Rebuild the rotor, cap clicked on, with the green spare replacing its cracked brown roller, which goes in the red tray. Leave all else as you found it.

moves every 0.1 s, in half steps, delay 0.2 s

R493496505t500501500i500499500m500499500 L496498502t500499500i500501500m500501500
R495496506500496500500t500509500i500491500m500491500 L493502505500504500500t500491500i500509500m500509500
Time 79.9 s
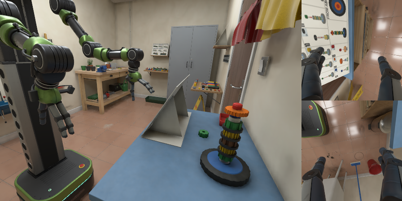C518 R417561356500600500589500454126t500425646i512574647m488574647e364471388 L487559452542588478422548541126t500575645i512426647m488426647e400496498

R496494507500490500500t500512500i500488500m500488500e516472500 L488510511502508501500t500488500i500512500m500512500
R503490513497476500500t500511500i500489500m500489500e510494513 L477524525506520502500t500489500i500511500m500511500
R512488517494460501500t500510499i500490499m500490499e518490523 L461538540510534503500t500489500i500511500m500511500
R516488524493446502500t500511500i500489500m500489500e528476529 L444552558514546502500t500489500i500511500m500511500
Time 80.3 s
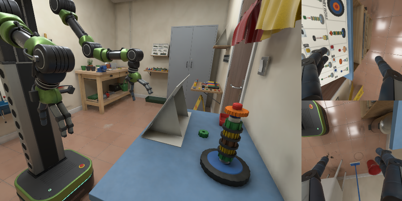C518 R418561356500600500590500456112t500435646i512564647m488564647e365469388 L486560453541588477423547543112t500566646i512436647m488436647e399496498

R525486526492434501500t500511500i500489500m500489500e527490536 L428560570516556503500t500489500i500511500m500511500
R529486527492428501500t500512500i500488500m500488500e513516547 L416562579519558503500t500489500i500511500m500511500
R532486527492424501500t500511500i500489500m500489500e492552556 L408558582519560503500t500489500i500511500m500511500
R531484528490424499500t500511500i500489500m500489500e485570555 L401550584519558503500t500489500i500511500m500511500
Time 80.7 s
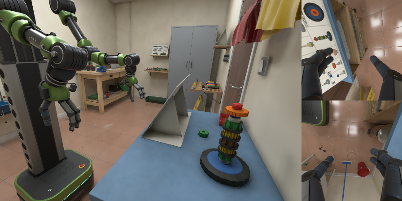C518 R422560359500600497599500486087t500447646i512551647m488551647e368466392 L477569462534590474437542565087t500553646i512448647m488448647e393502503

R531484528491424498500t500511500i500488500m500488500 L397540583519554503500t500498500i500502500m500502500
R531482528491424498500t500512500i500488500m500488500 L392530582517552501500t500489498i500508499m500508499
R532484527493424496500t500512500i500488500m500488500 L391524581517548501500t500499500i500501500m500501500
R534482528493424496500t500503499i500497499m500497499 L388516581517546501500t500489498i500509499m500509499
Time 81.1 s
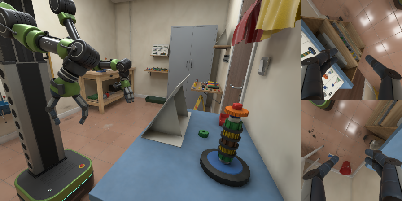C518 R428558363503600493596500528060t500461646i512538647m488538647e366477401 L461577476524594474461534586068t500543646i512458647m488458647e378512511

R535482527494422495500t500511497i500491498m500491498 L388508581517542501500t500499500i500501500m500501500
R538480526495422496500t500503499i500498499m500498499 L386500580517540504500t500501500
R538480526495422496500t500512498i500491499m500491499 L386496577517536504500
R539476528495424496500t500499501i500500501m500500501 L386492574516532506500
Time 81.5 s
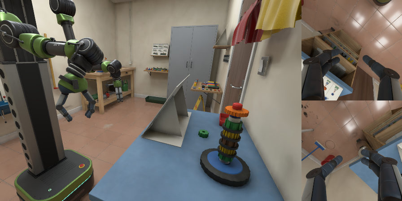C518 R435555367508599492575499566040t500471644i512528646m488528646e362486408 L443580489517596477484525595055t500536645i512463646m488463646e360518520

R538476529497424495500t500506500i500495500m500495500 L384488573516530506500
R538472529498424496500t500496502i500502501m500502501 L384484573516526506500
R538472529498424496500 L383484572518524507500
R538468529498424496500 L383482572518520507500
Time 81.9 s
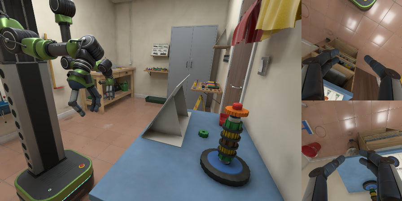C518 R441552371513599494545500589033t500475644i512525646m488525646e358491412 L427579500511598483500517598060t500539645i512462646m488462646e342520528

R538466532500422497500 L381482570518516510500
R540460533500422497500t500499500 L387482567518512510500
R540458536500422500500 L396484562515510510500
R540456539500424500500 L416488550514506509500
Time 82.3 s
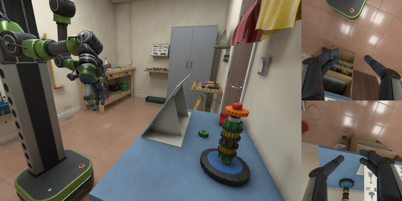C518 R449547377515599501497500600037t500473646i512526646m488526646e355494414 L406576514505600492513507599060t500539645i512462646m488462646e324518536

R542452543499424502500 L439492535509504508500
R545448546499424502500 L462494520
R547444550497424503500 L480496512
R547442553495426506500
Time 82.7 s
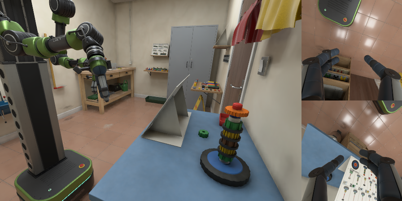C518 R455540383513599507455500590037t500472646i512526647m488526647e356493415 L393574522501600499516501599060t500539645i512462646m488462646e313514542

R545442553492432506500
R538448548493444505500 L497500500
R529458540495458503500
R518474525496474502500
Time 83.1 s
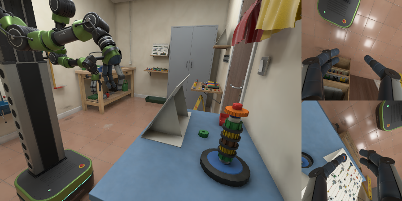C518 R464531392506600508424500565037t500472646i512526647m488526647e362488415 L392574523500600500516500599060t500539645i512462646m488462646e311513543

R507486514
hold
R497496500
hold
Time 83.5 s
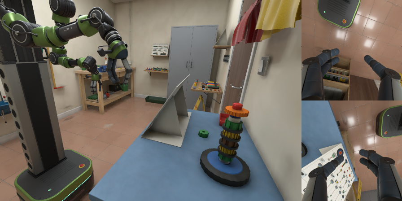C518 R467527396504600506415500552037t500472646i512526647m488526647e365484417 L392574523500600500516500599060t500539645i512462646m488462646e311513543

hold
hold
hold
R494498501 L497498500
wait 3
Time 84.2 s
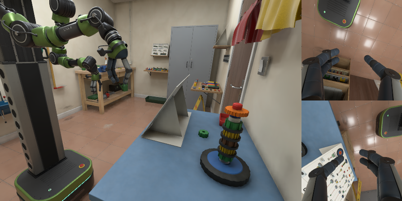C518 R467527396504600506415500552037t500472646i512526647m488526647e365484417 L392574523500600500516500599060t500539645i512462646m488462646e311513543

hold
B502500500
B506501498
R498498499 B513502496
B520503495
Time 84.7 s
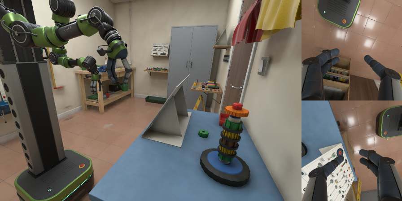C518 R467527396504600506415500552037t500472646i512526647m488526647e365484417 L392574523500600500516500599060t500539645i512462646m488462646e311513543

B526504494
B531505492
B537506490
B542507489
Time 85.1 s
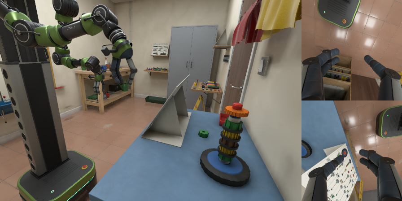C518 R474526390504600506416500554037t500472646i512526647m488526647e372484413 L401574518500600500518500598060t500539645i512462646m488462646e320513540

B546508489
B549508488
B553508486
B555508485
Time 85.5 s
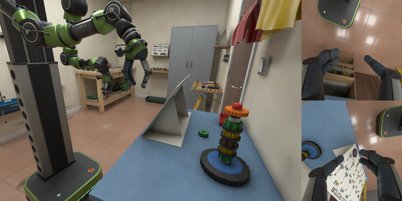C518 R489527378504600506418500557037t500472646i512526647m488526647e387484405 L421574509500600500521500598060t500539645i512462646m488462646e338513534

B557508485
B558509485
B559509485
B558509485
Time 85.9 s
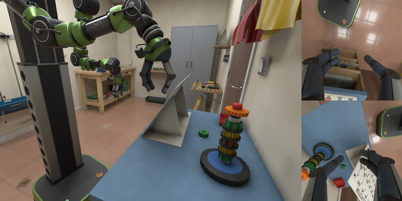C518 R507527361504600506420500560037t500472646i512526647m488526647e406484393 L445574495500600500526500597060t500539645i512462646m488462646e363513524

B557509486
B555509486
L494498501 B553508486
B550507487
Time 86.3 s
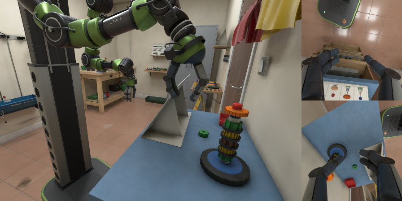C518 R526527344504600506423500564037t500472646i512526647m488526647e425484380 L469574480500600500530500595060t500539645i512462646m488462646e389513513

R494496501500500500500 B546507489
B541507490
B536506490
B530505492
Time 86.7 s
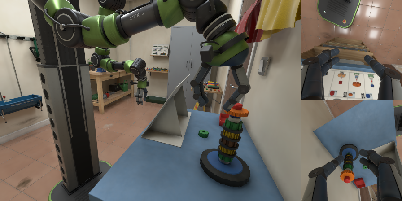C518 R540527328504600505425500567037t500472646i512526647m488526647e442485368 L489574466500600500534500594060t500539645i512462646m488462646e410513502

B524504494
B519503495
B513502496
hold
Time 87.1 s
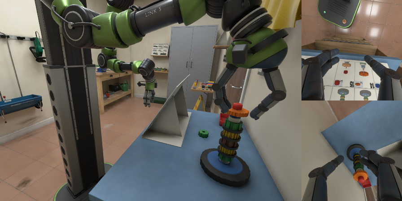C518 R549527319504600505427500568037t500472646i512526647m488526647e452485360 L500574458500600500536500593060t500539645i512462646m488462646e424513495

hold
hold
hold
hold
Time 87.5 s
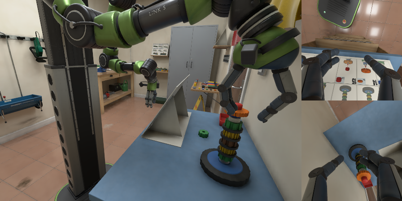C518 R550527317505600505427500569037t500472646i512526647m488526647e454485358 L502574457500600500536500593060t500539645i512462646m488462646e427513493

hold
L501500498
hold
hold
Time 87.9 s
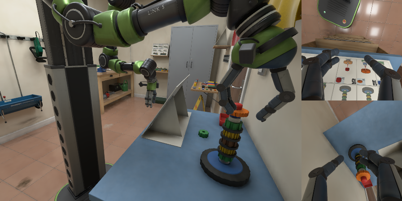C518 R550527317505600505427500569037t500472646i512526647m488526647e455484358 L502574457500600500536500593060t500539645i512462646m488462646e427513493

hold
L498486499498502499500
L503472497500504497500
L513444497498508496500
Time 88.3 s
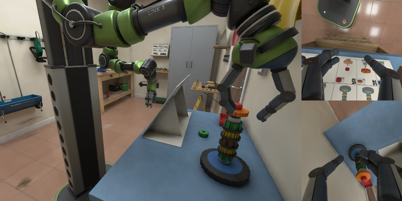C518 R549526317505600505427500569037t500472646i512526647m488526647e455484358 L502573457500600500536500593060t500539645i512462646m488462646e427513493

L524418499498510493500
L539396509496512492500
L553384518496512492500
L565382528496512492500
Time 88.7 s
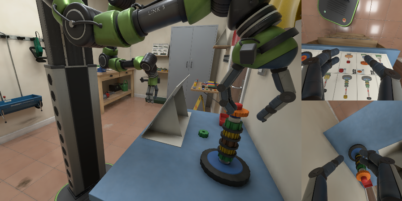C518 R550527317505600505427500569037t500472646i512526647m488526647e455484358 L504566456502600499539501592060t500539645i512462646m488462646e427513493

L574384533496512492500
L581390537496510492500
L587396539499508492500
L596402541499506492500
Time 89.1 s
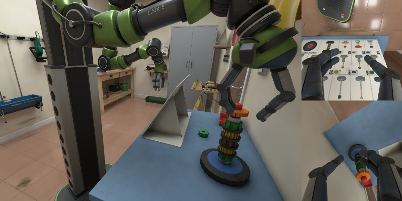C518 R549526317505600505427500569037t500472646i512526647m488526647e455484358 L514548459506600496546501589060t500539645i512462646m488462646e429515485

L602408541
L608416536499502494500
L615424531
L623436522498500496500
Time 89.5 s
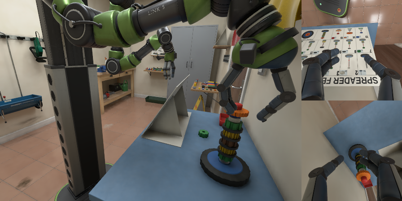C518 R550527317505600505427500569037t500472646i512526647m488526647e455484358 L532530466510599494549501587060t500539645i512462646m488462646e444519474

L629450511500498497500
L630472491500496497500
L627494470500494497500
L613522446500492497500
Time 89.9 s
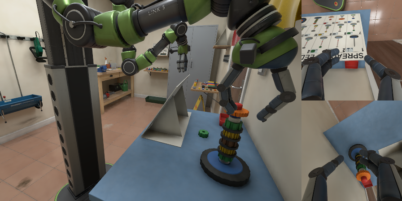C518 R550527317505600505427500569037t500472646i512526647m488526647e454484358 L553520469511599493549501587060t500539645i512462646m488462646e468519469

L597546427501490498500
L574566411501488498500
L555578400501486498500
L535588396500486500500
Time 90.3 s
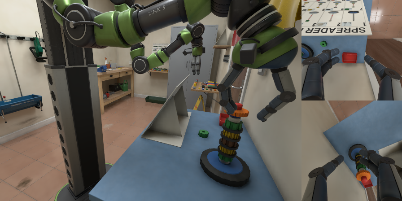C518 R550527317505600505427500569037t500472646i512526647m488526647e454485358 L571524461511599494545500589060t500539645i512462646m488462646e485515465

L520594395502484501500
L508596394502482501500
L498596394500480503500
L489596394500478503500
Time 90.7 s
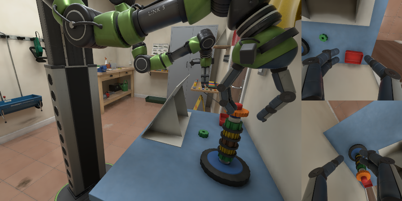C518 R550527317505600505427500569037t500472646i512526647m488526647e454485358 L578537446511599495539500592060t500539645i512462646m488462646e489514459

L482596397501476506500
L474596400501476506500
L467596402502474507500
L459596403501472508500
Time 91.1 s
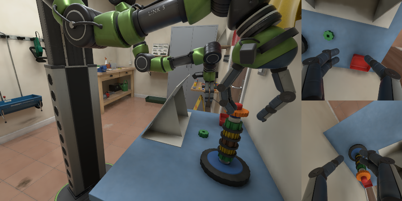C518 R550527317505600505427500569037t500472646i512526647m488526647e454485358 L577555427509600498525500597060t500539645i512462646m488462646e491511453

L453594406501470508500
L448588415501470508500
L449578426501472508500
L455560444499478507500
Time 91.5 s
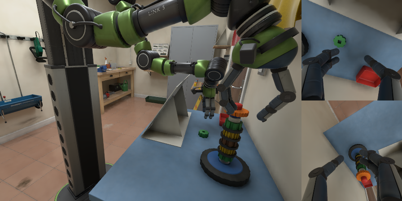C518 R550527317505600505427500569037t500472646i512526647m488526647e454485358 L570571411504600500510499600060t500539645i512462646m488462646e495508444

L465540463499484504500
L479520482
L488508493499496502500
hold
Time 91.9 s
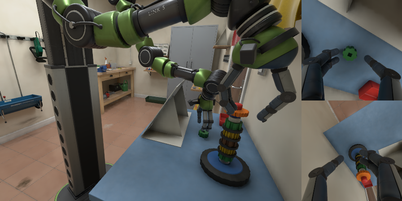C518 R550527317505600505427500569037t500472646i512526647m488526647e454485358 L564581402501600501497499600060t500539645i512462646m488462646e498503437

hold
hold
hold
L502506501
L506516502
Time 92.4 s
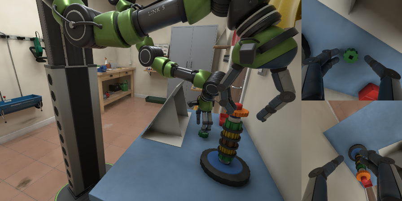C518 R550527317505600505427500569037t500472646i512526647m488526647e454485358 L563582401500600500496500600060t500539645i512462646m488462646e498503436

L514534502
L520546501
L519548503
L515540504499498502500
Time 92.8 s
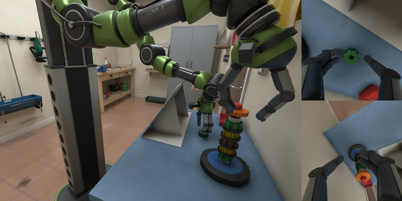C518 R549526317505600505427500569037t500472646i512526647m488526647e454485358 L564585401500600500497500600060t500539645i512462646m488462646e500501435

L508526506
hold
hold
hold
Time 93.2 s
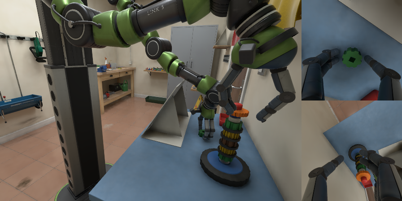C518 R549527317505600505427500569037t500472646i512526647m488526647e454484358 L567591401499600500496500600060t500539645i512462646m488462646e508494431

hold
hold
hold
hold
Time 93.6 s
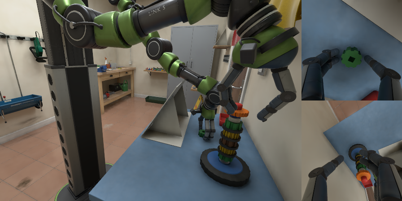C518 R550526317505600505427500569037t500472646i512526647m488526647e454485358 L567591402500600500496500600060t500539645i512462646m488462646e508494431

L496494502
hold
hold
hold
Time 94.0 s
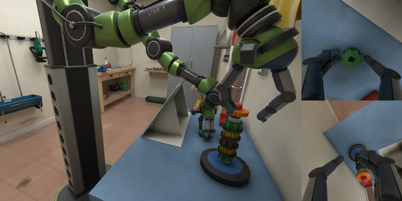C518 R550527317505600505427500569037t500472646i512526647m488526647e454485358 L567591401500600500496500600060t500539645i512462646m488462646e508494431

hold
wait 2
L496498502501502498500t500492500i500508500m500508500
L497498503t500488500i500512500m500512500
Lt500488500i500512500m500512500
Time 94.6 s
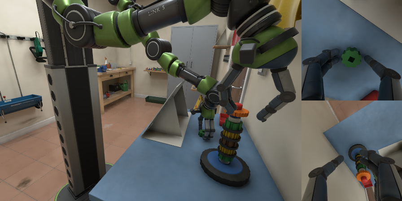C518 R550527317505600505427500569037t500472646i512526647m488526647e454485358 L567591402500600500496500600060t500539645i512462646m488462646e507494431

Lt500498500i500502500m500502500
L496496502t500491498i500507499m500506499
Lt500482494i500513496m500513496
Lt500477492i500518495m500518495
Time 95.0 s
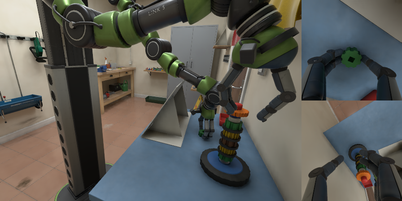C518 R550526317505600505427500569037t500472646i512526647m488526647e454485358 L567591402500600500497500600042t500530646i512471647m488471647e507494431

hold
Lt500478493i500520495m500519495
L496494502
L496486502
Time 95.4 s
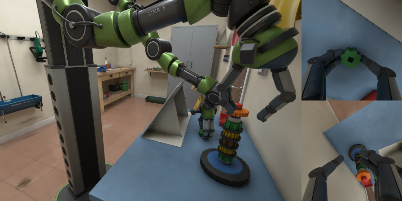C518 R550527317505600505427500569037t500472646i512526647m488526647e454485358 L567591402500600500497500600038t500527644i512472646m488472646e507494431

L496474502500502500500
L496458499500510500500
L494442495500520500500
L486428483498530499500
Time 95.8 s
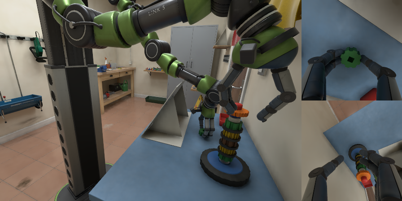C518 R550527317505600505427500569037t500472646i512526647m488526647e454485358 L567589402500600500497500600038t500527644i512472647m488472646e506496432

L479420466500538497500
L468424445500544497500
L459436427501548498500
L450456414501550498500
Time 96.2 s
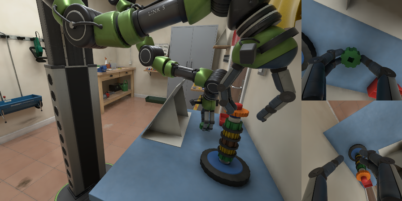C518 R550527317505600505427500569037t500472646i512526647m488526647e454485358 L566578398501600500514500599038t500527644i512472647m488472646e499502436

L442472407500548500500
L436486405498548499500
L430496403498548499500
L425504403498548499500
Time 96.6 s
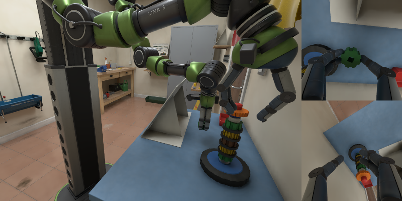C518 R550527317505600505427500569037t500472646i512526647m488526647e454485358 L558571384502600500540499591038t500527644i512472647m488472646e492504433

L422512403498548499500
L418518405500548500500
L412524406500548500500
L407530409499548502500
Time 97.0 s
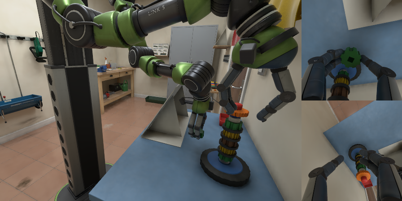C518 R550526317505600505427500569037t500472646i512526647m488526647e454485358 L548572370502600499561499579038t500527644i512472647m488472646e486504428

L401534412499548502500
L397538417499548502500
L395542423500548500500
L399544434502544501500
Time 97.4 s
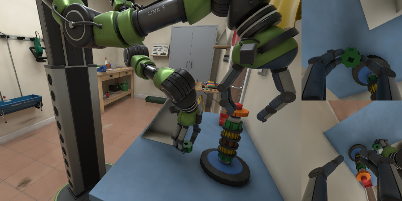C518 R549527317505600505427500569037t500472646i512526647m488526647e454485358 L531577354501600499582500557038t500527644i512472647m488472646e480502421

L407542446502538501500
L427532463499530502500
L447524476499520502500
L469512490499512502500
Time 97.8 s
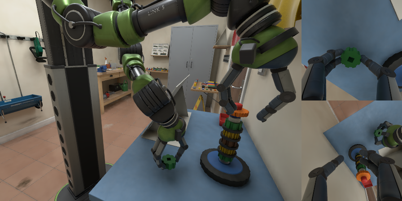C518 R549527317505600505427500569037t500472646i512526647m488526647e454485358 L515585343501600500593499536038t500527644i512472647m488472646e474499415

L485504496
hold
hold
hold
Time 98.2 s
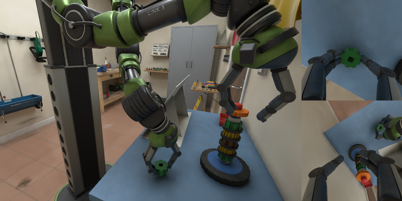C518 R549527317505600505427500569037t500472646i512526647m488526647e454485358 L510587340500600500596500529038t500527644i512472647m488472646e472499413

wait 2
L499498504
L502498504
L502500504
Lt500479493i500520493
L500498503
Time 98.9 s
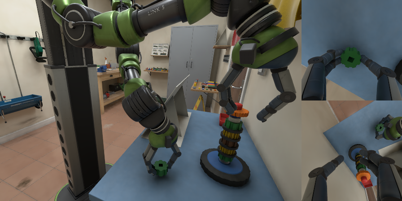C518 R549527317505600505427500569037t500472646i512526647m488526647e454485358 L510587340500600500596500529038t500527644i512472647m488472646e472499413

hold
hold
L500506503
L500516503500500503500
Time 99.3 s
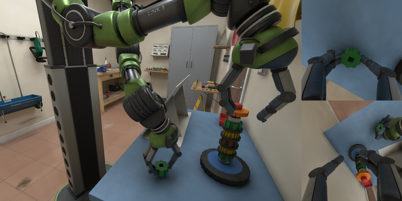C518 R549527317505600505427500569037t500472646i512526647m488526647e454485358 L510588340500600500596500529038t500527644i512472646m488472646e472498413

L500518503499500504500
L497516503
L497510503
hold
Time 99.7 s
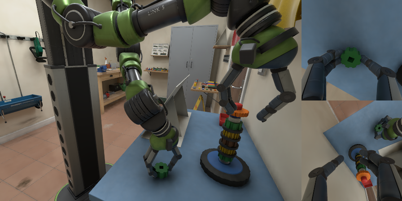C518 R549527317505600505427500569037t500472646i512526647m488526647e454485358 L510590340498600500596502529038t500527644i512472646m488472646e473497411

hold
hold
hold
R503500513500502500500 L500498503t500489498i500510498m500510498
R508502528500506500500 L500500503t500501500i500501500m500501500
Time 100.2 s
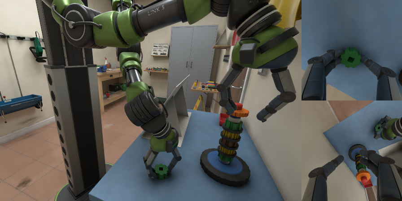C518 R549526317505600505427500569037t500472646i512526647m488526647e454485358 L510591340498600499596502529038t500527644i512472646m488472646e473496410

R517502558499508502500 Lt500501500i500499500m500499500
R523500587499510502500 L499496504t500502500i500497500m500497500
R534498612496508502500 L498486509t500503500i500496500m500496500
R544500625495502503500 L496472515t500508500i500492500m500492500
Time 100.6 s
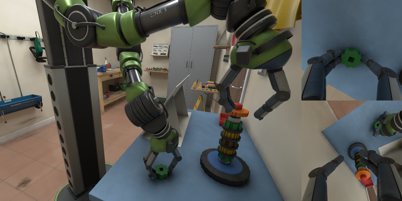C518 R551527322504600505429500571037t500472646i512526647m488526647e455485360 L510591340498600499596502529042t500530645i512471647m488471647e473496410

R556502620493496505500 L493454520t500508500
R562504604494492508500 L488442527
R557504576495490506500 L475450536t500503501
R541504550496490505500 L457466548502502501500
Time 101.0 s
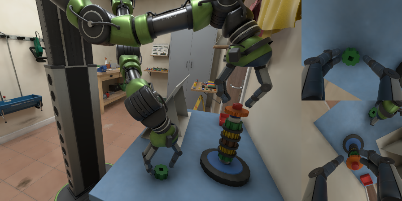C518 R559528341502600502430500572037t500472646i512526647m488526647e460482369 L510587342498600499596502529056t500537645i512464647m488464647e472500415

R522502526 L434482567502504501500i500499500m500499500
L415490583502506501500
L405492598500506500500
L402490605
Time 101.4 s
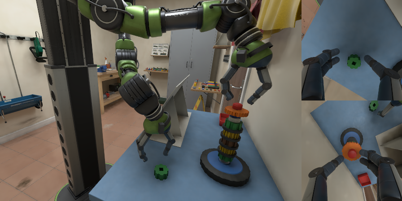C518 R566529349499600500427499568037t500472646i512526647m488526647e467472373 L503581350498600499596502528059t500539646i512463647m488463647e467508426

L406486612
L411484616502502501500
L422480622
L430476627
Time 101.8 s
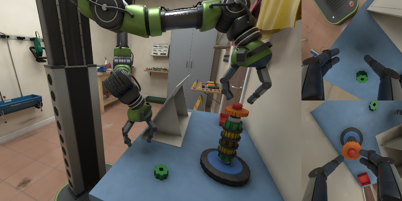C518 R566528349499600500427499568037t500472646i512526647m488526647e468471374 L488580367498600499597502526060t500539646i512462647m488462646e460517446

R497498500 L448474634
L468474638502498501500
L493480640
L514486639500496500500
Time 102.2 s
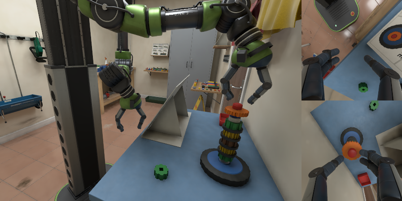C518 R566528349499600500427499568037t500472646i512526647m488526647e468471374 L478576388498600499597502525060t500539646i512462647m488462646e456520468

L533494629501496498500
L543500611501494498500
L540502583
L529504556
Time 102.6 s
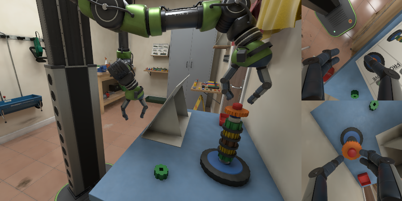C518 R567528349499600500427499568037t500472646i512526647m488526647e468471374 L481574410497600499596503527060t500539646i512462647m488462646e454518489

L516502531
hold
hold
L499500502
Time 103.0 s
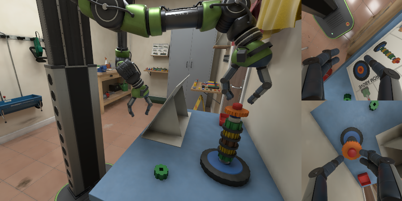C518 R567528349499600500427499568037t500472646i512526647m488526647e468471374 L486574419497600499596503529060t500539646i512462647m488462646e449516498

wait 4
L495500496
hold
hold
hold
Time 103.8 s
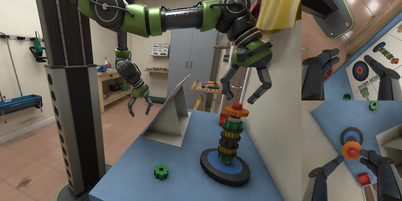C518 R567528349499600500427499568037t500472646i512526647m488526647e468471374 L486575420498600500596502529060t500539646i512462647m488462646e449516498

hold
R496510499
R496520499500500497500
R494530498
R494532498
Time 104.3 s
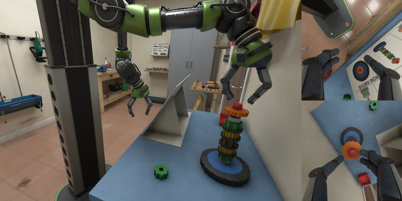C518 R567529349499600500427499568037t500472646i512526647m488526647e468471374 L486575419498600500596502529060t500539646i512462647m488462646e449516498

R496522499
hold
hold
hold
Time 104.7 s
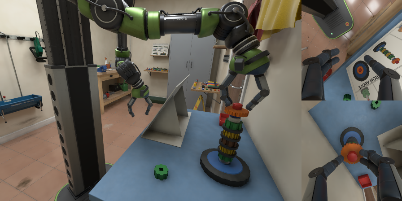C518 R566534349500600500427500568037t500472646i512526647m488526647e468471373 L486575419498600500596502529060t500539646i512462647m488462646e449516498

hold
R494500501t500509500i500492500m500492500
Rt500513500i500488500m500488500
R494500501502502501500t500513500i500488500m500488500
Rt500503499i500498500m500498500
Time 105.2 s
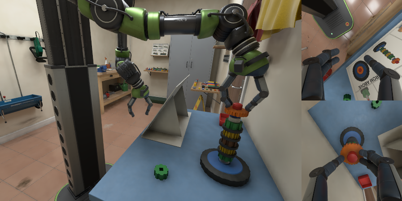C518 R566534349500600500427500568030t500476646i512523647m488523647e468471373 L486575419498600500596502529060t500539646i512462647m488462646e449516498

Rt500509496i500494498m500494498
R494500501500500500500t500518491i500487494m500489495
Rt500523489i500483493m500484493
Rt500521490m500486494
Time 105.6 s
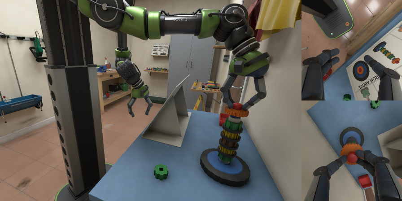C518 R566535349500600501427499569017t500482645i512517646m488516646e468471373 L486575419498600500596502529060t500539646i512462647m488462646e449516498

Rt500521490i500484493m500485494
hold
R494492501
R494490501i500484494
R494484501
R497480500
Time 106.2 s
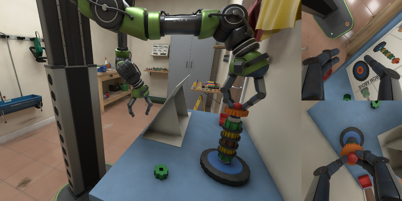C518 R566535349500600500427500568014t500484644i512516646m488514645e468471373 L486575419498600500596502529060t500539646i512462647m488462646e449516498

R497474500
R497470500
R493482502
R496490499
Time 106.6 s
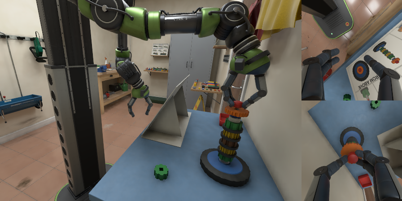C518 R567532349500600500427500568014t500485644i512516646m488515646e468471373 L486575419498600500596502529060t500539646i512462647m488462646e449516498

hold
hold
Rt500520492i500482493
hold
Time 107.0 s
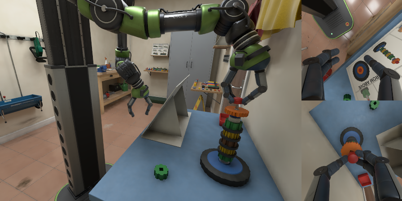C518 R566531349500600500427500568014t500485644i512516646m488515646e467472373 L486575419498600500596502529060t500539646i512462647m488462646e449516498

hold
hold
hold
R485494496 Lt500499500i500501500m500501500
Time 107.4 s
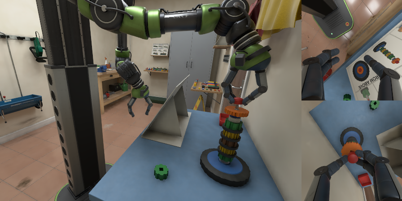C518 R566531349500600500427500568014t500485644i512516646m488515646e467472373 L486575419498600500596502529060t500539646i512462647m488462646e449516498

R471492494
R444492489
R417496488500502500500
R393514491500502503500
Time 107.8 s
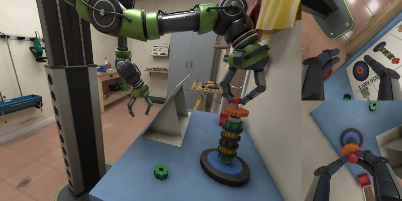C518 R565530348500600500427500568014t500485644i512516646m488515646e466474373 L486575419498600500596502529059t500539646i512463647m488463647e449516498

R379534495
R378558500
R382576503
R390588507500502503500
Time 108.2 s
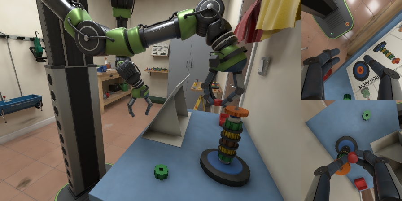C518 R548533347500600500428500569014t500485644i512516646m488515646e453491374 L486575419498600500596502529058t500538646i512463647m488463647e449516498

R394594511 L498498499
R399596512 L504490495496502499500
R399598512500500503500 L511478491491504498500
R399598512 L521454478485510496500
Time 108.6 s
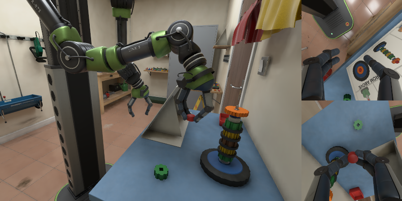C518 R532545348499600500428499570014t500485644i512516646m488515646e436505376 L486575419498600500596502529058t500538646i512463647m488463647e449516498

R397596511 L527430465477514494500
R396596509 L529406449471516491500
R394594508500498503500 L529390441468514492500
R391590506 L524382434468510492500
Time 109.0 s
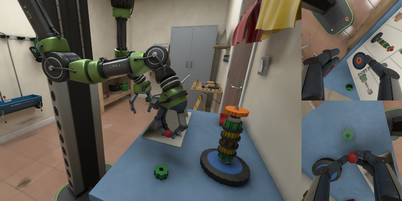C518 R514563350498600500428498570014t500485644i512516646m488515646e420513379 L490567415499600490597503523058t500538646i512463647m488463647e448516499

R389586501 L522380430470508493500
R388580500502498501500 L522382424472502493500
R391574500 L525384420475498495500
R409566500 L531390413478494495500
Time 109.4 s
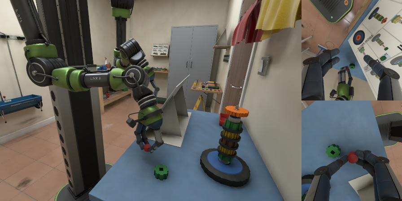C518 R499576351497600500428497569014t500485644i512516646m488515646e404518382 L494550405502597475598502517058t500538646i512463647m488463647e448517495

R430556499500498500500 L539398410481488495500
R459542499 L550408406484482494500
R477530499 L561422402488478495500
L576442402490472497500
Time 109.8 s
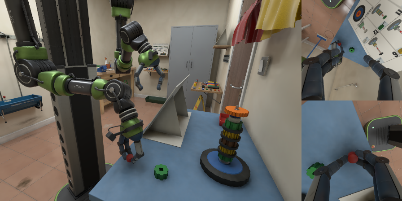C518 R482589351496600501427497568014t500485644i512516646m488515646e390520384 L499530389507592462598502521058t500538646i512463647m488463647e453520481

R496508502 L591464404493468496500
L601488413497462497500
Rt500518492i500481492m500484493 L608510421498458499500
L610528433501454498500
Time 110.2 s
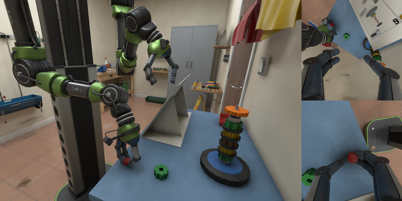C518 R481592351496600501427497568014t500485644i512516646m488515646e388520385 L512522373514590459593501536058t500538646i512463647m488463647e461519459

L609542445503452500500
L604552457504452501500
L596558466506452502500
L589560475506450505500
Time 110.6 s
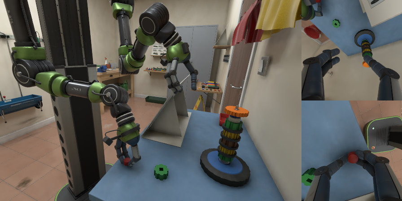C518 R481592351497600501427497568014t500485644i512516646m488515646e388520385 L530526361524590465581501558058t500538646i512463647m488463647e469515442

L581560481506450505500
L571556486506454508500
L560550490506460508500
L545538496505468507500
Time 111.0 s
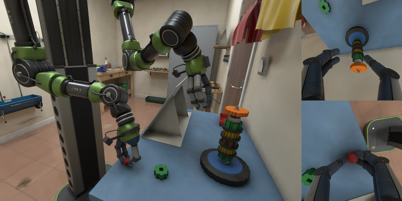C518 R481592351497600501427497568014t500485644i512516646m488515646e388520385 L545537357530592476562500578058t500538646i512463647m488463647e477509431

L530526499503478503500
L516512503502486501500
L506504502
hold
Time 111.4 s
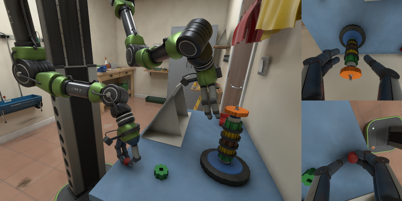C518 R481592351497600501427497568014t500485644i512516646m488515646e387520385 L553543355530594484548500588058t500538646i512463647m488463647e484503423

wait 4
L500498503
hold
hold
L506502499
L515506494
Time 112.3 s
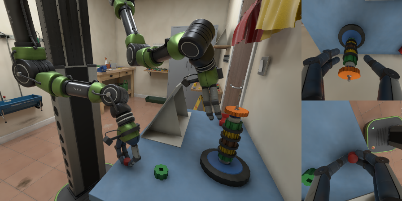C518 R481592351497600501427497568014t500485644i512516646m488515646e387520385 L553543356530594484546500589058t500538646i512463647m488463647e485502423

L529512487
L541514482500502500500
L548518477
L550518477
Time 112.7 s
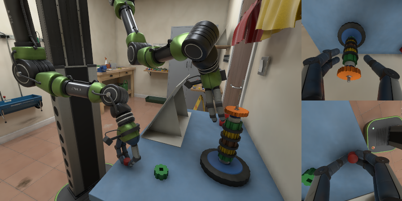C518 R481592351497600501427497568014t500485644i512516646m488515646e388520385 L556544355530594484546500589058t500538646i512463647m488463647e486500421

L542516481
L530510486
L516506493
hold
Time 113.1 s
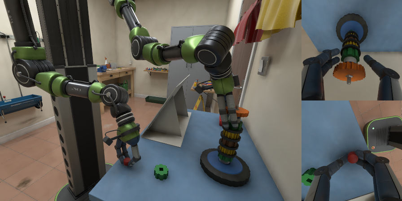C518 R481592351497600501427497568014t500485644i512516646m488515646e387520385 L564548350530594485547500588058t500538646i512463647m488463647e491494416

Rt500518493i500480491
hold
hold
R499502502t500509497i500490496m500492497 L497498500498500499500t500491500i500508500m500508500
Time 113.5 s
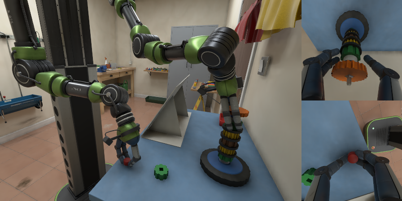C518 R481592351497600501427497568014t500485645i512516646m488515646e387520385 L566549350530594484547500588058t500538646i512463647m488463647e493492415

Rt500501500i500500501m500500501 L497498497t500488500i500512500m500512500
R499504502t500499500i500502500m500502500 Lt500488500i500512500m500512500
Rt500497500i500502500m500502500 Lt500496499i500503500m500503500
Rt500495500i500502499m500503499 Lt500490497i500507498m500506498
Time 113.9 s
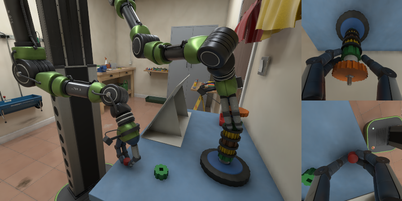C518 R481591351497600501427497568015t500484645i512517646m488516646e387520385 L566549349530594484547500588046t500532646i512468647m488468647e493492415

Rt500490501i500507500m500507500 Lt500481493i500514496m500513496
Rt500478501i500517500m500519500 Lt500477491i500518494m500517494
Rt500466500i500526499m500527499 Lt500478492m500517495
Rt500465499i500519500m500520500 Lt500477492i500520494m500519495
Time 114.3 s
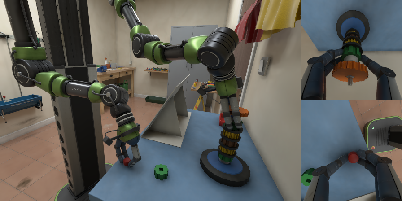C518 R481592351497600501427497568024t500481644i512523646m488521646e387520385 L566549349530594484547500588039t500528645i512471647m488472646e493492415

Rt500471498i500510500m500510500 L499494502
Rt500481498i500502500 L499486502
Rt500491499 L499474502
Rt500510502i500495500m500495500 L499450502
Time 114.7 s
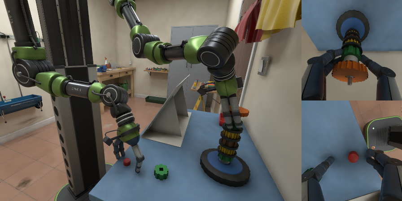C518 R481592351497600501427497568081t500445643i512543647m488543646e387520385 L566548349530594484547500588038t500527645i512472646m488472646e493492415

R499498502t500526501i500488499m500487499 L499428502
R499486502t500536499i500481498m500480498 L497410500
R497476500t500530497 L496404502500502500500
R499462494501502498500t500495501i500510501m500510501 L487408503500510500500
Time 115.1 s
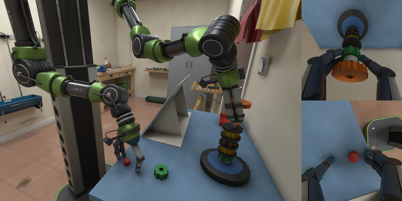C518 R481592351497600501427497568065t500454644i512536646m488536646e388520385 L566540349531594484547500588038t500527645i512472646m488472646e493492415

R503454484503504497500m500516502 L473422504500516500500
R513454459508508494500 L448458506500522500500
R526454431512510489500 L425496508500524500500
R543454405516514484500i500502500 L414544509500522500500
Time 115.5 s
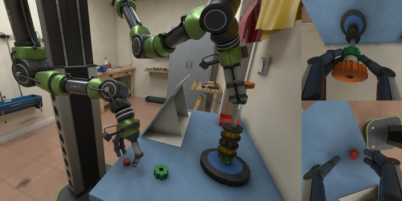C518 R481586349498600502428497569062t500460645i512539647m488539647e387520385 L563527349530594482552500586038t500527644i512471646m488472646e492493415

R556452393515516482500 L417578509500518500500
R570448391515516482500 L425604508500510500500
R582444396513516482500 L437618510500502500500
R593442408511514483500 L447624513500492500500
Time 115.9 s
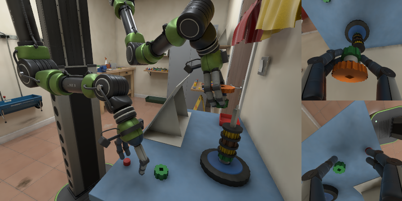C518 R488579335506599510433497574069t500456645i512543647m488542647e394520382 L550534350527594479561500579038t500527644i512471646m488472646e484501421

R601440420510514485500 L455628517500484500500
R609438438509512486500 L461630519500476500500
R618438455506512487500 L465630520500470500500
R626442477505510488500 L469628521500462500500
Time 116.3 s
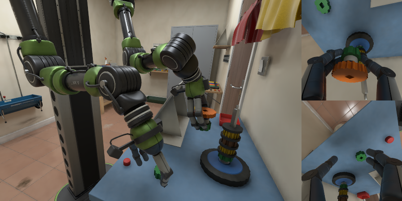C518 R504570319516597516439497579069t500456645i512543647m488543647e408516372 L542554352528594480558500582038t500527644i512471646m488472646e478506426

R629446498503508490500 L475622521500458500500
R630452525504508493500 L481606520500458500500
R625460550502508494500 L485588518499462502500
R617472575 L487562515499470502500
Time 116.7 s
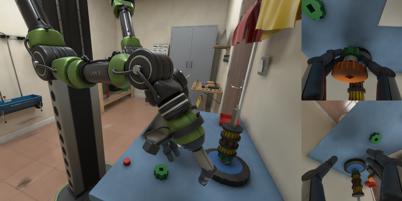C518 R524561315523595519443498582069t500456645i512543647m488543647e424509363 L538575355532594486539500592038t500527644i512472646m488472646e477505424

R606484591498504496500 L490540512500478500500
R589494600497504497500 L494520508500488500500t500478493m500519494
R570502600
R549506582
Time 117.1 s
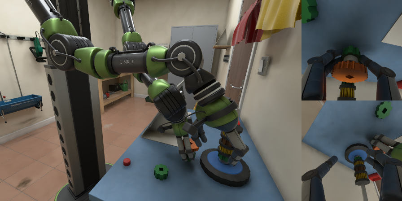C518 R542557324525595519446498584069t500456645i512543647m488543647e438501363 L536586357534594492525500597038t500527644i512472646m488472646e480500418

R531506560499500502500
R515506536
R506502518500500500500
hold
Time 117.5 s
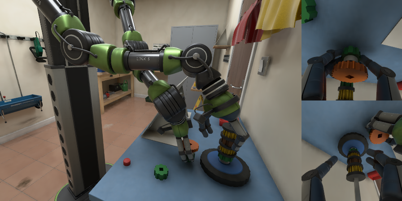C518 R552558339525595517447499585069t500456645i512543647m488543647e445497368 L536587357534594492522500597038t500527645i512472646m488472646e480499417

hold
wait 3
L497496503
R499498502
hold
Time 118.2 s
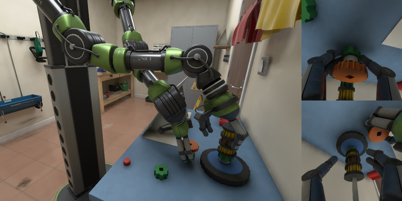C518 R553558340526595517447499585069t500456645i512543647m488543647e446497369 L536587357534594492523500597038t500527645i512472646m488472646e480499417

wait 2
R505498507 L497506503499500502500
R514500512 L497516503497500503500
R529502522 L499520504
R541506529 L500518503
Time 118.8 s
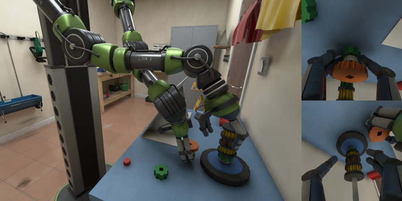C518 R553558340526595517447499585069t500456645i512543647m488543647e446497369 L536587357534594492523500597038t500527645i512472646m488472646e480499417

R550506534498500499500
R550506537 L497504503
R542504530 L497500503
R529500524
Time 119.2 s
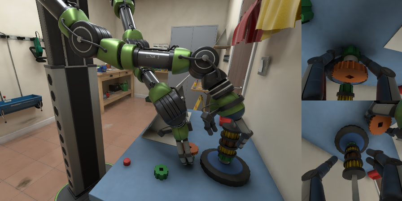C518 R558559343525595517447499585069t500456645i512543647m488543647e453491370 L536590357532594491522501597038t500527645i512472646m488472646e482497415

R514498514
R505498507
hold
hold
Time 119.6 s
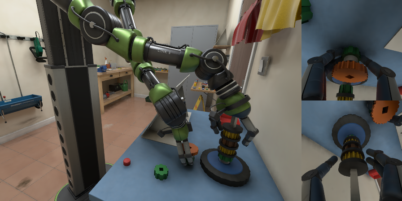C518 R566560348526595517447500585069t500456645i512543647m488543647e460482371 L536591357532594491522501597038t500527645i512472646m488472646e482497415

hold
hold
R493496502t500509500i500492500m500492500 Lt500489498i500510498m500510498
Rt500512500i500488500m500488500 L497500503t500501500i500501500m500501500
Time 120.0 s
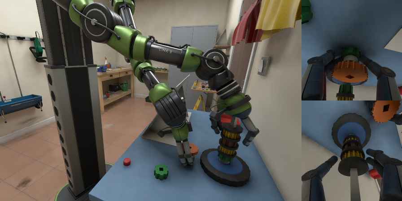C518 R566561348526595517447500585069t500456645i512543647m488543647e461481371 L536591357532594491522501597038t500527645i512472646m488472646e482497415

Rt500512500i500488500m500488500 Lt500501500i500498500m500498500
Rt500503500i500498500m500498500 Lt500502500i500497500m500497500
Rt500509499i500493499m500495499 Lt500503500i500496500m500496500
Rt500518495i500486497m500488497 Lt500507500i500492500m500493500
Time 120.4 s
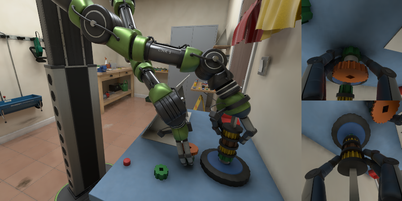C518 R566560348526595517447500585052t500465645i512535647m488534647e461481371 L536591357532594491522501597042t500530645i512471646m488471647e482497415

Rt500523493i500482496m500483496 Lt500508500i500490501
Ri500481495 L496498502i500489501
Rt500523493i500478495m500480495 L487494503t500503500i500490501
R496494502 L475490505
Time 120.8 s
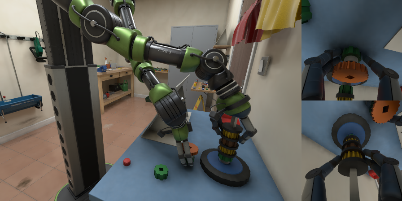C518 R566560348526595516447500585049t500468645i512535647m488533646e461481371 L536591357532594491522502597054t500536645i512466646m488465646e482497415

R496484502 L454482511
R496470502 L438474516i500502500
R493444502 L432472519i500504500
R493418502 L438472516500502500500i500505500
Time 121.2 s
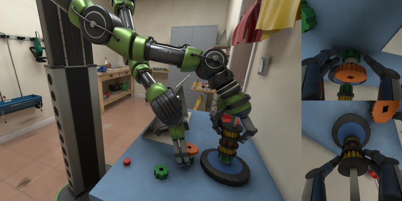C518 R566560348526595517447500585049t500468645i512535647m488533646e460482371 L532589358532594491523501597060t500538645i512458647m488464646e479500418

R494398501 L451470511498508499500
R496386502 L468462504500516497500
R496390502 L493440496498524496500
R494400498 L517418486499530494500
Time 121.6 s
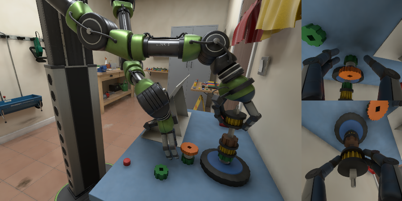C518 R566549348526595516447500585049t500468645i512535647m488533646e457486371 L523585360532594491524502597058t500538645i512462647m488464646e472508426

R487420484500502500500 L549410479499532494500
R477436462 L577414473499530494500
R461450431 L601428475499522494500
R449456405 L614440478501516496500
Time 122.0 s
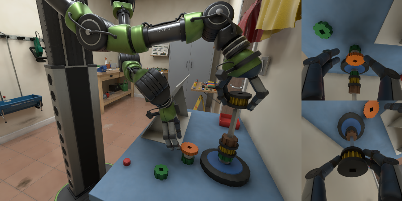C518 R565532347526595516447500585049t500468645i512535647m488533646e456487371 L526572358533593484540501591058t500538645i512463647m488464646e470510431

R440460388 L613456490
R434464380 L604464501501502498500
R429472376 L579474509
R428482377 L555482512498496499500
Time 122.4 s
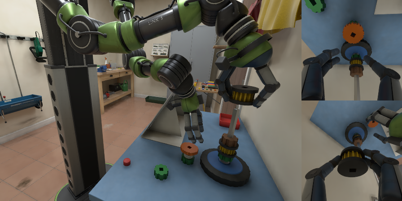C518 R557525332526595516448500585049t500468645i512535647m488533646e453489365 L544563354532593482548500588058t500538645i512463647m488464646e477506427

R431490383 L529490512
R439496392
R454498415
R469500440
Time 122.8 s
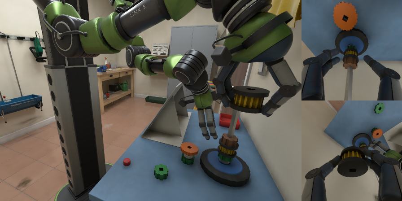C518 R546522312526595516447500585049t500468645i512535647m488533646e447491357 L553561356533593482547501588058t500538645i512463647m488464646e483504425

R483498467
hold
R497496497
hold
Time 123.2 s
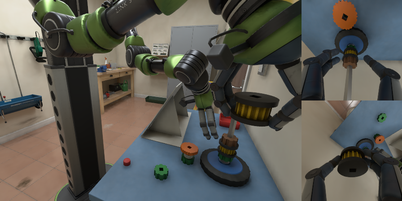C518 R541522302526595516447500585049t500468645i512535647m488533646e445491351 L554561356533593482547500588058t500538645i512463647m488464646e483504425

hold
hold
L504500498
L512502495
L527504486
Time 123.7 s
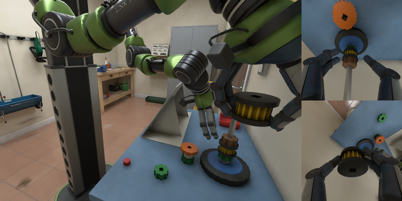C518 R541522302526595516447500585049t500468645i512535647m488533646e445491351 L554561356533593482547500588058t500538645i512463647m488464646e483504425

L538506480503500500500
L546508476
L547508474
L539506481
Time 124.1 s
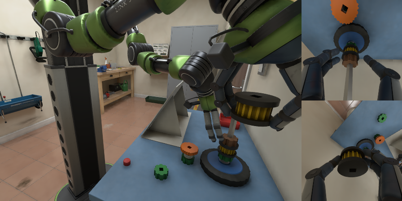C518 R541522302526595516447500585049t500468645i512535647m488533646e445491351 L558562353533593483547500588058t500538645i512463647m488464646e486501422

L527502486
L515500494
hold
hold
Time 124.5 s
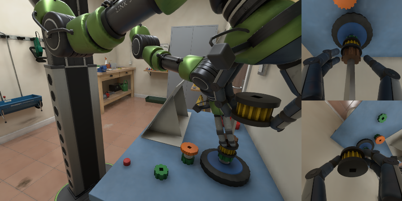C518 R541522302526595516447500585049t500468645i512535647m488533646e445491351 L565563349533593484547499588058t500538645i512463647m488464646e492493415

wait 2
Lt500492500i500509500m500508500
L497496500497500500500t500488500i500512500m500512500
Lt500488500i500512500m500512500
L497498503t500497500i500503500m500503500
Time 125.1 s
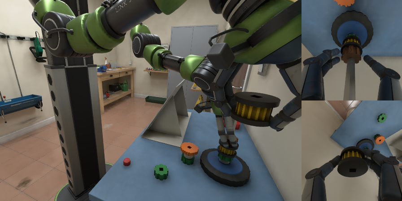C518 R541522302526595516447500585049t500468645i512535647m488533646e445491351 L566563349533593483547499588055t500537645i512464647m488465647e493492414

Lt500490497i500508498m500507498
Lt500481493i500515495m500513495
Lt500477492i500518494m500517495
Lt500477492i500520494m500519495
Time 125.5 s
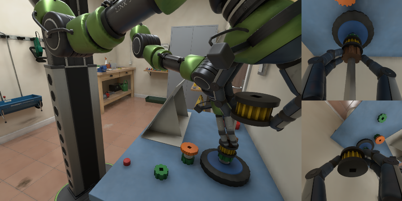C518 R541522302526595516447500585049t500468645i512535647m488533646e445491351 L565563349533593482547500588041t500530645i512471647m488472647e492492415

hold
L497496503
L497486503
L497472503
L497444503
L499418502
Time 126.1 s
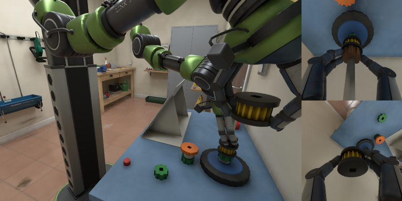C518 R541522302526595516447500585049t500468645i512535647m488533646e445491351 L566563349533593482547500588038t500528644i512472646m488473646e492492415

L499396502
L497386503
L497382503
L497384503
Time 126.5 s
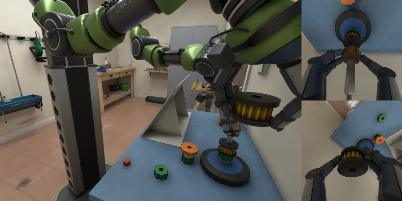C518 R541522302526595516447500585049t500468645i512535647m488533646e445491351 L566552349533593482547500588038t500528644i512472646m488473646e491494416

L501400508
L506422521501502498500
L521446549500504497500
L536464579500506497500
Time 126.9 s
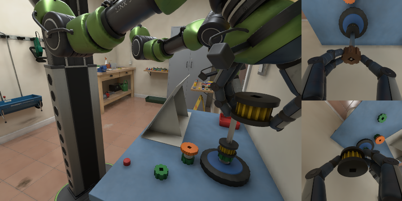C518 R541522302526595516447500585049t500468645i512535647m488533646e445491351 L566534349533593482547501588038t500528644i512472646m488473646e492494416

L552482606498506499500
L563496621498506499500
L571512624500506497500
L572526623500506497500
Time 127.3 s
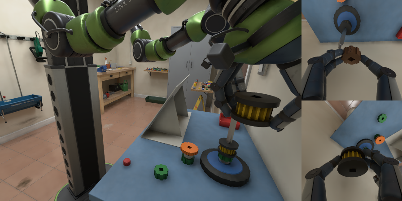C518 R541522302526595516447500585049t500468645i512535647m488533646e445491351 L571527359533592481549500587038t500528644i512472646m488473646e493498422

L572540620
R497498500 L573550616
L571558611500502497500
L569566607
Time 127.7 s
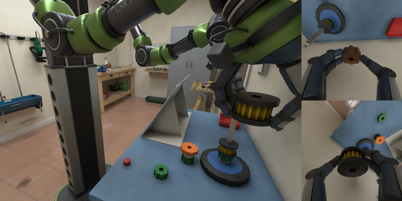C518 R541522302526595516447500585049t500468645i512535647m488533646e445491351 L583530379533592479552500585038t500528644i512472646m488473646e495503433

L568574603
L564580601
L561584598500498500500
L560588597
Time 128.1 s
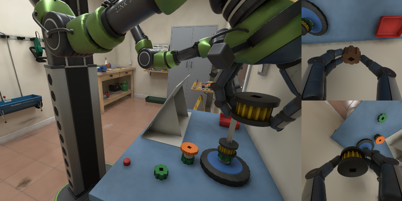C518 R541522302526595516447500585049t500468645i512535647m488533646e445491351 L595541396534592479553500585038t500528644i512472646m488473646e497506442

L555592596500496500500
L553594596500496500500
L550594596500494500500
L546592598502492501500
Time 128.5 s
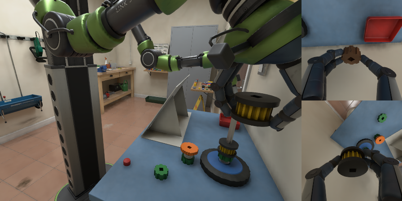C518 R541522302526595516447500585049t500468645i512535647m488533646e445491351 L606556412533592479552500585038t500528644i512472646m488473646e500506448

L538586595502492501500
L531574588502494501500
L522556570502494501500
L513538550
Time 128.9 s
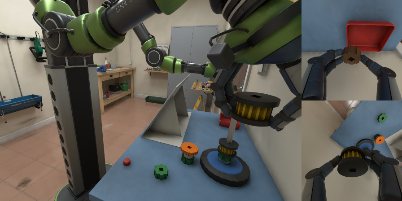C518 R541522302526595516447500585049t500468645i512535647m488533646e445491351 L614571428533592481549501587038t500528644i512472646m488473646e507503452

L505520528
hold
hold
L496496502
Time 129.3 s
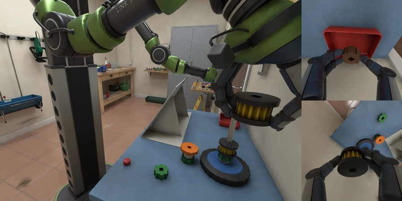C518 R541522302526595516447500585049t500468645i512535647m488533646e445491351 L618580437533593482547501588038t500528644i512472646m488473646e512500455

hold
hold
L496506499
L495518496
L495536493
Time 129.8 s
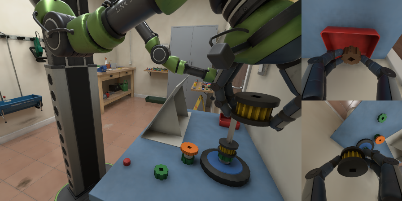C518 R541522302526595516447500585049t500468645i512535647m488533646e445491351 L618580438533593482547500588038t500528644i512472646m488473646e512500455

L495548493499500502500
L497542495
L495530496
hold
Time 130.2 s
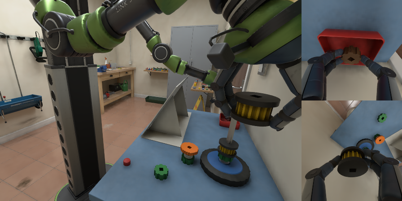C518 R541522302526595516447500585049t500468645i512535647m488533646e445491351 L618585437533593482547501588038t500528644i512472646m488473646e515497454

hold
hold
L493496502
hold
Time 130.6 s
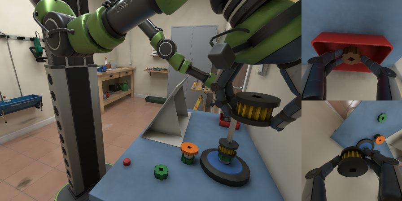C518 R541522302526595516447500585049t500468645i512535647m488533646e445491351 L618589436532593482547501588038t500528644i512472646m488473646e520493452

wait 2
L494498501t500483495i500515496m500515496
Lt500494499i500505499m500505499
Lt500501500i500499500m500499500
Lt500502500i500498500m500498500
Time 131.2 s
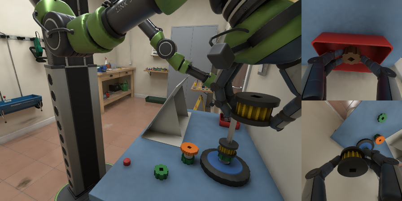C518 R541522302526595516447500585049t500468645i512535647m488533646e445491351 L618589437532593481547501588038t500528644i512472646m488473646e520493452

L496486502t500503500i500497500m500497500
L496472502t500503500i500496500m500497500
L496450502m500497500
L491434498m500497500
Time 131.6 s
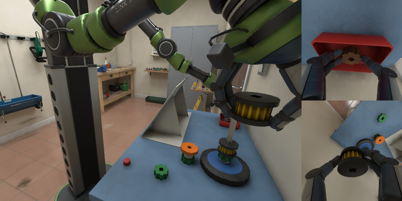C518 R541522302526595516447500585049t500468645i512535647m488533646e445491351 L618589437532593482547501588043t500531645i512470646m488470647e520493452

L480434483502504501500t500502500
L467442465502508504500t500502501
L450450438504514508500
L437452416507518511500
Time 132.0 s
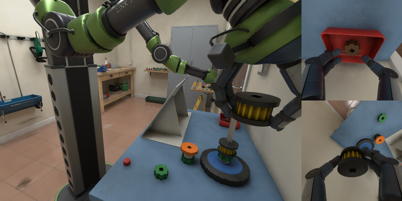C518 R541522302526595516447500585049t500468645i512535647m488533646e445491351 L617581436532593482547501588048t500533645i512467646m488467647e512500454

L426454402507520511500
L418454395507520511500
L414458391507520511500
L414462391506518508500
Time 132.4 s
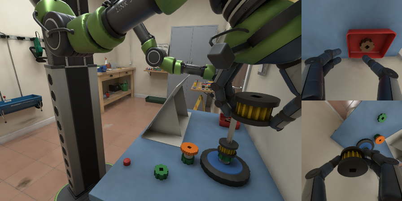C518 R541522302526595516447500585049t500468645i512535647m488533646e445491351 L608573424526595482554501584051t500534646i512467646m488467647e505504451

L414466391505518507500
L411470392505518507500
L409472393503516505500
L408474392503516505500
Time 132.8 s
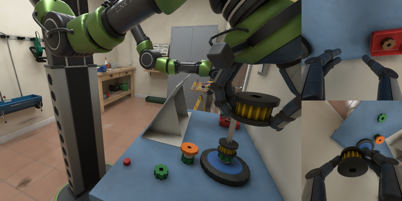C518 R541522302526595516447500585049t500468645i512535647m488533646e445491351 L595567407520597483563500578051t500534646i512467646m488467647e498507446

L407480393503514503500
L404484394503514503500
L403488395502512501500
L400492398499512502500
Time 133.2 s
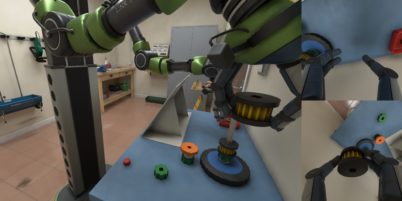C518 R541522302526595516447500585049t500468645i512535647m488533646e445491351 L580563389516597484570500572051t500534646i512467646m488467647e492508441

L399496400497510500500
L396500403498510499500
L395506407497508497500
L391512412497508497500
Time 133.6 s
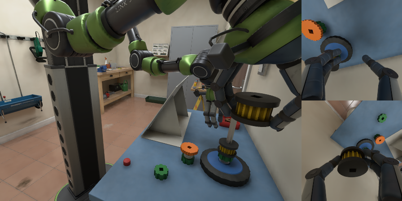C518 R541522302526595516447500585049t500468645i512535647m488533646e445491351 L566562374515598484574500568051t500534646i512467646m488467647e486508436

L387518416494508498500
L384524421493506496500
L380532431492506494500
L377540441492504494500
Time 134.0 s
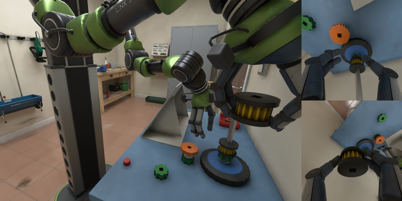C518 R541522302526595516447500585049t500468645i512535647m488533646e445491351 L549563359515597482577500564051t500534646i512467646m488467647e480508431

L375548456491504492500
L375554469490504494500
Rt500522494i500478494m500481496 L381556487490502494500
L393554500490502494500
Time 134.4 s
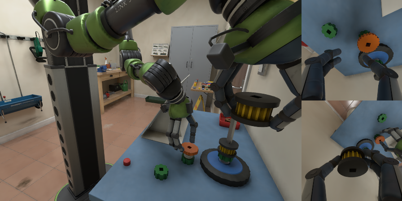C518 R541522302526595516447500585049t500468645i512535647m488533646e445491351 L527570347519596477579499562051t500534646i512467646m488467647e472509430

L418542507491500495500
L444530511494500495500
L470516508
hold
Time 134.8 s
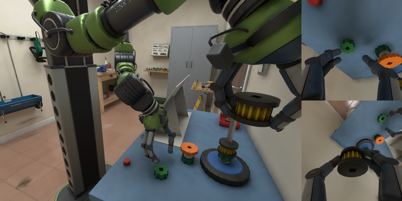C518 R541522302526595516447500585049t500468645i512534647m488533646e445491351 L509579345522593472579500561051t500534646i512467646m488467647e464512434

hold
hold
hold
L503508497t500504500i500496500m500496500
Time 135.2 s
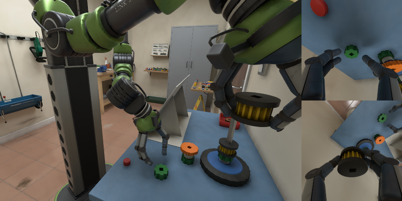C518 R541522302526595516447500585049t500468645i512534647m488533646e445491351 L506581346524593470579499561051t500534646i512467646m488467647e463513435

L506518492499502502500t500505500i500495500m500495500
L516532484
L521542478
L521542478
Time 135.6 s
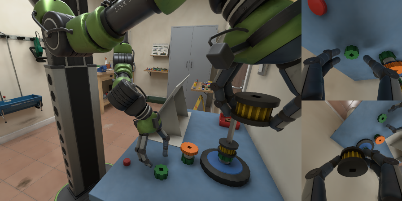C518 R541522302526595516447500585049t500468645i512534647m488533646e445491351 L506583345523593470580500561057t500538646i512463646m488464647e463513434

L517534483
L509520492
hold
L500502500
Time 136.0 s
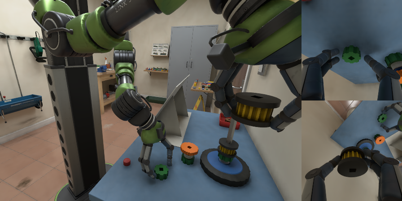C518 R541522302526595516447500585049t500468645i512534647m488533646e445491351 L510589341522593470580500560060t500539646i512462646m488462646e465509428

hold
hold
hold
Lt500492500i500508500m500508500
L502498501t500488500i500512500m500512500
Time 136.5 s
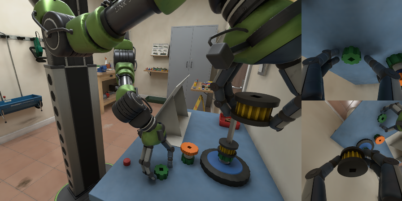C518 R541522302526595516447500585049t500468645i512534647m488533646e445491351 L510590341523593470580500560060t500539646i512462646m488462646e466509427

Lt500488500i500512500m500512500
Lt500498500i500502500m500502500
Lt500491497i500507498m500506498
Lt500482494i500513497m500513497
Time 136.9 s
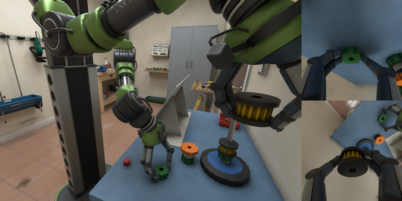C518 R541522302526595516447500585049t500468645i512534647m488533646e445491351 L510590341522593470580500560041t500530646i512471647m488472647e466508426

Lt500476491i500518495m500518495
Lt500478492i500518495
Lt500478493i500520495m500519495
L499496502
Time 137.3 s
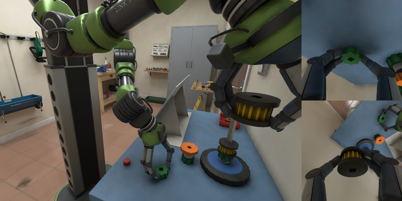C518 R541522302526595516447500585049t500468645i512534647m488533646e445491351 L510590341522593470580500560038t500527644i512471646m488472646e466508426

L499486502
L500474503
L513456503498502499500
L530436502497504497500
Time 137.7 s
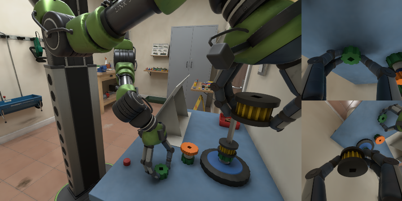C518 R541522302526595516447500585049t500468645i512534647m488533646e445491351 L510589340523593470580500560038t500527644i512471646m488473646e466508426

L551414501495506496500
L564398501494504495500
L570386504494502495500
L571380505494498495500
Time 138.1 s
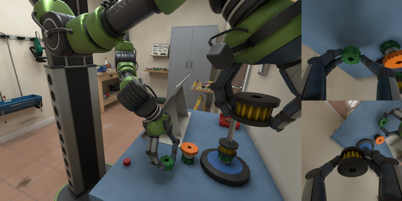C518 R541522302526595516447500585049t500468645i512534647m488533646e445491351 L515579340523592468581500558038t500527644i512471646m488473646e466510430

L570378506495492496500
L569378508497488497500
L570378509498484499500
L572378511500480500500
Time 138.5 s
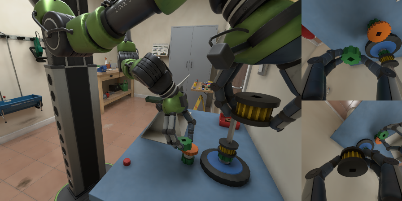C518 R541522302526595516447500585049t500468645i512534647m488533646e445491351 L526562340525590465581500559038t500527644i512471646m488473646e469511432

L577382514502476501500
L584386518503472503500
L594400524505466504500
L602416528505462504500
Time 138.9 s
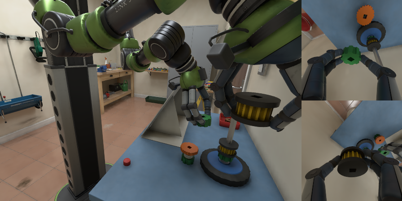C518 R541522302526595516447500585049t500468645i512534647m488533646e445491351 L540540342529590468573501568038t500527644i512471646m488473646e475507427

L605446530505460504500
L599472531506462505500
L579492527503470505500
L553502521502480504500
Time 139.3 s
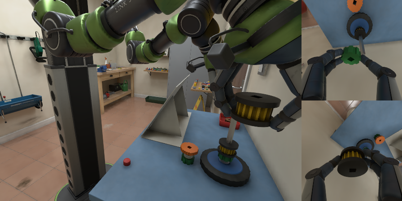C518 R541522302526595516447500585049t500468645i512534647m488533646e445491351 L556528346532592477557500582038t500527644i512471646m488473646e485499419

L528502513502488501500
hold
L502498504
hold
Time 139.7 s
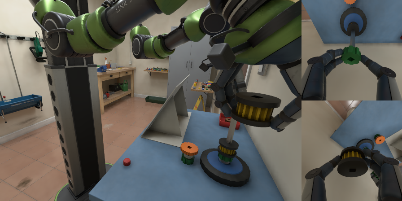C518 R541522302526595516447500585049t500468645i512534647m488533646e445491351 L565529349533593482547500588038t500527644i512471646m488473646e492493415

hold
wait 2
L499502502499502502500
L499506502496504505500
L500512503495504506500
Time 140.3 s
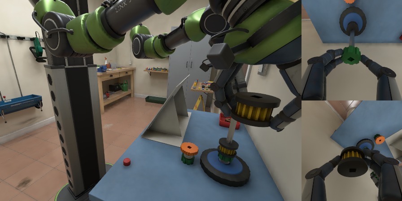C518 R541522302526595516447500585049t500468645i512534647m488533646e445491351 L566529349533593483547500588038t500527644i512471646m488473646e492493415

L500516503495504506500
L500520503
L499522504
L497518503t500479494i500520494m500519494
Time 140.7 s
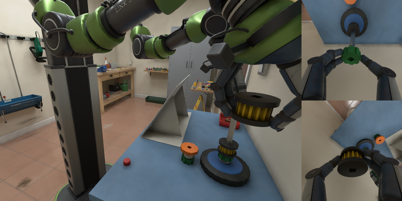C518 R541522302526595516447500585049t500468645i512534647m488533646e445491351 L566531349530593480548503587038t500527644i512471646m488473646e493493416

L497514503
hold
hold
hold
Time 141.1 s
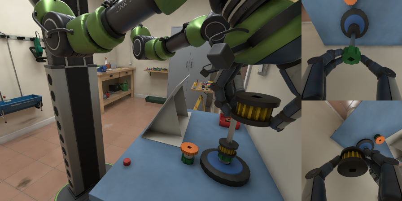C518 R541522302526595516447500585049t500468645i512534647m488533646e445491351 L566534349529593480549504587038t500527645i512472646m488473646e493494416

hold
hold
L499508502
L499520502
L497540503
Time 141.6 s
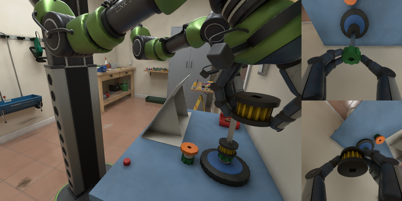C518 R541522302526595516447500585049t500468645i512534647m488533646e445491351 L566535349529593480549504587038t500528645i512472646m488473646e493494417

L497558503
L497572503502500501500
L499578502
L499578502
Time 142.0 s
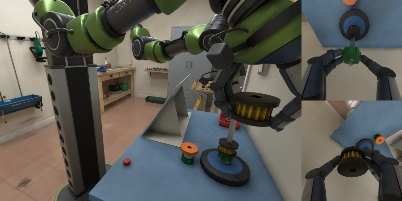C518 R541522302526595516447500585049t500468645i512534647m488533646e445491351 L566542349529594480549504587038t500528645i512472646m488473646e492494417

L497576503
L497574503
L497568503501500498500
L497550503
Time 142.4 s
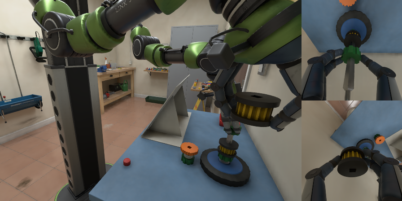C518 R541522302526595516447500585049t500468645i512534647m488533646e445491351 L566555349528594480549503587038t500528645i512472646m488473646e493494417

L497532503
hold
L497506503
hold
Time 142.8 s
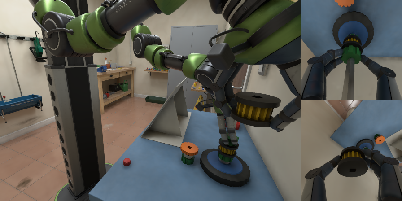C518 R541522302526595516447500585049t500468645i512534647m488533646e445491351 L566563349529594481549502587038t500528645i512472646m488473646e493492415

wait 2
L497500503t500489498i500510498m500509498
Lt500500501i500501500m500501500
L497502503t500501500i500499500m500499500
R499498504 L496502505t500502500i500497500m500497500
R503498513 L489498507t500503499i500496500m500496500
R508500525 L478492513t500507500i500492500m500492500
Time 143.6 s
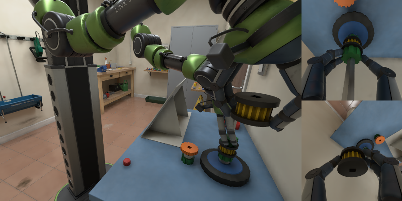C518 R541522302526595516447500585049t500468645i512534647m488533646e445491351 L566564349529594481549502587041t500530646i512471647m488472646e493492415

R516500547 L460488524t500507500i500494500
R526502569499500502500 L442484532
R537504593 L428486539498500499500
R547506609500498503500 L420492537500496497500
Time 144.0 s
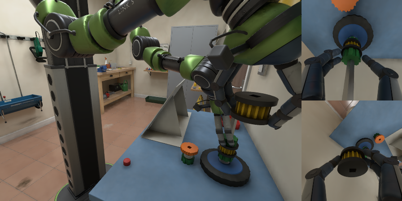C518 R543523305526595516447500585049t500468645i512534647m488533646e445491352 L563563351529594481549502587053t500535645i512464647m488465646e491495418

R552510619500498503500 L409510528498490496500
R556512620500498503500 L396528515499484494500
R559516617 L389542509501478496500
R560522612499498502500 L383548506503472500500
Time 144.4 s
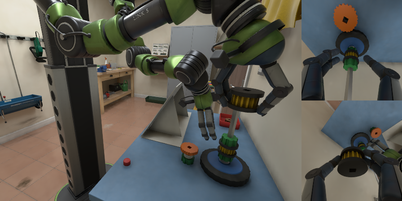C518 R548524318525595516447500585049t500468645i512534647m488533646e449491359 L553562356530593481548502588057t500537645i512463646m488463646e482505426

R556528601499498502500 L388546513503470503500
R551530589499496502500 L401540516505470504500
R537524568 L425528518505474504500
R526518547 L449518515503482505500
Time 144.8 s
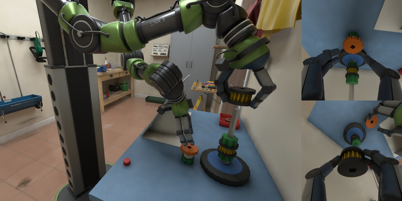C518 R560528339523596516446499584049t500468645i512534647m488533646e454488367 L533570358534593486535501594057t500537645i512463646m488463646e474508428

R512510526 L470510508502490504500
hold
R499498504
hold
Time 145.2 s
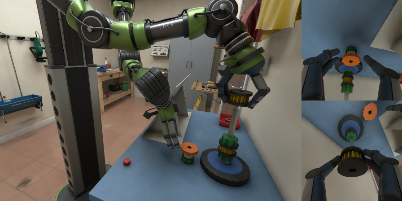C518 R565531348522596516445499584049t500468645i512534647m488533646e458485371 L523574360534594492523500597057t500537645i512463646m488463646e471509428

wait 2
R496504502 L500506503
R497510500 L503518503
R497518500 L507540501
R497520500 L514556499
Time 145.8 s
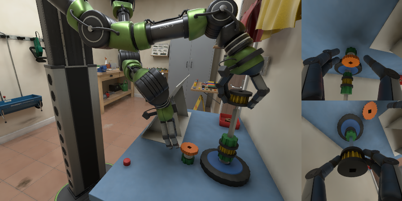C518 R566532348523596516445499584049t500468645i512534647m488533646e458485371 L522574360533594492523500597057t500537645i512463646m488463646e471509428

R497518500 L527562496500498500500
R497516500 L539560494
R499512502 L549546491
R497508503 L553534490
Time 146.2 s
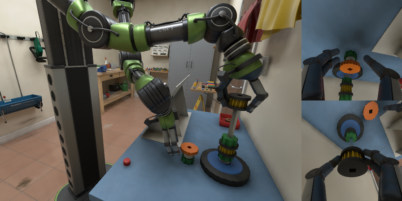C518 R566535348523596516445499584049t500468645i512534647m488533646e458485371 L525582360533594493522500597057t500537645i512463646m488463646e473507425

R496504502 L548522493
L536512494
L521506497
hold
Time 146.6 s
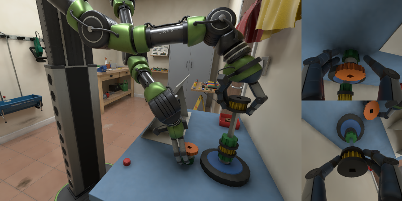C518 R566536348523596516445499584049t500468645i512534646m488533646e458485371 L532589358533594493522500598057t500537645i512463646m488463646e479500417

L502498501
hold
hold
R496512502
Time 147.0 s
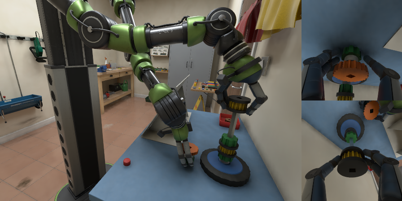C518 R566536348523596516445499584049t500468645i512534646m488533646e458485371 L536590357533594493522500598057t500537645i512463646m488463646e482496414

R496522502
R496532502499500502500
R496536502
R496538502497500503500
R494542501
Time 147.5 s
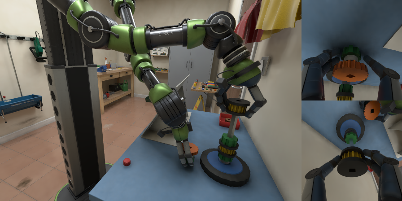C518 R566539348523596516445499584049t500467645i512534646m488533646e458485371 L536590358533594493522500598057t500537645i512463646m488463646e482496414

R494554501
R494566501
R494574501
R496574502
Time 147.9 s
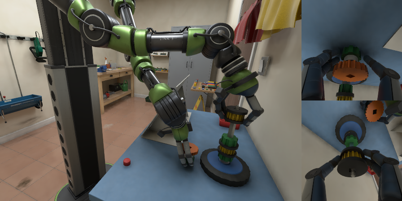C518 R566547348522596515445499584049t500467645i512534646m488533646e459484371 L536590358533594493522500598057t500537645i512463646m488463646e482496414

R494558501
R494540501
hold
hold
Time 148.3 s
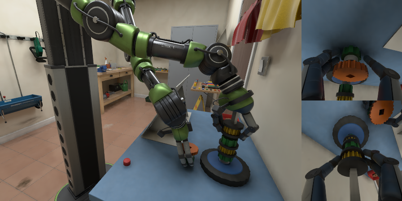C518 R566559348521597515445499584049t500467645i512534646m488533646e463478371 L536590358533594493522500598057t500537645i512463646m488463646e482496414

hold
R493502502
hold
hold
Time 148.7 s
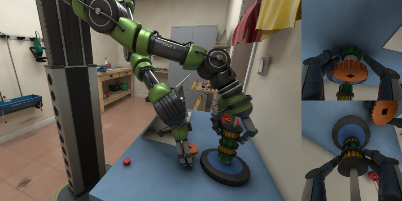C518 R566561348522596515445499584049t500467645i512534646m488533646e465474370 L536590358533594493522500598057t500537645i512463646m488463646e482496414

R493504502t500511498i500488498m500490498 Lt500492500i500508500m500508500
Rt500501500i500499500m500499500 L499500502t500488500i500512500m500512500
Rt500498500i500501500m500501500 Lt500488500i500512500m500512500
R492504501t500497500i500502500m500502500 Lt500497500i500503500m500503500
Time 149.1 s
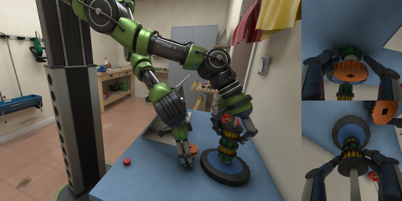C518 R566561348522596515445499584049t500467645i512535646m488533646e465474370 L536590358533594493522500598055t500536645i512464647m488464646e482496414

R485500496t500497500i500503500m500503500 Lt500489497i500508498m500507498
R473492488t500492500i500507500m500507500 Lt500480493i500514496m500514496
R451488475i500505500m500508500 Lt500477492i500518495m500517495
R433482462 Lt500476492i500519495m500519495
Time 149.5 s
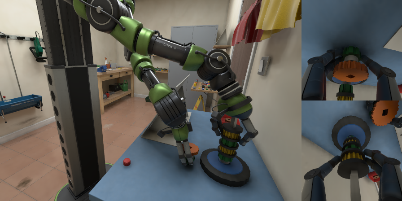C518 R566562348522596515445499584055t500464645i512537646m488536646e465474370 L536590357533594493522500598041t500529645i512471647m488472647e482496413

R420482452501500498500t500498501m500502500 Lt500477492
R417484441503498497500 Lt500478492
R412494424505496494500
R410504412506494492500
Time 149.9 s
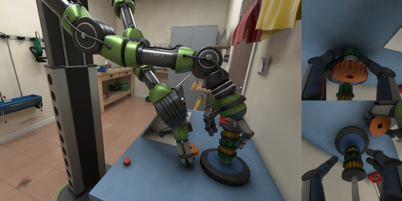C518 R557560343522596515445499584068t500457645i512542646m488543646e452491370 L536590357533594493522500598038t500527644i512472646m488472646e482496414

R401514407506494492500
R394520412502494494500
R382526430501494496500
R372530453500492500500
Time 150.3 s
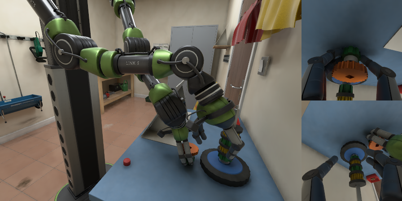C518 R543560329525595519443499582068t500457646i512542646m488543646e438502365 L536590357533594493522500598038t500527644i512472646m488472646e482496413

R367534485497492503500
R366536511496490505500
R371538536494490508500
R376538555491490511500
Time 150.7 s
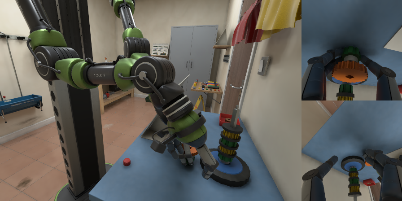C518 R526564320525595520440499580068t500457646i512542646m488543646e422511366 L536590357533594493522500598038t500527644i512472646m488472646e482496414

R383540572488488514500
R390542582486488517500
R397544589485488518500
R405548595483486520500
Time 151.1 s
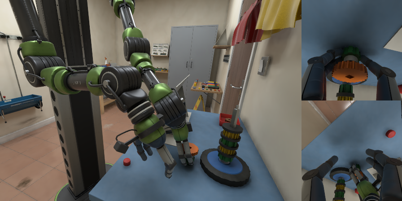C518 R505570326520596517436500577068t500457646i512542646m488543646e405518375 L536590357533594493522500598038t500527644i512472646m488472646e482496413

R417552593481486520500
R431552586481488520500
R452544567483490517500
R470534545487494513500
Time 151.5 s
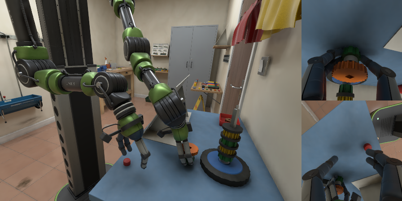C518 R486579342508599508430500571068t500457646i512542646m488543646e390520384 L536590357533594493522500598038t500527644i512472646m488472646e482496413

R484522526
R494510513497498503500
hold
hold
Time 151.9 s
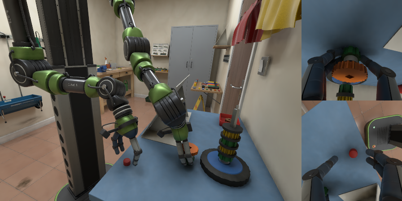C518 R480585351500600500427500568068t500457646i512542646m488543646e384520386 L536590357533594493522500598038t500527644i512472646m488472646e482496413

hold
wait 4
L499496504
L500488503
L500478503498502499500t500479493i500520494m500519494
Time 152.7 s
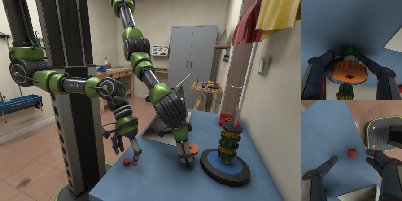C518 R480586351499600500427499568068t500457646i512542646m488543646e384520386 L536590357533594493522500598038t500527644i512472646m488472646e482496413

L500462500498508499500
L500448500498518499500
L504428493500528500500
L507410485500536500500
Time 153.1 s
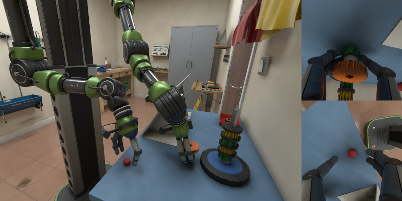C518 R480586351499600500427499568068t500457646i512542646m488543646e384520386 L536587357533594492524500597038t500527644i512472646m488472646e481499416

L513392475500540500500
L518382466500542500500
L522376461501538498500
L526374459501532498500
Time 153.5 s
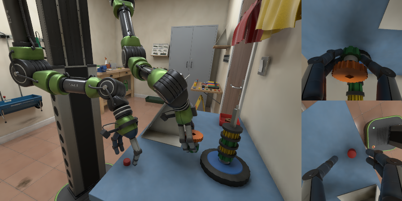C518 R480586351499600500427499568068t500457646i512542646m488543646e384520386 L538572354530594485543501590038t500527644i512472646m488472646e478505424

L528372461500524497500
L531372466498516499500
L536372475
L544374487500502500500
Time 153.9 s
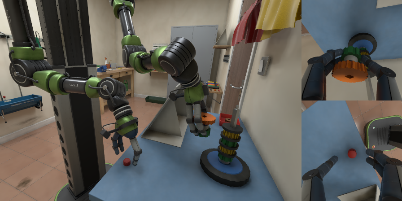C518 R480586351499600500427499568068t500457646i512542646m488543646e384520386 L542552347528594480558500581038t500527644i512472646m488472646e479504423

L558388502500494500500
L574406515500488500500
L585442526500482500500
L588472529500478500500
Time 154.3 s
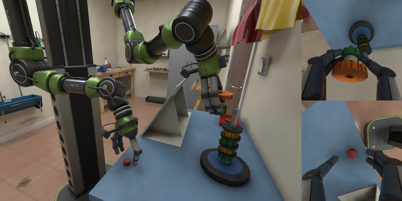C518 R480586351499600500427499568068t500457646i512542646m488543646e384520386 L550533345528594480559500581038t500527644i512472646m488472646e483498417

L572496526500480500500
L551504520500484500500
L528504510
hold
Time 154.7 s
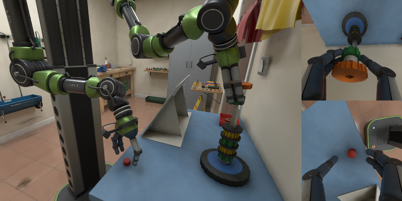C518 R480586351499600500427499568068t500457646i512542646m488543646e384520386 L563528348529594483550500587038t500527644i512472646m488472646e491493414

L503498503
hold
hold
hold
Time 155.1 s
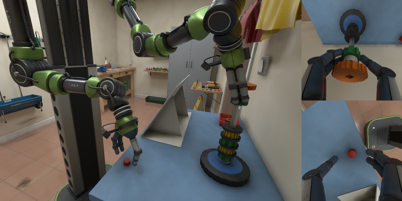C518 R480586351499600500427499568068t500457646i512542646m488543646e384520386 L566529349530594484547500588038t500527644i512472646m488472646e494491414

hold
R500500503 L499498502
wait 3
R499510502t500504500i500496500m500496500 L497504503
R499520502t500512500i500488500m500488500 L497510503499502502500
R499528502i500488500m500488500 L496518505497502503500
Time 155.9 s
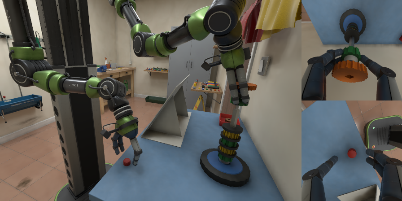C518 R480586351499600500427499568068t500457646i512542646m488542646e384520386 L566529349530594484547500588038t500527644i512472646m488472646e494491414

R499528502500500497500t500511500i500489500m500488500 L497520503
R499520502t500506498i500496499m500495499 L497520503
Rt500503500i500497500m500497500 L497518503
Rt500506498i500496499m500496499 L497514503
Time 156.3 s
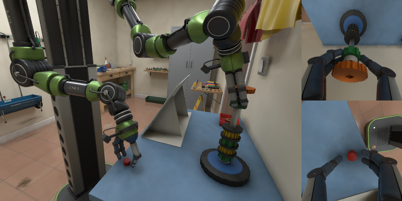C518 R480590351500600500427500568043t500470646i512530647m488530647e385520386 L566532349529594483548502588038t500527644i512472646m488472646e494492415

Rt500513497i500490498m500491498 L497510503
R499500502t500503500i500498500m500498500
Rt500496501i500502501m500501501
Rt500492502
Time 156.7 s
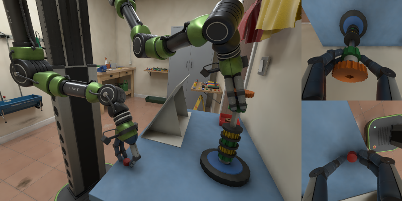C518 R480591351500600500427500568028t500479643i512523645m488524645e385520386 L566534349528594483548502588038t500527644i512472646m488472646e493492415

hold
hold
Rm500501500
L499502502
L499512502
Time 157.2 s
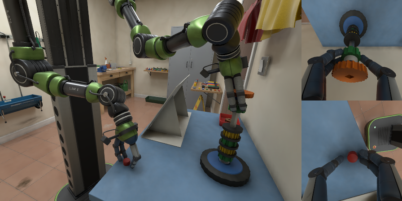C518 R480591351500600500427500568037t500472645i512527646m488526646e385520386 L566535349528594483548502588038t500527644i512472646m488472646e493492415

L499522502
L497530503
L497536503500500503500
L496538502
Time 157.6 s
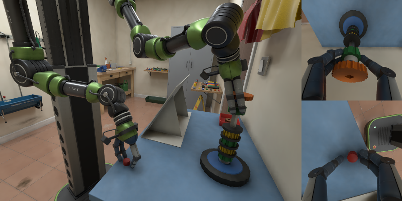C518 R480591351500600500427500568038t500472645i512527646m488527646e385520386 L566537349528594483548502588038t500527644i512472646m488472646e493492415

L499538502
L499540502
L497536503
L497528503
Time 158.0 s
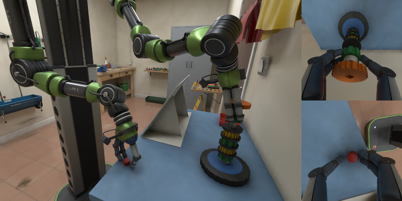C518 R480591351500600500427500568038t500472645i512527646m488527646e385520386 L566543349527595483548502588038t500527644i512472646m488472646e493492415

L497520503
hold
hold
hold
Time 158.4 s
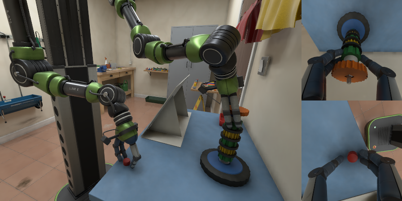C518 R480591351500600500427500568038t500472645i512527646m488527646e385520386 L566548349527595483548502588038t500527644i512472646m488472646e493492415

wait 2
R499498502t500504500i500496500m500496500 L499500502t500484496i500516496m500515496
Rt500512500i500488500m500488500 Lt500495499i500505499m500505499
L499502502t500501500i500499500m500499500
Rt500511500i500489500m500489500 L496500502t500502500i500498500m500498500
Rt500505498i500496498m500496498 L489496507t500503500i500497500m500497500
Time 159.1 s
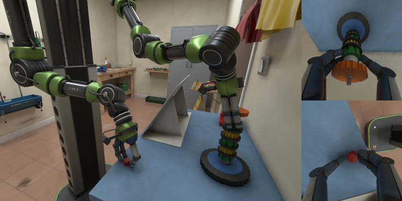C518 R480591351500600500427500568030t500476645i512523647m488523647e385520386 L566549349527595483548502588039t500528645i512472647m488472646e493492415

Rt500513494i500490496m500491496 L478490513t500503500i500496500m500496500
Rt500521489i500484493m500485493 L460482524t500508500i500493500m500492500
Ri500483493m500484494 L445474532m500492500
Rt500519491i500482493m500483494 L438474534t500505501i500496500m500495500
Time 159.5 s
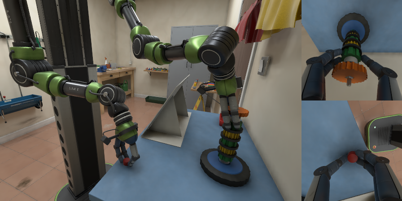C518 R480591351500600500427500568017t500483645i512517646m488516646e385520386 L564549350527595483548502588045t500531645i512469647m488468646e492493416

R497496503 L445474532500502500500m500499500
R499488502t500518492m500483493 L462474536500508500500
R502478501 L482472547502516501500m500501500
R514464499500500503500 L506470570502522501500
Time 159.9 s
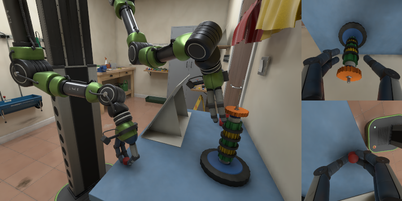C518 R480591351500600500427500568014t500485643i512517646m488516646e385520386 L556545355527595483548502588058t500538645i512463647m488462646e486501422

R533450498499502502500 L526468594502526501500
R559434495 L544474610502522501500
R579422493499502502500 L556482617502518501500
R593412492499502502500 L565496619
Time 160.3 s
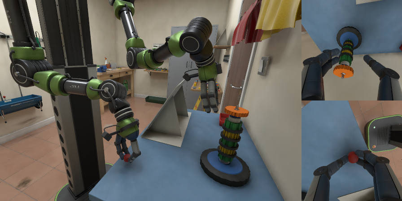C518 R482586351500600500427500568014t500485643i512517646m488516646e386520385 L555540364525595480557502582058t500538646i512463647m488462647e484507431

R600408490 L569506617500502500500
R600406490499502502500 L570516616500492497500
R600404490 L568520612500484497500
R600402492 L563522605500478497500
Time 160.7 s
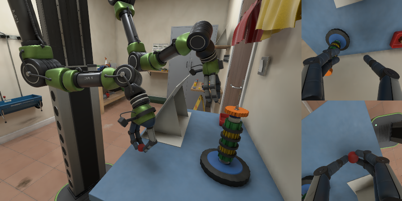C518 R494575350499600499428500569014t500485643i512517646m488516646e399519382 L564538381522595479563502577058t500538646i512463647m488463647e484511441

R600402492 L555520593500474497500
R600404492 L541516573500476497500
R600404492i500481492 L527510551501482498500
R602406494 L513504529
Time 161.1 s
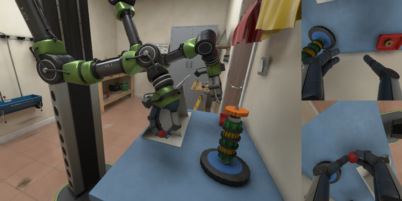C518 R513558348498600499428500569014t500485643i512517646m488516646e417515379 L576542400525595481555502584058t500538646i512463647m488463647e487512447

R603408495
R606412498 L499498504
R611418501
R618428505501498498500
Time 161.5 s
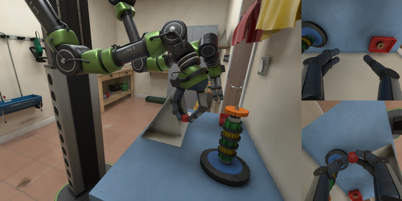C518 R530543346498600499428499569014t500485643i512517646m488516646e435506376 L580544407527595483548502588058t500538646i512463647m488463647e488512449

R621442508
R617462509501498496500
R606482513501498496500
R581496513t500517493
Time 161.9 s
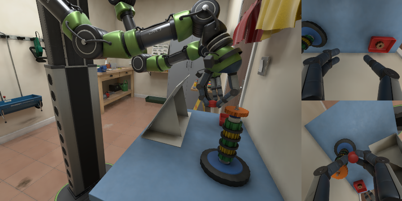C518 R549532347498600499428499569014t500485643i512517646m488516646e453491374 L580544407527595483548502588058t500538646i512463647m488463647e488512449

R554502511
R526502506
L496498499
R500500500
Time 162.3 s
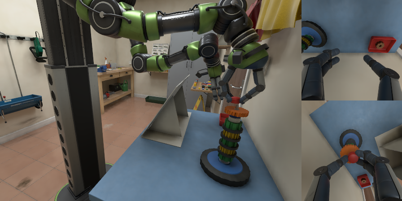C518 R565530348499600500427499568014t500485644i512516646m488515646e466474374 L581544407527595483548502588058t500538646i512463647m488463647e488512449

hold
hold
hold
hold
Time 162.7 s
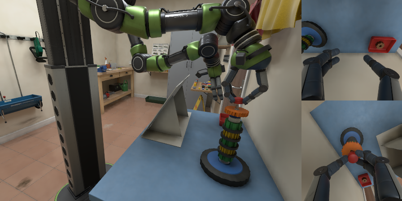C518 R566530349500600500427500568014t500485644i512516646m488515646e468471374 L580544407527595483548502588058t500538646i512463647m488463647e488512449

hold
R491496498 L496496499
hold
R491496498
L496498499
hold
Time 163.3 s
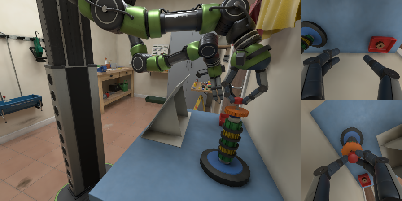C518 R566530349499600500427500568014t500485644i512516646m488515646e467472374 L580544407527595483548502588058t500538646i512463647m488463647e488512449

hold
R496498499502496501500
R496500499502494501500
R496500499502490501500
R497500500502490501500
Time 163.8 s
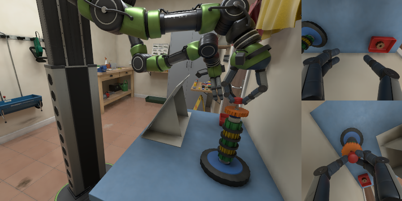C518 R566530348499600500427500568014t500485644i512516646m488515646e467472374 L580544407527595483548502588058t500538646i512463647m488463647e488512449

R497500500502488501500
R497500500500488503500
R497502500500488503500
R496502502502488501500
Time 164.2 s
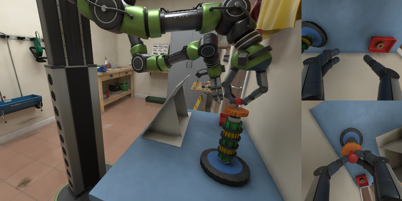C518 R566530348498600501423498564014t500485644i512516646m488515646e467472373 L580544407527595483548502588058t500538646i512463647m488463647e488512449

R494502501502488501500
R496500499502488501500
R496500499502488501500
R497500500502488501500
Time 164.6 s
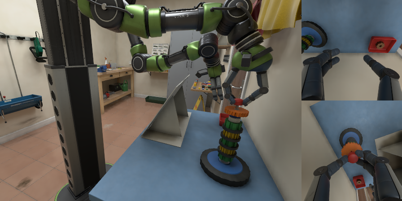C518 R566531348497600501419497558014t500485644i512516646m488515646e468471372 L580544407527595483548502588058t500538646i512463647m488463647e488512449

R497502500502488501500
R497502500500488503500
R496506499
R496510499500492500500
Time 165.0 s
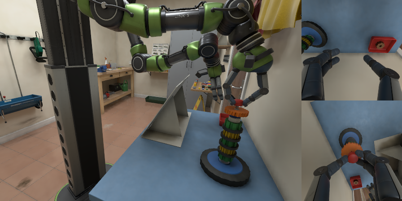C518 R566532348496600501415496553014t500485644i512516646m488515646e468470372 L580544407527595483548502588058t500538646i512463647m488463647e488512449

R494516501
R494520501
R494520501
R494518501500500500500
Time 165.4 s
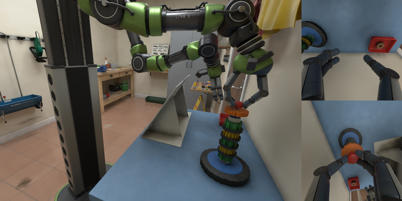C518 R567534348495600501413495549014t500485644i512516646m488515646e469469371 L580544407527595483548502588058t500538646i512463647m488463647e488512449

R493522499
R494526501
hold
Rt500519491i500483494m500485494
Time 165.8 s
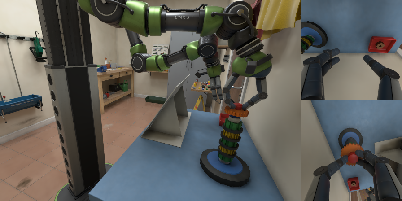C518 R567535348495600501413495548013t500485644i512516646m488515645e469467371 L580543407527595483548502588058t500538646i512463647m488463647e488512449

R493524499
hold
hold
hold
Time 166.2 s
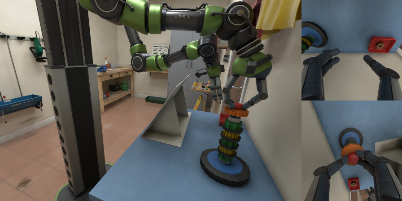C518 R567535348495600501413496548013t500486643i512517646m488516645e470465371 L580544407527595483548502588058t500538646i512463647m488463647e488512449

R492518501
R492512501
R492506501
R492500501
R492494501
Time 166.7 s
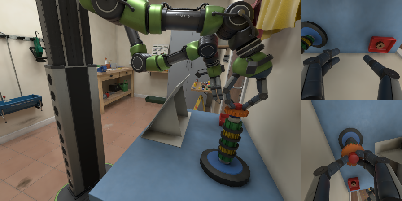C518 R567535348495600501413495548013t500486643i512517646m488516645e470466371 L580544407527595483548502588058t500538646i512463647m488463647e488512449

R492490501
hold
hold
hold
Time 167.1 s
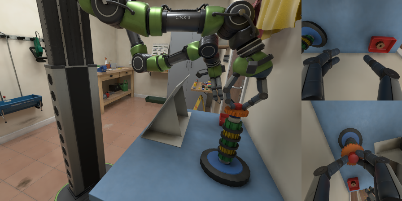C518 R567535348494600501413494548014t500486643i512517646m488516645e469468371 L581544407527595483548502588058t500538646i512463647m488463647e488512449

R494492501
hold
hold
hold
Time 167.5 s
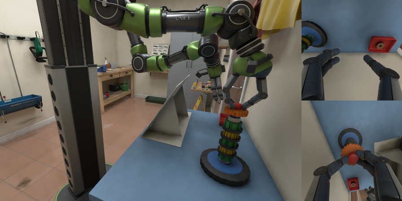C518 R567535348494600501413494548014t500485643i512517646m488516645e469469371 L580544407527595483548502588058t500538646i512463647m488463647e487512449

Rt500510496i500491497m500492497
R494494501t500501500i500499500m500499500
Rt500499500i500501500m500501500
R493494499t500498500i500503500m500503500
R493486499t500497499i500504499m500504499
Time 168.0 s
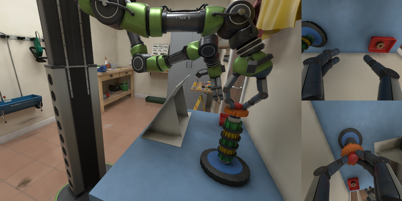C518 R567535348494600501413494548015t500485644i512517646m488516646e469469371 L580544407527595483548502588058t500538646i512463647m488463647e487512449

R493476499t500492500i500508500m500508500
R493464502t500490501i500508500m500509500
R490458502i500505500m500506500
R477458512503504500500m500503501
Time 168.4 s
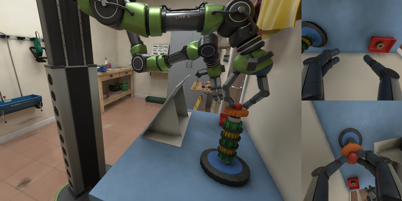C518 R567533348495600501413495548024t500480644i512522646m488521646e468469371 L580544407527595483548502588058t500538646i512463647m488463647e487512449

R458466522
R434474536503504500500
R417482546
R413496545500500500500
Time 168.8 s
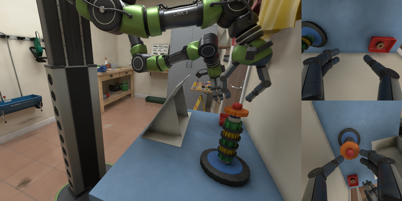C518 R564527350495600502413495549038t500472645i512527646m488527647e466474372 L580544407527595483548502588058t500538646i512463647m488463647e488512449

R420512537499498502500
R435518524497496503500
R456518515
R475512508
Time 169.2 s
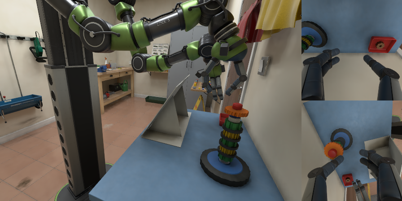C518 R552525357496600502413495550038t500472645i512527646m488527647e455489376 L580544407527595483548502588058t500538646i512463647m488463647e488512449

R486506504
hold
hold
hold
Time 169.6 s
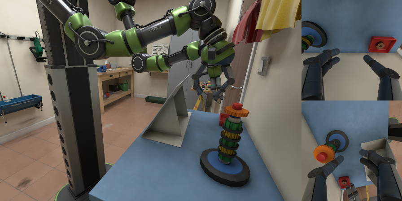C518 R547528359495600501413495549038t500472645i512527646m488527647e451494377 L580544407527595483548502588058t500538646i512463647m488463647e488512449

hold
hold
hold
hold
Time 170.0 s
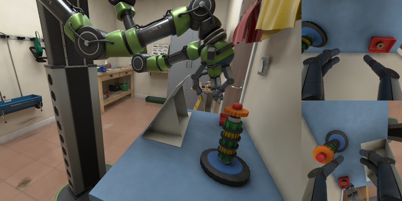C518 R546528359494600501413494549038t500472645i512527646m488527647e451494377 L580544407527595483548502588058t500538646i512463647m488463647e488512449

hold
hold
hold
hold
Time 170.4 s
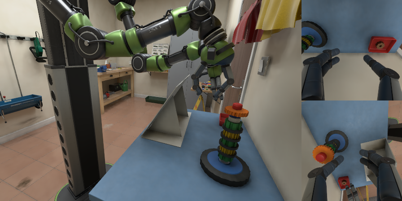C518 R546528359494600501413494549038t500472645i512527646m488527647e451494377 L580544407527595483548502588058t500538646i512463647m488463647e488512449

done
